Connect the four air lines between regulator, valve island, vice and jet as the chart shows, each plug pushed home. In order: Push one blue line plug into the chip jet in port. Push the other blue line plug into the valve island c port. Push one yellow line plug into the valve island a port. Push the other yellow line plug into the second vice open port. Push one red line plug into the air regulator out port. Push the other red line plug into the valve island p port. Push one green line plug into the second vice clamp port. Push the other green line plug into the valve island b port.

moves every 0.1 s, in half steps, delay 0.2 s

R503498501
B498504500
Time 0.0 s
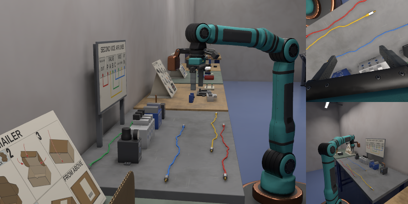C510 R543557639500600500462500407110

B492514500
B484527499
B476539499
B472548499
B470551499
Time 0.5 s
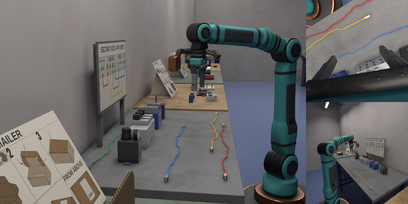C510 R544556631500600500462500407110

B472549499
B475542499
B481532499
R503496505 B489519500
hold
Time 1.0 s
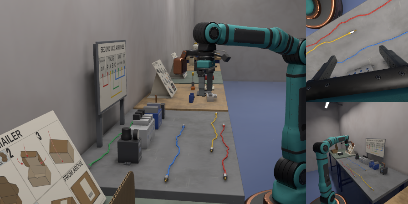C510 R547557605500600500462500407110

hold
hold
hold
hold
hold
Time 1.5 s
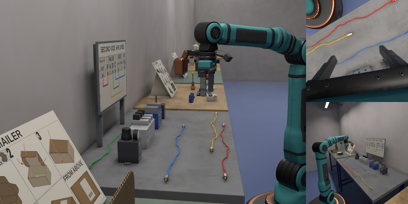C510 R548556601500600500462500408110

hold
R498508524502508503460
R493520552504518507460
R487536583505530513460
R485544603509538516460
R482550614510542517472
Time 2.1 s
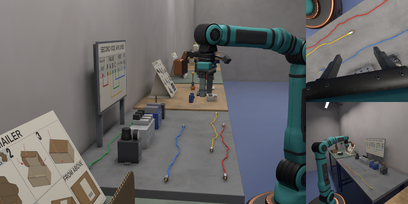C510 R547559605498600501457500410071

R481552621512542516500
R481554624513542515500
R482554625516544516500
R482552625516544516500
R482552625518544515500
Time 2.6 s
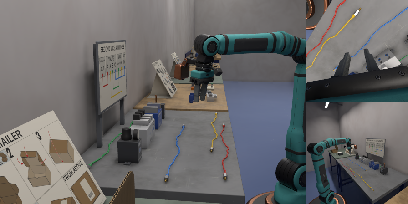C510 R544568625490599509435500424036

R482552625517544513500
R484554626519544512500
R484554626519544510500
R484552626519544510500
R484552626520544507500
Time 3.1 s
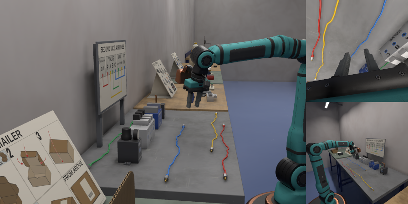C510 R539581653486596525413500450036

R486552625520544507500
R488552624522544506500
R490550623524544505500
R489548619523544503500
R489546610522540502500
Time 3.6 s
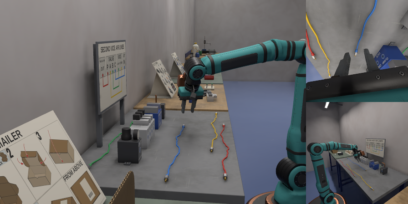C510 R536592679491591541402500479036

R491538590517534502500
R494530570514526501500
R500516544509518500500
hold
hold
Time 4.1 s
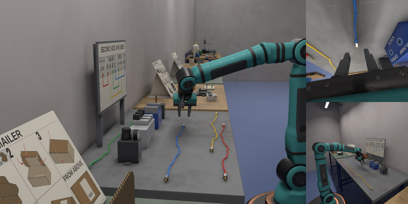C510 R534600697501586552400500503036

R501498502
hold
hold
hold
R503496501
R504496500
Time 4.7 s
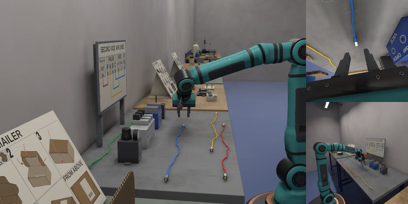C510 R534601699504584553400500507036

hold
R504496500
R503496501
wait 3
R501514511
R503530521501500502500
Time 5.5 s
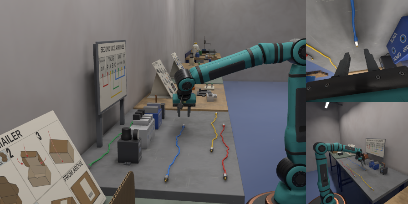C510 R534601699504584553400500507036

R503546530503500501500
R504552532
R504552528
R503550521
R502542512
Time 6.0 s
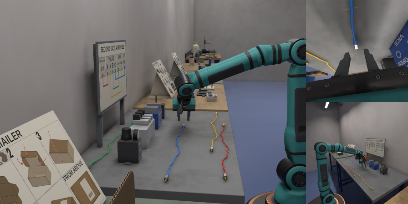C510 R534608704504584554400500507036

R501532506
R504520502
hold
hold
R503498501501500502464
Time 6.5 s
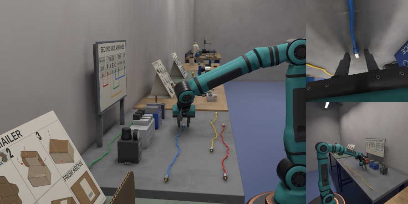C510 R534616706504584554400500507036

hold
hold
hold
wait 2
R504468502500498500500
R509436508500492500500
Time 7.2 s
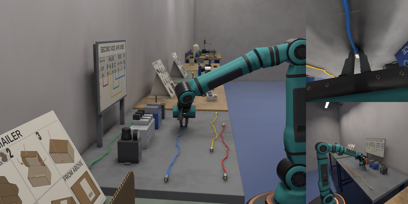C510 R534616706503584555400499507014

R524406526500482500500
R539396544500470500500
R554408563500460500500
R565430574500454500500
R571450579501452502500
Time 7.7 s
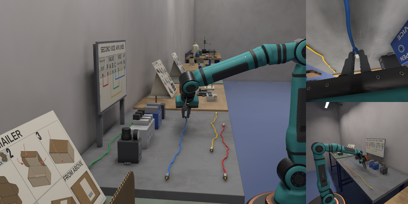C510 R538602711498584554400500496014

R574460582501450502500
R572464581503450501500
R563468579503450501500
R552474576503450501500
R539480572501450502500
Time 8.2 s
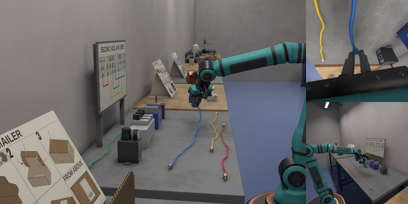C510 R552593727479584550408500462014

R521486569501450502500
R504490564501450502500
R482498561501450502500
R463506556501450502500
R438516549501450502500
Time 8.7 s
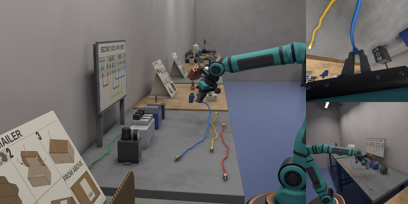C510 R557590741463584540427499432014

R420522546501448502500
R404530541500448500500
R396536541500450500500
R394546535501452502500
R398554531501454502500
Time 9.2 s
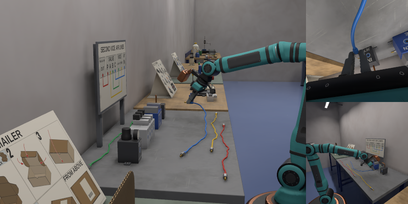C510 R545593750452584526452499412014

R412556520501462502500
R433550513501470502500
R461534504
R482516501
hold
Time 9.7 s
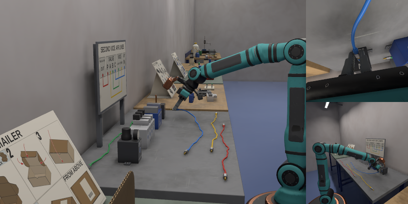C510 R525604756447584511480500402014

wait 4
R501496497500498500500
hold
hold
hold
R491498500
R482498501
R476498502
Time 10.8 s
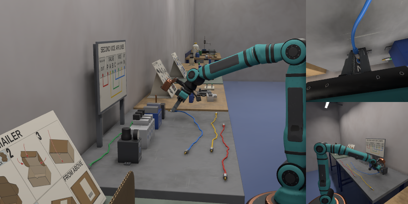C510 R522606756446583509484500401014

R476498502
R478498501
R479498503
R479498503
R480498502
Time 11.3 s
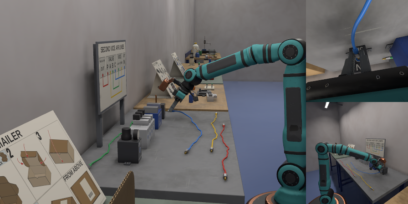C510 R519606757446584509484500401014

R479498503
R480498502
R480498502
R480498502
hold
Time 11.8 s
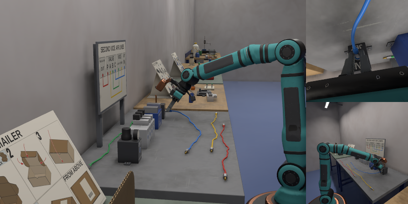C510 R515606758447584508484500401014

hold
R494498501
R500498500
R503498498
R505498497
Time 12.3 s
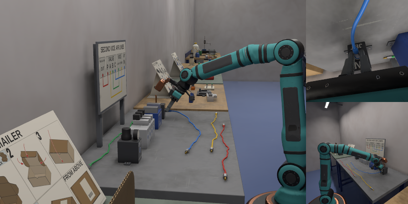C510 R514606758447585508484500401014

hold
hold
R503498498500500500513
R502498499
hold
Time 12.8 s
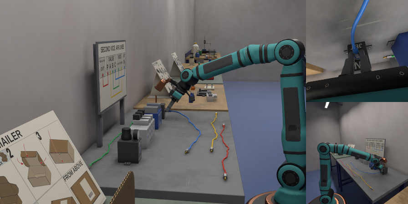C510 R514607758446583509484500401014

hold
hold
hold
R519474494500498500509
R534452483500492500500
R546436451500484500500
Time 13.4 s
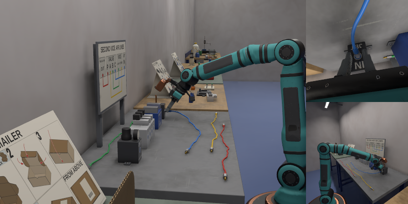C510 R514607758446584509484500401027

R547440416500474500500
R535460383500468500500
R522478365500462500500
R514492354500460500500
R510498352497460499500
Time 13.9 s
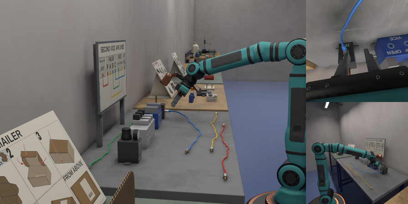C510 R522597744445583501499500400036

R511498349497460499500
R511498349497460499500
R511498349498460501500
R511498349498460501500
R511498349498460501500
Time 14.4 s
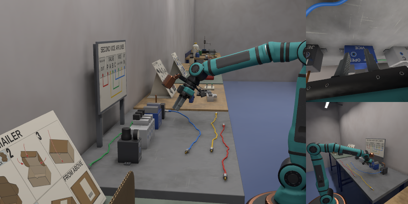C510 R524596714447584486526500403036

R513498350498460501500
R512498351497460499500
R513498350497460499500
R513498350497460499500
R513498350498460501500
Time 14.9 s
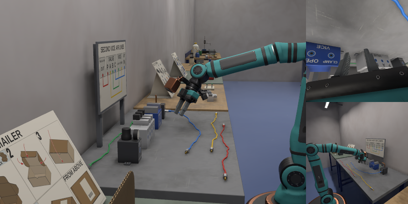C510 R526596684453584472551500414036

R513498350498460501500
R514498351498460501500
R513498352497460499500
R514498351497460499500
R514502351497460499500
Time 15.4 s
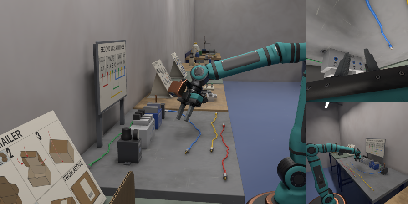C510 R528596654462584460573501432036

R515506353497460499500
R514514359497462499500
R512520367497462499500
R511522386498468501500
R509520410498474501500
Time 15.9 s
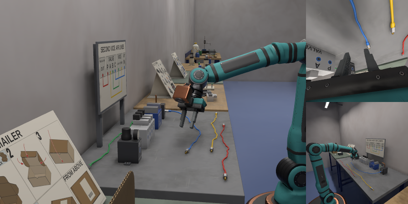C510 R531598625475584451589500454036

R507512443
hold
hold
hold
hold
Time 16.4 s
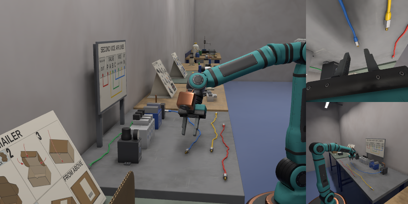C510 R532601611481583448594500466036

hold
R503498501
hold
R504498502
R504498502
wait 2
R500512491
R495528480
R493544472
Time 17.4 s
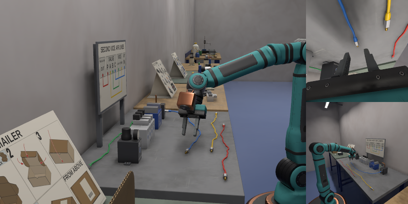C510 R532601611482583448594500467036

R491552468
R492550474
R496546481
R499538489
R501530495
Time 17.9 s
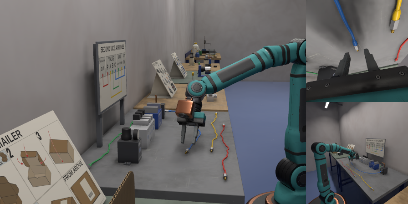C510 R530609606482583448594500466036

R502518499
hold
hold
R501498502498500501464
hold
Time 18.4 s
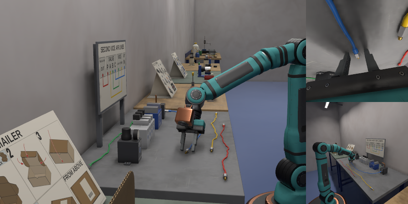C510 R530616604482583448594500467036

hold
hold
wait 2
R501466506500504500500
R496438514500508500500
R491414533500522500500
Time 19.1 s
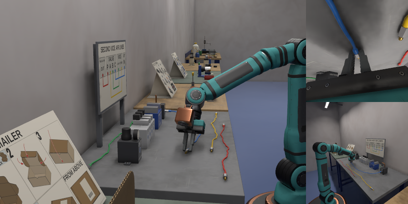C510 R530616604481583447594500467014

R484412548500534500500
R480430562500546500500
R479450567500550500500
R481472571501552502500
R481486571501552502500
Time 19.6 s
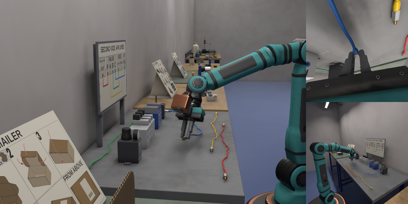C510 R527602611474583451588499452014

R482492573501552502500
R480494574501552502500
R480494574503552501500
R482494573503552501500
R482496573500552500500
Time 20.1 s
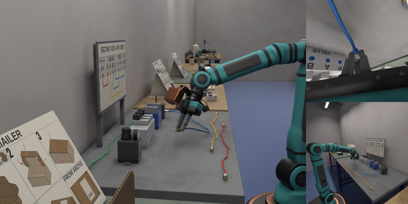C510 R523599625458583463565499424014

R483496574501552502500
R483496574501552502500
R483496574503552501500
R482500573502552499500
R477504573502552499500
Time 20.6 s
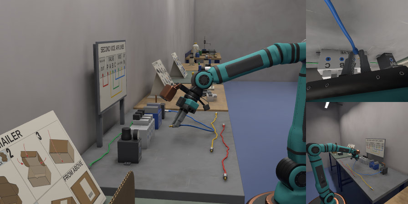C510 R518598640447583481533499406014

R469518571500550500500
R460530564501548502500
R455540551503540501500
R456544536503530501500
R468534521502518499500
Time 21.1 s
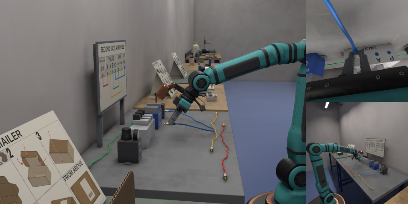C510 R513600654444583500498499400014

hold
hold
hold
hold
R494498501
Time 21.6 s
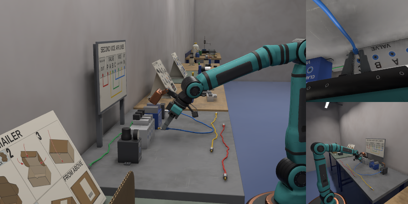C510 R507606659445583509484500401014

R486498503501500502500
R478498506
R478498506
R478498506
R480498505
R481496504
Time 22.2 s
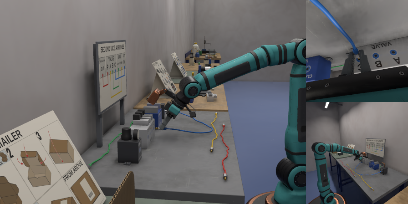C510 R504606660445583509484500401014

R481496504
R481496504
R480496505
R483496503
R483496503
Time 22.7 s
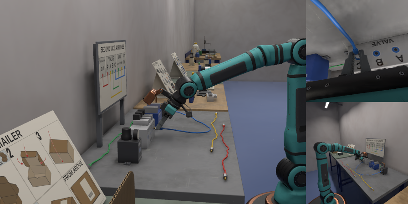C510 R500607660445583509484500401014

hold
hold
R497496502
R501496502
R504496500
R507496501
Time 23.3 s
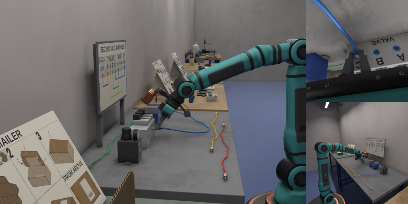C510 R498607660446584509484500401014

hold
R507496501
hold
hold
R504496500500502500513
hold
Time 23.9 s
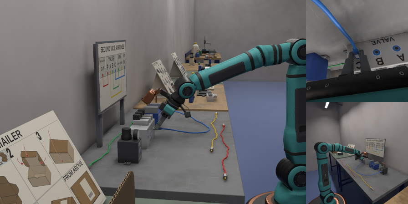C510 R498607660444583509484500401014

R503496501
hold
hold
hold
hold
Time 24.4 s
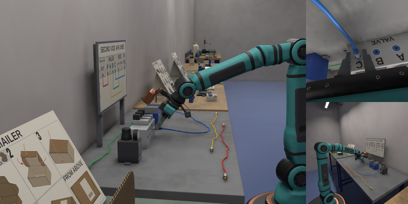C510 R499606660445583509484500401027

R521474497500494500509
R541452491500488500500
R564438475500476500500
R575444462499464498500
R574462451499456498500
R568478450499450498500
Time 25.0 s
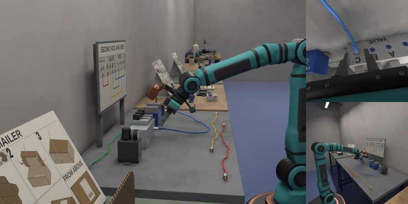C510 R505600658444583505492500400036

R564488447499450498500
R562494447499448498500
R562496447497448499500
R560498447497448499500
R562498447499450498500
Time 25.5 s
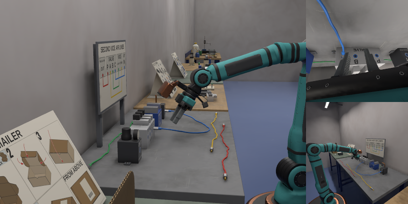C510 R518596648447584486526500403036

R562498447500450500500
R562498447500448500500
R563496448499448498500
R564498447499448498500
R564498447499448498500
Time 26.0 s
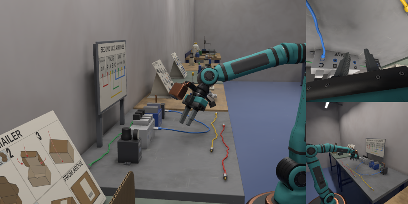C510 R530596637455584469558501418036

R564498447499448498500
R564500450499448498500
R564502450501450497500
R564508450501450497500
R564512450499450498500
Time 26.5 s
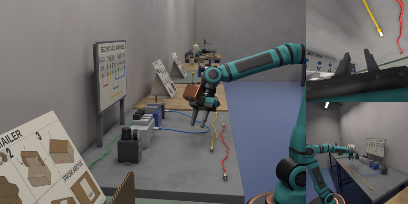C510 R542596627468584456581500441036

R559518455499452498500
R552520461499458498500
R540520470502468499500
R527514482500480500500
hold
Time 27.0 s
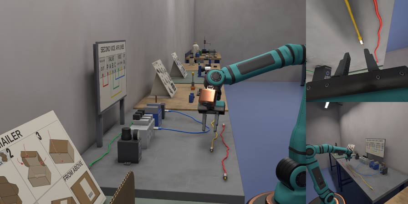C510 R555599617486584448597500474036

hold
hold
hold
R500514488
R497530479500498500500
R496546468
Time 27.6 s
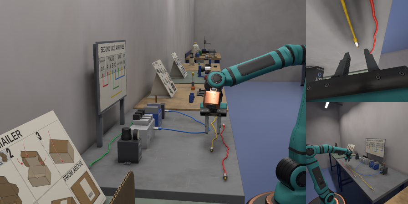C510 R557601616489584447598500480036

R495552466499498498500
R497552470
R499548478
R499540487
R501532495
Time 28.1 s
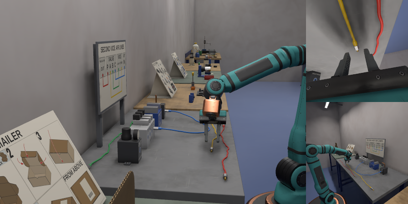C510 R556608611490584447598500481036

hold
hold
hold
R503500501498500501464
hold
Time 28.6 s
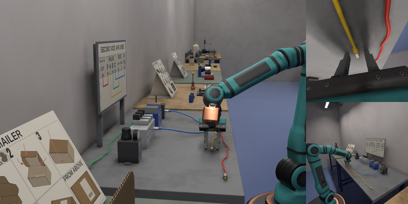C510 R555616608490584447598499481036

hold
hold
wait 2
R500468500500504500500
R497436502500508500500
R492398502501516502500
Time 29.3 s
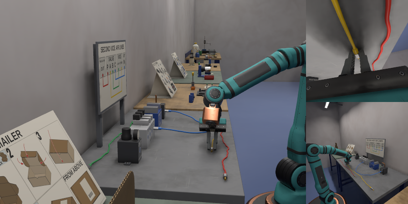C510 R555616608490584446598499481014

R486376503501522502500
R479364503500532500500
R472362504500538500500
R466364505500544500500
R463366507501546502500
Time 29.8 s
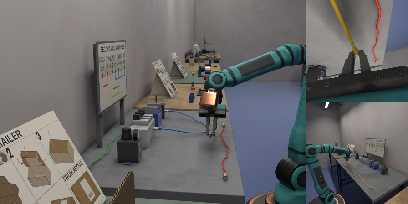C510 R553598609484584448595500470014

R461376508501548502500
R459388512499550503500
R456412516498550501500
R454434520498550501500
R451462523500548500500
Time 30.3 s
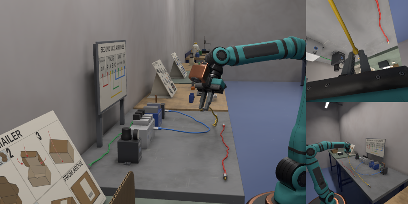C510 R546574610470584455583499444014

R449486527501548502500
R444510532501550502500
R443534537501550502500
R440558541501550502500
R438578545501550502500
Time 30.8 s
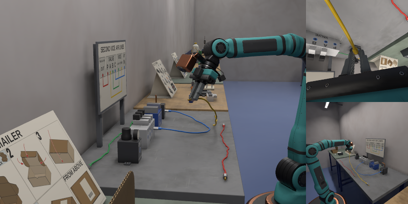C510 R535565615456584469556499417014

R437594547501550502500
R436602550503548501500
R436610550502548499500
R435610548502548499500
R433608545500548500500
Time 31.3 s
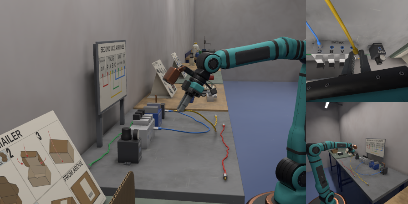C510 R523578623448584485526499404014

R430600540501544502500
R437584531501536502500
R447566523503528501500
R467540514
hold
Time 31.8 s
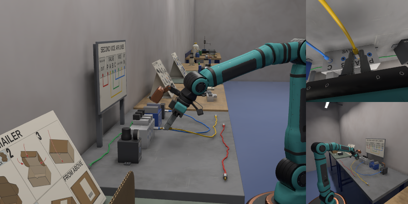C510 R507601633446584504492499400014

hold
hold
hold
R492498502
R483498503
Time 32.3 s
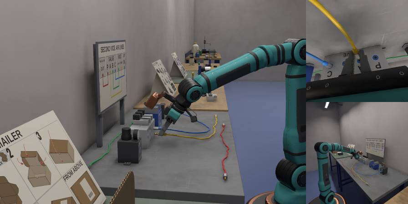C510 R503606634446584508484500401014

R477498504
R477498504
R478498506
R480496505
R480496505
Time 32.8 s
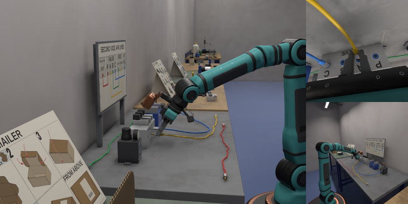C510 R499607635447584508484500401014

R481496504
R481498504
R481498504
R483498503
R483498503499500503500
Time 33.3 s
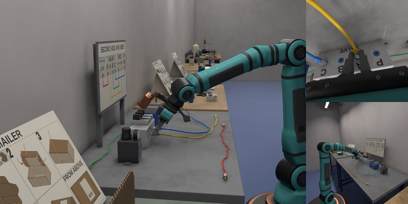C510 R496607636447584509484500401014

R485498502
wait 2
R496498500
R500498500
R504498500
R506498499
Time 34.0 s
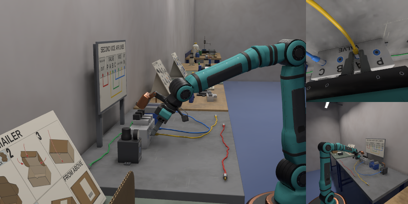C510 R494607636448585509484500401014

hold
hold
R504498500500500500513
R503498501
hold
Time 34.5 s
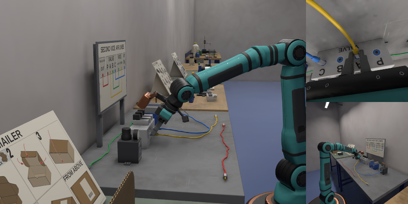C510 R494607636446584509484500401014

hold
hold
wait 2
R521474500498504501509
R540452505498508501500
R566436527500518500500
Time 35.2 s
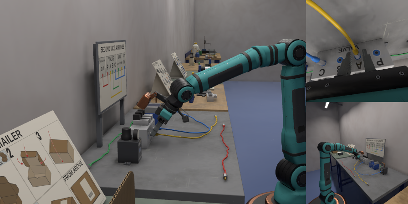C510 R494607636446584509484500401027

R582440555500528500500
R588460586499536498500
R588478606499540498500
R586492619499542498500
R585496624502542499500
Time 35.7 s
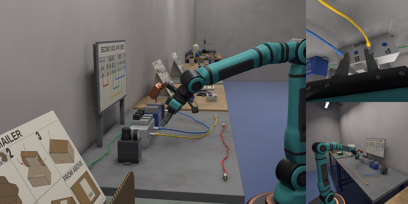C510 R506597642448584515471499404036

R586498626502544499500
R586498626502544499500
R586498626502544499500
R586498626502544499500
R586498626502544499500
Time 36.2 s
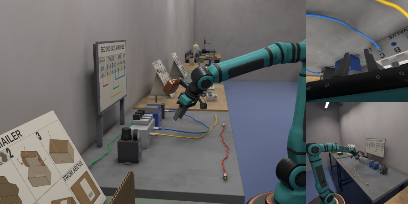C510 R523596667455584529444499417036

R586498623502544499500
R586498623501544497500
R586498623501544497500
R586498623502544499500
R586498623502544499500
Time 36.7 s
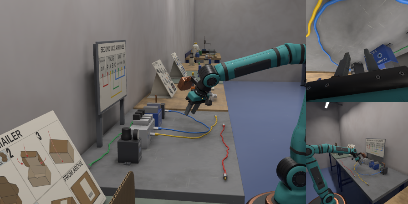C510 R540596692466585541422499437036

R588498622502544499500
R588498622502544499500
R588498622502544499500
R588498622502544499500
R587502621500544500500
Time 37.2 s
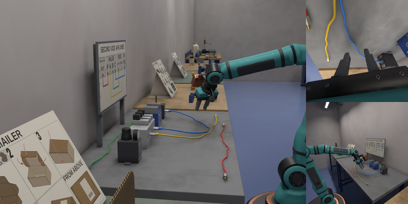C510 R557596717480585549407499464036

R586508619502544499500
R584514615501542497500
R580520609501540497500
R569522592501534497500
R555520572502528499500
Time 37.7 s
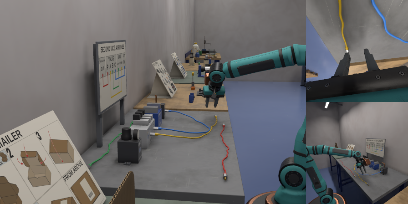C510 R576598744497585552400499496036

R535512545
hold
hold
hold
hold
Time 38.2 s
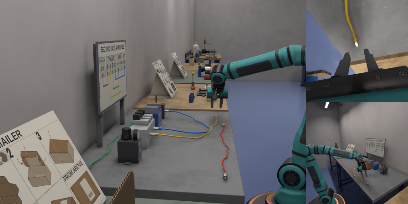C510 R584601755505585552401499511036

hold
hold
hold
R499498498
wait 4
R503514510500502500500
R505530520
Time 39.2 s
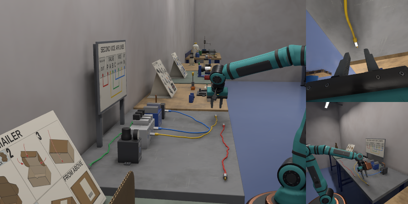C510 R584601755505585553401500511036

R505546529
R507552533502500499500
R509552527
R506548519503500501500
R504540511
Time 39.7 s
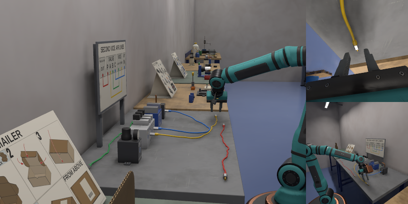C510 R585607759506585552401500512036

R503532505
R501518502
hold
hold
R502498499500500500464
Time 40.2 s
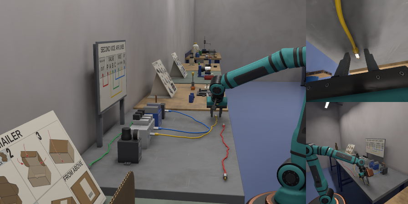C510 R585616762506584553401500512036

hold
hold
hold
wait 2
R494468494500496500500
R487438489500490500500
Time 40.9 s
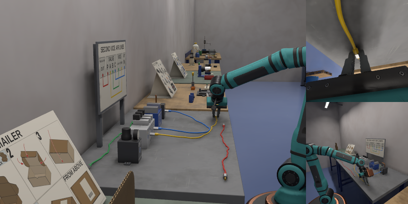C510 R585616762506584553401500512014

R467414475500478500500
R450412464500466500500
R435430454500456500500
R427452449500452500500
R425474446501450502500
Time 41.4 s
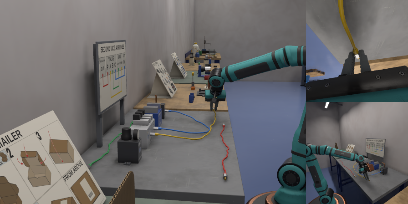C510 R579604758500584554400500499014

R423488445499448503500
R423494442499448503500
R423496442498448501500
R423496442498448501500
R425496441498448501500
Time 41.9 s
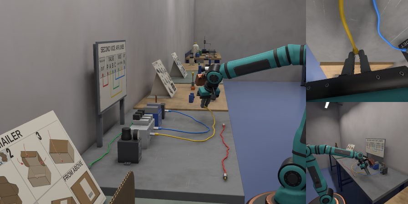C510 R564599747481584550407500464014

R426496443499448503500
R425496441499448503500
R425496441499448503500
R425496441498448501500
R427496440498448501500
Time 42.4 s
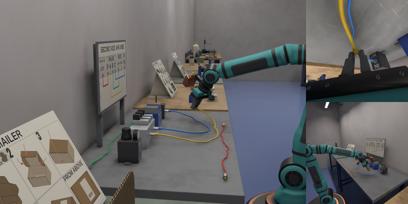C510 R549599736465584540425501433014

R427496440498448501500
R427498440499448503500
R423504442499448503500
R418518450498450501500
R416532458498452501500
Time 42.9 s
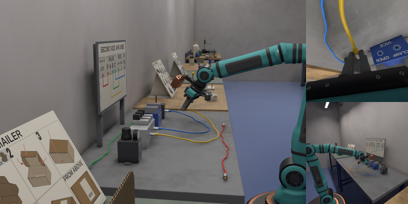C510 R533598724453584525454500411014

R421542471498460501500
R436544484498470501500
R459532493498482501500
R480518497
hold
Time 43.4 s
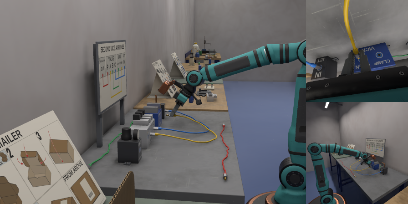C510 R519604717448585511480500402014

hold
hold
R494498501
R485498502
R479498503
R477498504
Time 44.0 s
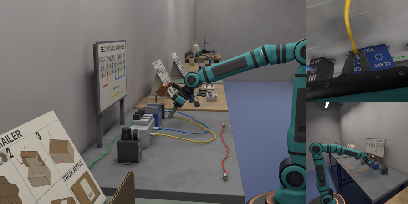C510 R516607717447584508484499401014

R479496503
R479496503
R480498502
R481498504
R481498504
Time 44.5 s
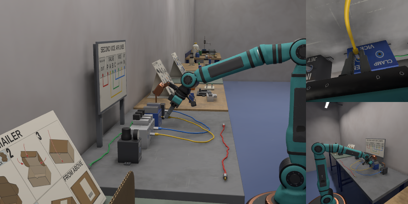C510 R512607718447584508484499401014

R480498505
R481498504501500502500
R481498504
R486498503502500503500
hold
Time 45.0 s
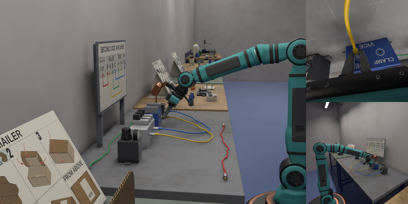C510 R508606718448585508484499401014

hold
R496498500
R500498500
R504498500
R506498499
hold
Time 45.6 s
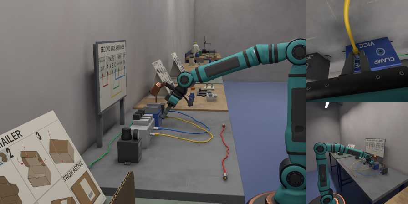C510 R508607718448585508484500401014

hold
R504498500500500500513
R502498499
hold
hold
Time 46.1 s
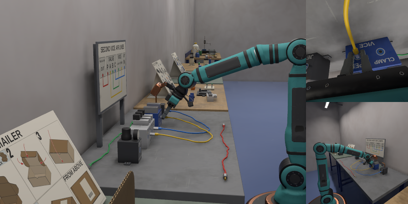C510 R508607718447584509484500401027

hold
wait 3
R520474495500496500509
R538450483500490500500
R555436450500482500500
R560442415500474500500
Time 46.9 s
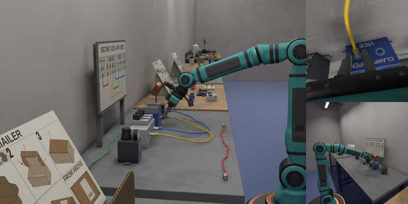C510 R509605718447584508485500401035

R553462382500468500500
R545480364500464500500
R538492352498464501500
R536498348498462501500
R535498347498462501500
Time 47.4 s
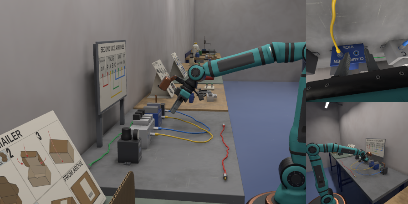C510 R519597702446584500502501400036

R536498348498462501500
R535498347498462501500
R537498347498462501500
R536500346498462501500
R537498347497462499500
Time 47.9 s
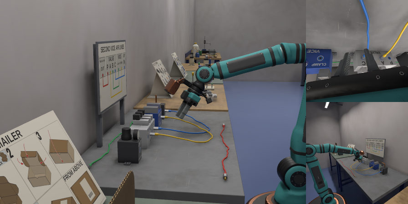C510 R526596668448584485530501405036

R537498347497462499500
R537496347497462499500
R537498347496462500500
R537498347497462502500
R537498347497460502500
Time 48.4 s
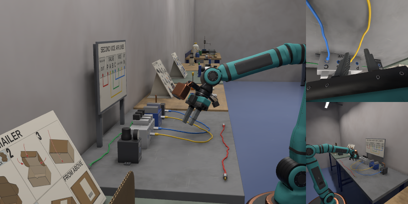C510 R532596640453584473551501414036

R539498347498460501500
R540498348497462499500
R540498348497462499500
R540498348497462499500
R540498348497462499500
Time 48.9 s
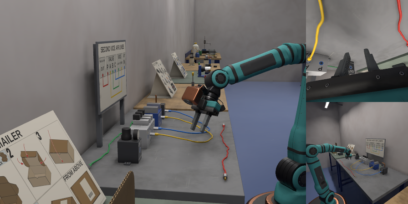C510 R541596607462583460574501432036

R540498348497462499500
R540500348497462499500
R539502351497462499500
R539508351497462499500
R540514355497462499500
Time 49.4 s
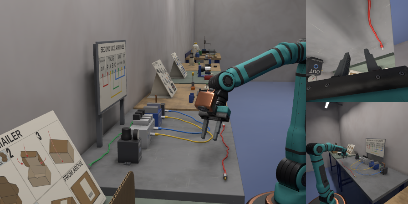C510 R548596576474583451589501454036

R538520361497464499500
R532522383497468499500
R525518407497476499500
R518512443497484499500
R511504471
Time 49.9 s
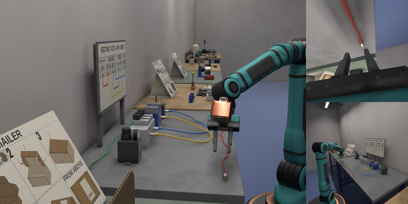C510 R555600549487583446597500477036

hold
hold
hold
hold
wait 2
R504496502
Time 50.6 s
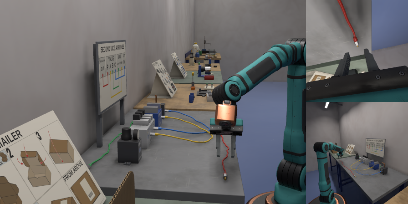C510 R557601544490582444598500482036

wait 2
R501512490
R498528480
R497544470498500501500
R495552466
R498550471
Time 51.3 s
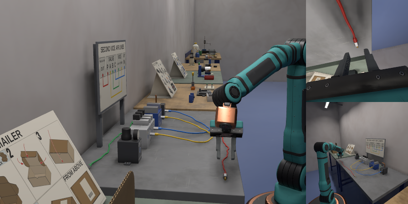C510 R556604542490582444598500482036

R498546480
R500540488
R501532495
R502520499
hold
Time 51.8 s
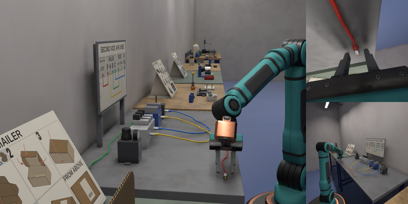C510 R555614537490582444598500482036

hold
R503496501500500500464
R503496501
hold
hold
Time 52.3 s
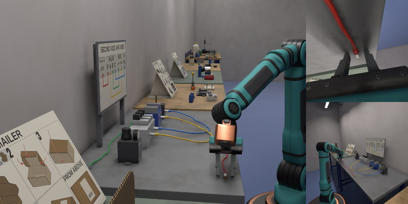C510 R555616537490582444598500482026

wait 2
R500468500498504501500
R497434502498508501500
R491396505500516500500
R485374506500524500500
R475362509500532500500
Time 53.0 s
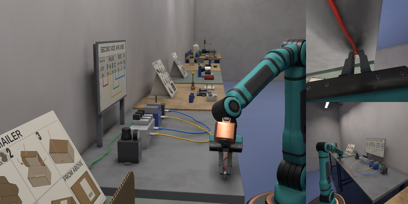C510 R555612537489582444598500480014

R467358512501538502500
R460356514501544502500
R456360516501546502500
R452372521498550501500
R449388524499550503500
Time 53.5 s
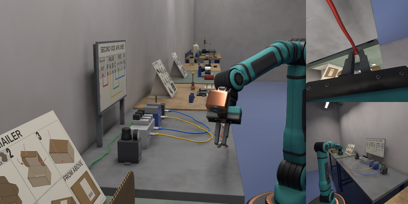C510 R551589539479582447593500462014

R445414533499550503500
R441440538501550502500
R438472545501550502500
R435496551500550500500
R431524557501550502500
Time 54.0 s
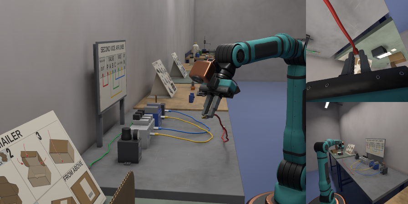C510 R539565544460582459572500431014

R430544563501550502500
R427566569501550502500
R426582572501550502500
R425594575500550500500
R424600578502550499500
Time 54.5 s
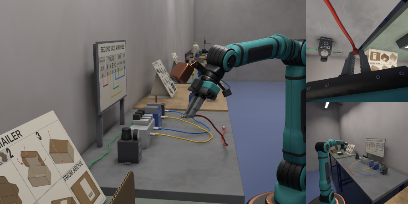C510 R526568554449582473547500412014

R424604578502550499500
R423604576503550501500
R423604567503548501500
R423598558501544502500
R432584543501536502500
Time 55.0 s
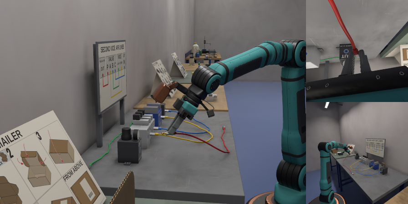C510 R508589570443582494510499400014

R443566530501528502500
R466540517
hold
R498504504
hold
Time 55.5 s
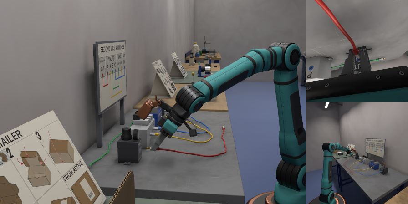C510 R495605578443582508486500401014

hold
hold
R494498501499500498500
R486498503
R479498503
R477498504
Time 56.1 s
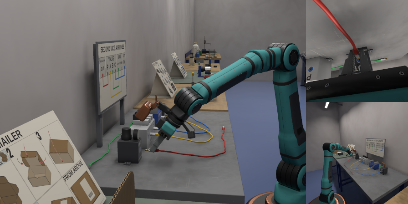C510 R494606579443582509484500401014

R478496506
R480496505
R481496506
R481496504
R481498504
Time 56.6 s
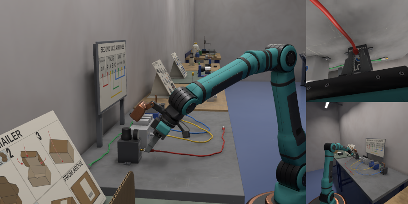C510 R489607580444582509484500401014

R481498504
R484498504
R483498503501500502500
R486498503
hold
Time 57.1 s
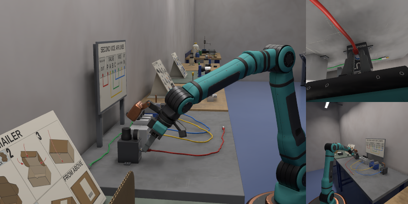C510 R486606580444583509484500401014

hold
R497498502
R501498502
R504498500
R507498501
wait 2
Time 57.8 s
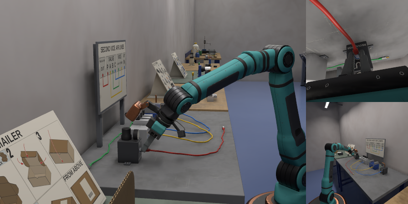C510 R485607580444582509484500401014

R504498502500502500513
hold
hold
R503496501500500500500
hold
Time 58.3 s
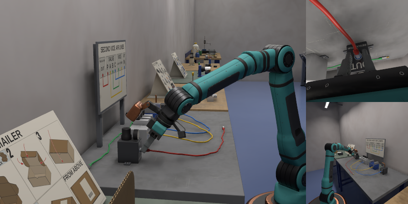C510 R486607580444582509484500401027

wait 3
R521472500500504500509
R541450504500508500500
R570436527500518500500
R592442556499528498500
R601460588499536498500
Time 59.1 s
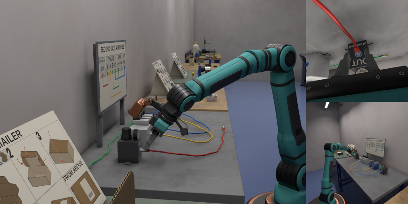C510 R489602580444582511481500402036

R601478608499542498500
R601492620501544497500
R600496623501544497500
R600498623501544497500
R601496624501546497500
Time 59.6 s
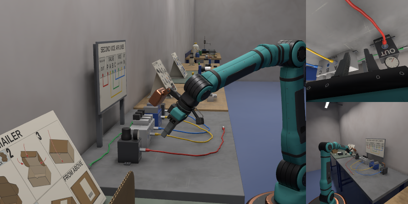C510 R507596596448583522460499409036

R603498623500546496500
R603498623500546496500
R603498623498544497500
R602498622499544498500
R602496622499544498500
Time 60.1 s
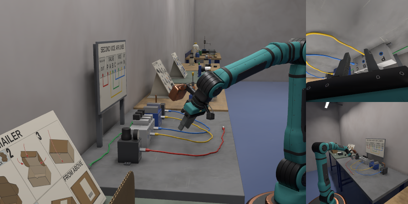C510 R529596624460584537431500428036

R602498622501546497500
R603498621501546497500
R603498621499546498500
R603496621499544498500
R602498619499544498500
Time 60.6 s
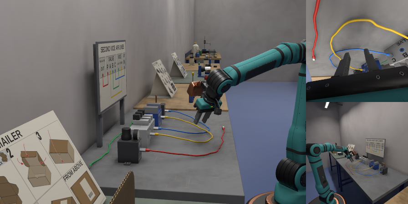C510 R549596648474585547412500452036

R604502618499544498500
R603506616499546498500
R599512614499544498500
R594520608499542498500
R579522591499536498500
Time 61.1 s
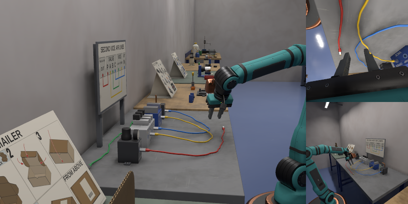C510 R567596670488585550402499478036

R564522572499528498500
R541514543502518499500
R522506522502510499500
hold
hold
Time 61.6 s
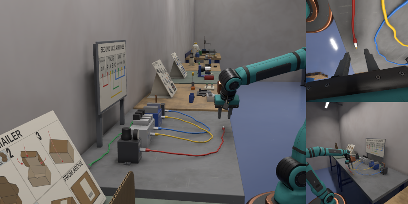C510 R583601688501586551400500502036

hold
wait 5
R500514509
R502530520
R502546529
R503552533503500501500
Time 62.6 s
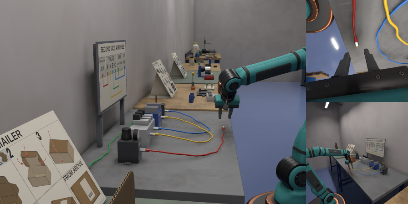C510 R583601688502586551400500503036

R502552529
R502550520
R501540511
R503532505
R501520502
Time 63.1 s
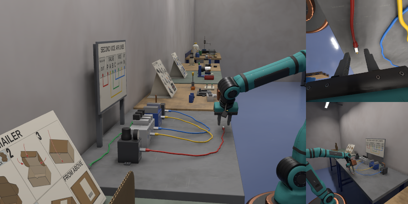C510 R583612694502585552400500504036

hold
hold
R502498499500500500464
hold
hold
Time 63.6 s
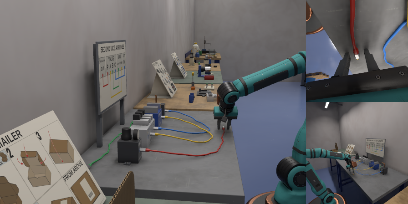C510 R583616695502585552400500503036

hold
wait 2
R494470494500498500500
R485440486500492500500
R466414469500482500500
R446410450500472500500
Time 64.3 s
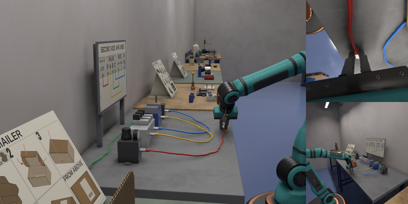C510 R583616695502585552400500503014

R428428430500462500500
R414454418500456500500
R408476412498452501500
R406488408498450501500
R405494407498450501500
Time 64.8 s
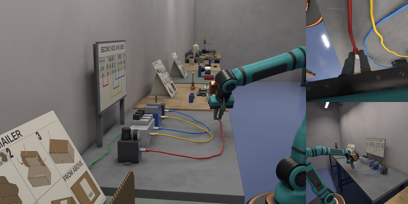C510 R574601686494585552401501487014

R406496404499450503500
R406496404499450503500
R407496406499448503500
R407496406498448501500
R407496406498448501500
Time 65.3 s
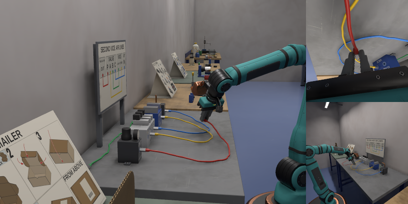C510 R553599666475585546413501451014

R406496404498450501500
R406496404498450501500
R406496404498450501500
R407496406498450501500
R407498406498450501500
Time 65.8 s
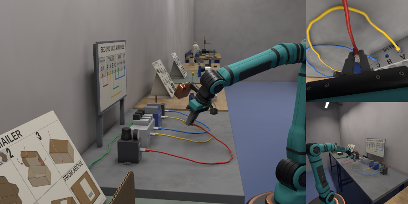C510 R533598646461585534435501424014

R406502408497450502500
R404516421498450504500
R404532437498454504500
R416542458499462503500
R432544477498472501500
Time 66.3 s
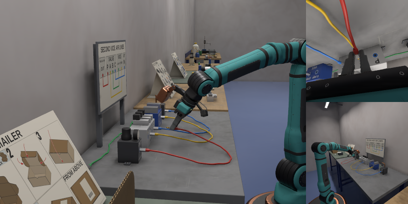C510 R514599627452586518466501406014

R458530492
hold
hold
hold
hold
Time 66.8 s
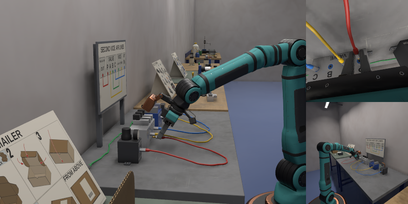C510 R501607622449586508484500401014

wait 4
R495496503
R487496505
R481496506
R480498505
R480498505
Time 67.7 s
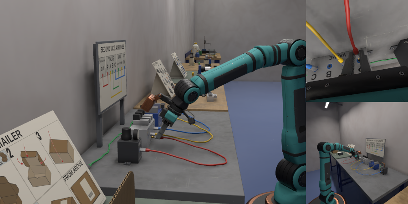C510 R499607622449585508484500401014

R481496504
R481496504
R481496504501500502500
R480498505
R480498505
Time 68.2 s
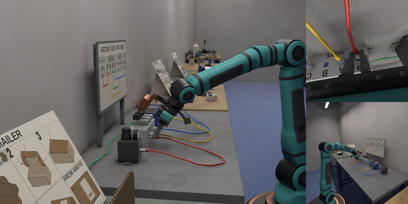C510 R495607623449586508484500401014

R484498504
R484498504
hold
hold
R497498502
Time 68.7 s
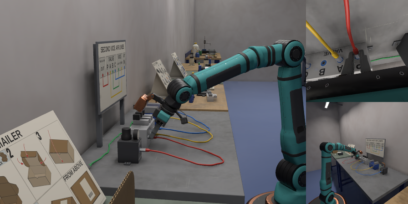C510 R492607623449586509484500401014

R501498502
R504498500
R507496501
hold
hold
R505496501500500500513
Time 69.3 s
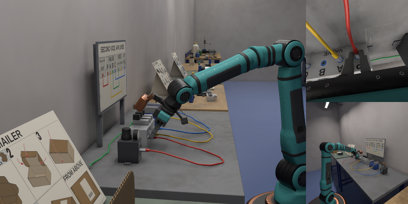C510 R492607623448585509484500401014

R504496502
hold
hold
hold
hold
R519474496500496500509
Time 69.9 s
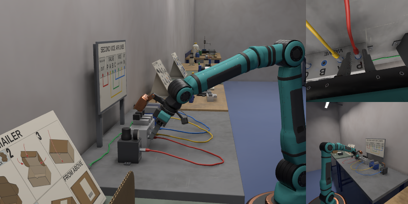C510 R493607623448585509484500401027

R531448489500492500500
R528414477499482503500
R510394462499472503500
R478386448499462503500
R454388439501458502500
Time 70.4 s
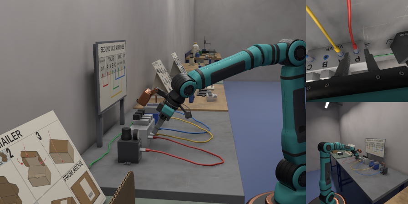C510 R496598621447585506490500401036

R437392434499454503500
R432394433499454503500
R431400431498452504500
R430410429498452504500
R430430429498452504500
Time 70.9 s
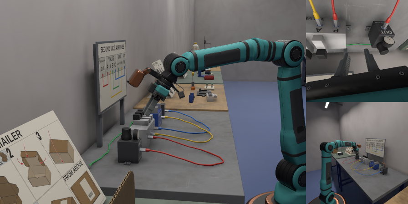C510 R486576608447584490520501402036

R428450430498452504500
R430474429498452504500
R430494429498452504500
R430520429497452502500
R431540431495452503500
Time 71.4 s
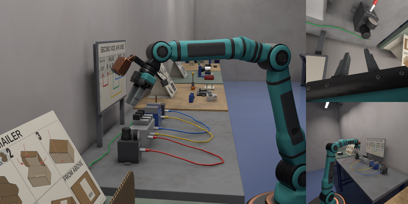C510 R471565594452583472552501414036

R431564431495452503500
R434578432495452503500
R435592434497452502500
R435596434497452502500
R435596434497452502500
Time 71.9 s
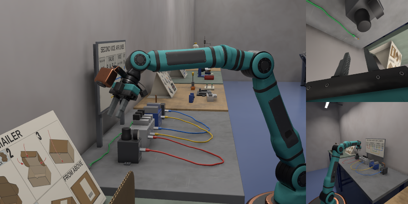C510 R458574581462582457575500434036

R437590434497452502500
R438578436497454502500
R443566440497456502500
R451548450496462500500
R463532459496470500500
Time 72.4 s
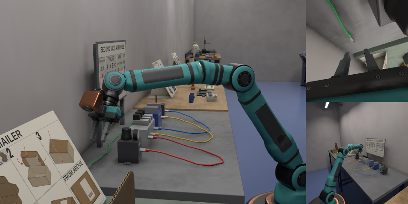C510 R443595566480581445594500466036

R477516476
hold
hold
hold
R503520501500498500500
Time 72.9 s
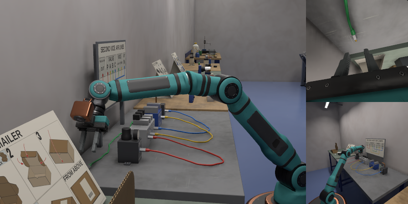C510 R436601559489580441598500481036

R502544499
R502564499
R502566499498500501500
R503556501
R503542501498500501500
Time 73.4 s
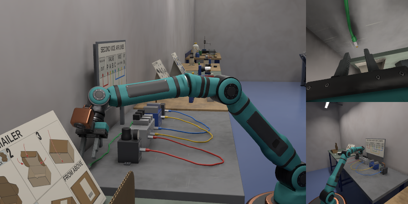C510 R436608559489580441598500482036

R504526502
hold
hold
R503496501500500500464
hold
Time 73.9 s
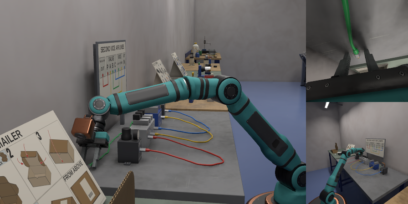C510 R436616559489579440598500482036

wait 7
R503494501
hold
hold
R507466501
R511434503
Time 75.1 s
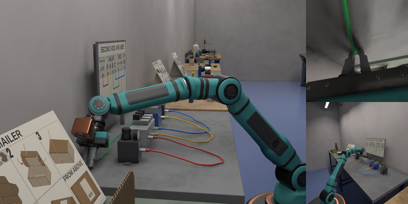C510 R436616559489579440598500482014

R515394503
R519372505
R521360504
R526356506500502500500
R544362509500506500500
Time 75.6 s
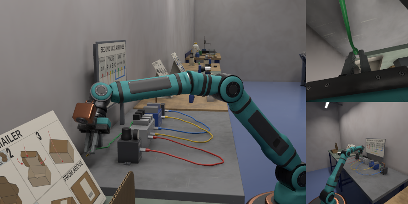C510 R438600560489579440598500482014

R567376517500514500500
R596404523500524500500
R615430529498532501500
R629454532500536500500
R634466534501538502500
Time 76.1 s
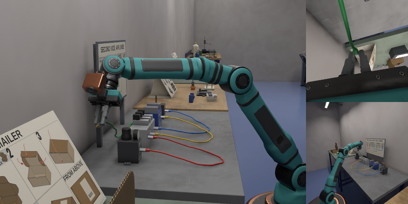C510 R448577562486579441597500476014

R637472535500540500500
R639472534501540502500
R638472536500540500500
R640472535502540499500
R640472535502540499500
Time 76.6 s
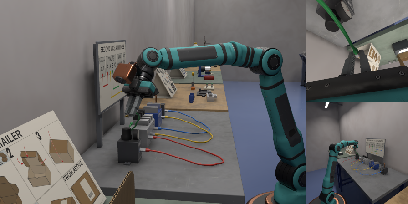C510 R477569569468579447586500449014

R638472536502540499500
R639472538500540500500
R639474543500540500500
R638476548500538500500
R636478554502538499500
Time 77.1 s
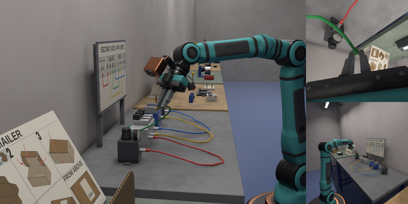C510 R502565575456579457570500428014

R631480564502538499500
R628482572502536499500
R624486581500536500500
R619490588500534500500
R614494596502532499500
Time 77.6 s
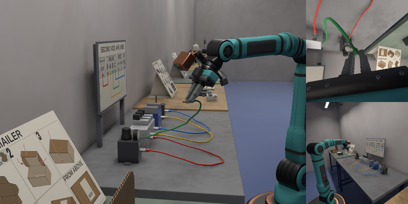C510 R531561588446579472546500411014

R608498604502530499500
R599502614502526499500
R591506619502524499500
R581508626502522499500
R573512629502520499500
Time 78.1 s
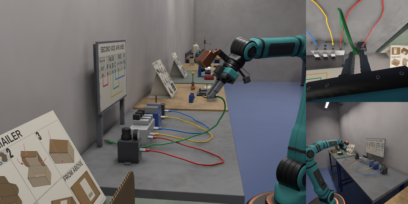C510 R553560608441579484526500403014

R565514634502518499500
R558518635502516499500
R549520638502514499500
R541522637502510499500
R533522631502508499500
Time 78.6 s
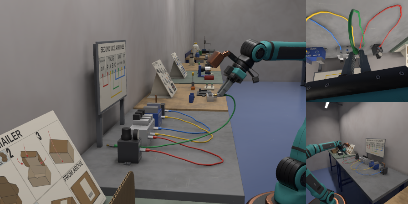C510 R566563632439579491514500401014

R525522621502506499500
R520522615503506501500
R515522611
R513522608
R509522605502504499500
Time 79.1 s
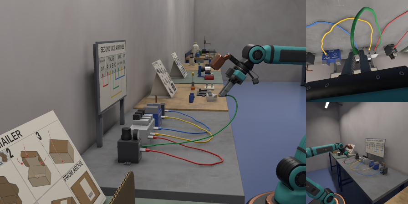C510 R573568661439579495508500400014

R508520603
R508520603
R508520606
R510522610500502500500
R508522615
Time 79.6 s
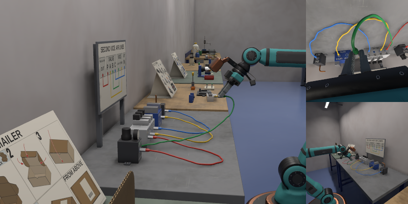C510 R575572680439579496507500400014

R508524620502504499500
R507526625
R505530633502504499500
R501532640503504501500
R496536643502504499500
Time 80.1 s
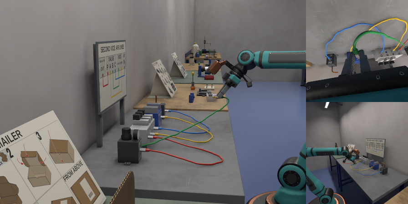C510 R577578705439579497505499400014

R489538642503504498500
R473542638502504499500
R451546620502506499500
R421548575502506499500
R398542523502506499500
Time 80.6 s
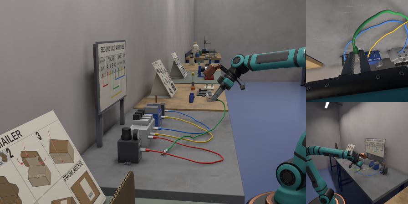C510 R575586733439579498502500400014

R387532468
R387520431501504502500
R391514406
R395510396
R396508391
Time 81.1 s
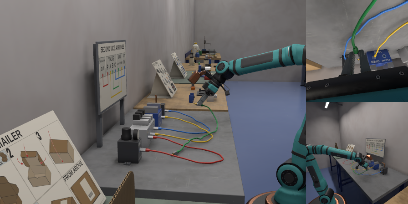C510 R557594736440580501499500400014

R396508391499500503500
R396508391499502503500
R397512395499504503500
R397526412499510503500
R399540431499514503500
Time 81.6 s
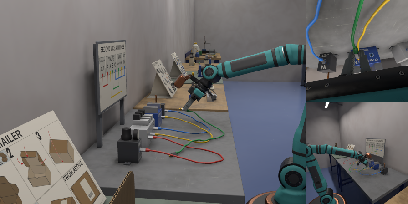C510 R535596715440580502497501400014

R412548455499518503500
R433544476499518503500
R461528488
hold
R495500499500502500500
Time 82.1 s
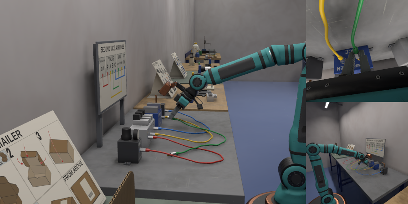C510 R515605703440579509486501401014

hold
R500498500
hold
R502498499500500496500
R502500499497500486500
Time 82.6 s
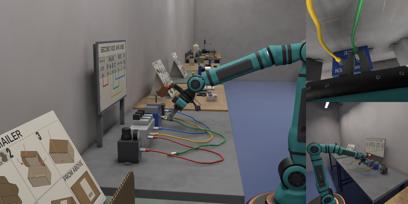C510 R514606702440580510485500401014

R502500499496500477500
R502502499495500471500
R502500499496500472500
R502498499496502477500
R502498499497502486500
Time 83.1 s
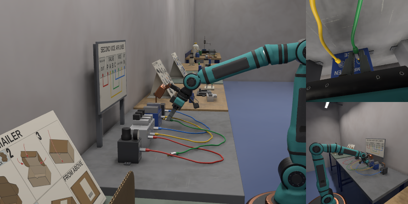C510 R514606702450586508485500401014

hold
R503496501
hold
hold
hold
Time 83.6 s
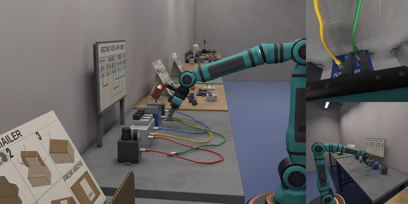C510 R514607702458590507484500401014

hold
hold
R502498499
R501500497
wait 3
R500498500
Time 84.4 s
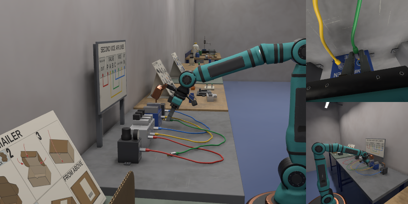C510 R514607702458590507484500401014

R494498501
R486498503
R480498505
R477498504
R479498503
R479496503
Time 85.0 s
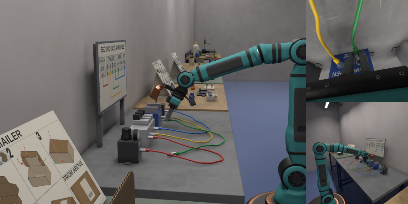C510 R511607703458590507484500401014

R480496502
R479498503
R480498505
R481498504
R481498504
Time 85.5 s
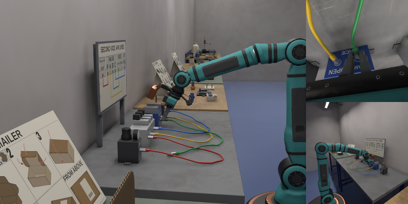C510 R507607703458591507484500401014

R481498504
hold
hold
hold
R496500500
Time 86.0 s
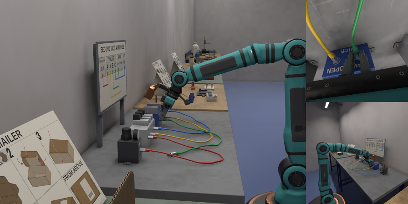C510 R505607703459591506484500401014

R500500500
R503500498
R506500499
hold
hold
R503498498500500500513
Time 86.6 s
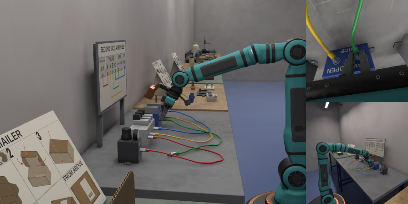C510 R505607703458591507484500401014

R502498499
hold
hold
hold
hold
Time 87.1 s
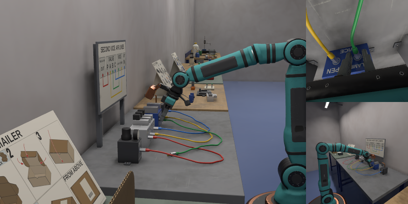C510 R505607703458590507484500401027

hold
R519476496500498500509
R534454487500496500500
R548440459501490502500
R548442427500484504500
R536460394500478504500
R525478375500476504500
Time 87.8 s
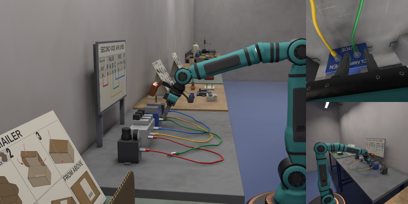C510 R509602701457590506486500401036

R517492364500474504500
R512496360499474507500
R512496360498474508500
R514496359497474506500
R513498357497474506500
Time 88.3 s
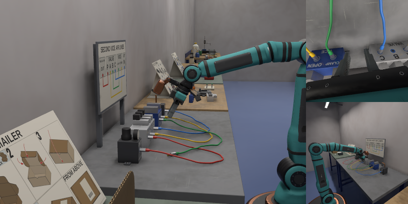C510 R514597677454589500502501400036

R513498357497472506500
R513498357497472506500
R514498359497472506500
R513498357497474506500
R513498357497474506500
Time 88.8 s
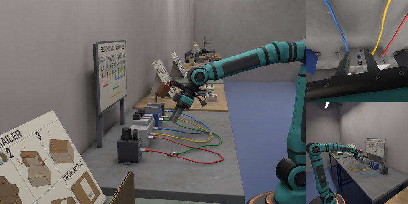C510 R516597651451587491518500402036

R513500357497474506500
R514502359497472506500
R512510364496474505500
R512518371496476505500
R510522393496480505500
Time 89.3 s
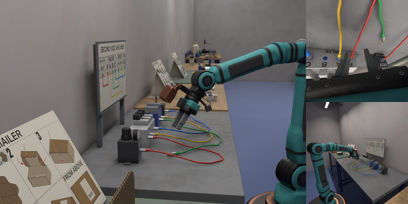C510 R519597620449584480538501407036

R510522416495484503500
R506514450497490502500
R504508475
hold
hold
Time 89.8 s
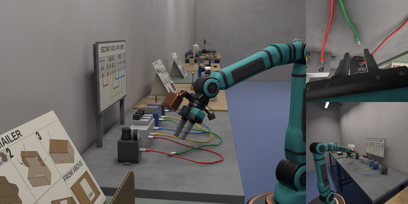C510 R521601599451582472550500413036

hold
R493512495
R482528489
R475544484500498500500
R471550482
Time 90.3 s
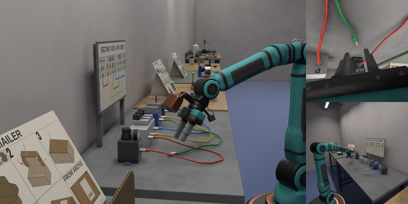C510 R520602597451582471550500414036

R476550486
R482546489
R492540493
R498532497
hold
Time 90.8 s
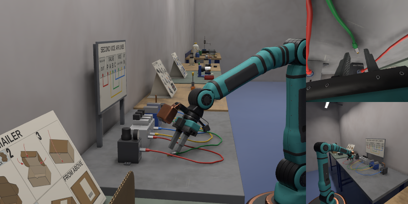C510 R515612594451582471551500414036

R501508502
hold
R501498502500500500464
R503498501
hold
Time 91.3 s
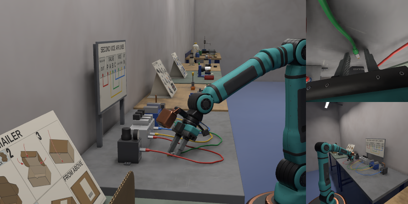C510 R514616594451582471551500414034

hold
hold
hold
R501468506500502500500
R500438516500506500500
R499410542500516500500
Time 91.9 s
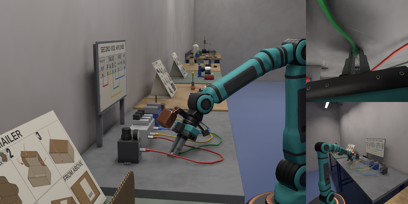C510 R514616594451582471551500414012

R498404570500526500500
R496422601501536502500
R495450620501544502500
R496474631501548502500
R497486635501550502500
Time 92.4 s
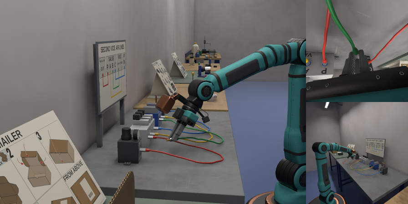C510 R514602603448582476541499409012

R498490637501550502500
R495496636503550501500
R484512629502548499500
R470528614502544499500
R461542585502534499500
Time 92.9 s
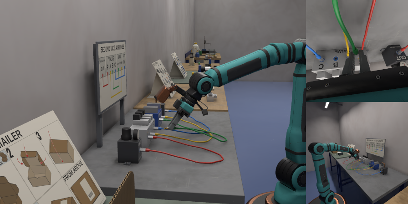C510 R513598630443582495508499400012

R459546553503524501500
R471534526
R485518511
hold
hold
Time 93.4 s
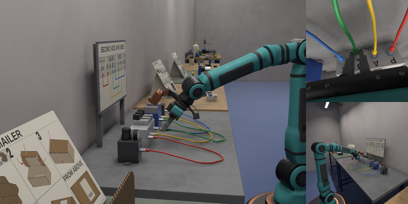C510 R505606646444582508485500401012

hold
hold
R492498502
R481500504
R475500505
R475498505
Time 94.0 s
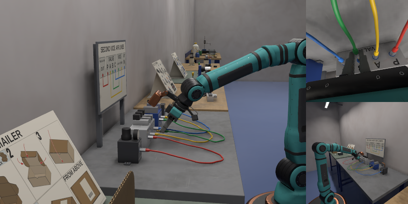C510 R505607647443582509485500401012

R478496506
R480496505
R481498504
R481498504
R481498504
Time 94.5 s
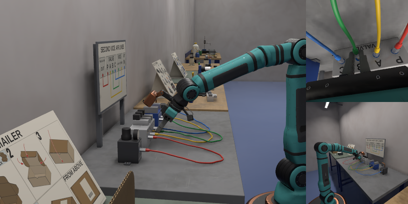C510 R499607648443582509485500401012

R480498505
R483498503
R483498503
R488498502499500503500
hold
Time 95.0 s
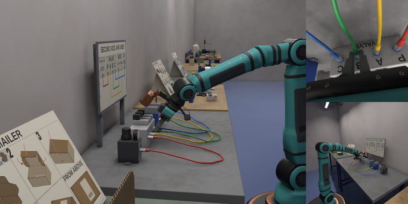C510 R496607648444583509484500401012

hold
hold
R497498502
R500498500
R504498500
R507498501
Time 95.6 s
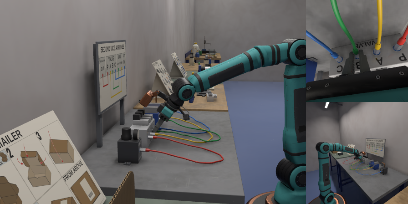C510 R496607648444583509484500401012

hold
hold
R504498500500500500515
hold
R503496501
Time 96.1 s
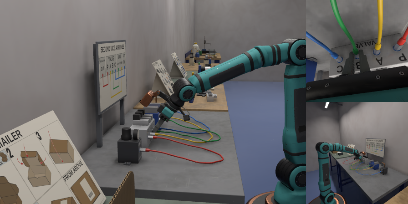C510 R496607648443582509485500401012

hold
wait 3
R515476498
R530452497
R549424493
R564410491500500500540
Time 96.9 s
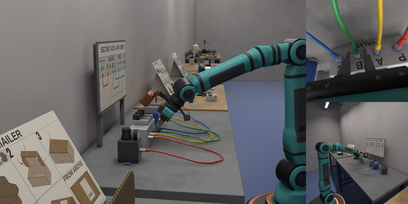C510 R496607648443582509484500401027

R572402489500500500540
R578400488500500500540
R578402488500500500540
R575408490500500500540
R562422492499500498522
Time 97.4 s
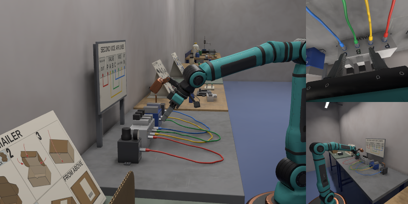C510 R508590646443582509485500401067

R550440495
R532462496
hold
hold
hold
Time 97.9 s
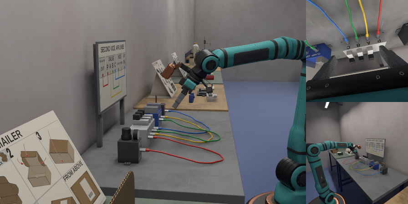C510 R520575644444582508485499401110

hold
hold
hold
hold
hold
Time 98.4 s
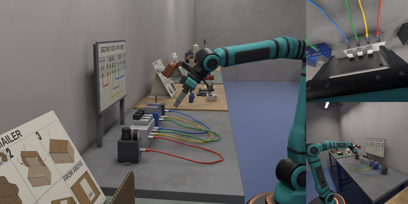C510 R521574644444582508485499401110

hold
hold
hold
hold
hold
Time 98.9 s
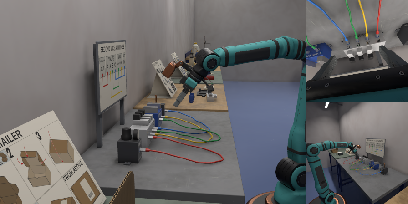C510 R521574644444582508485500401110

done
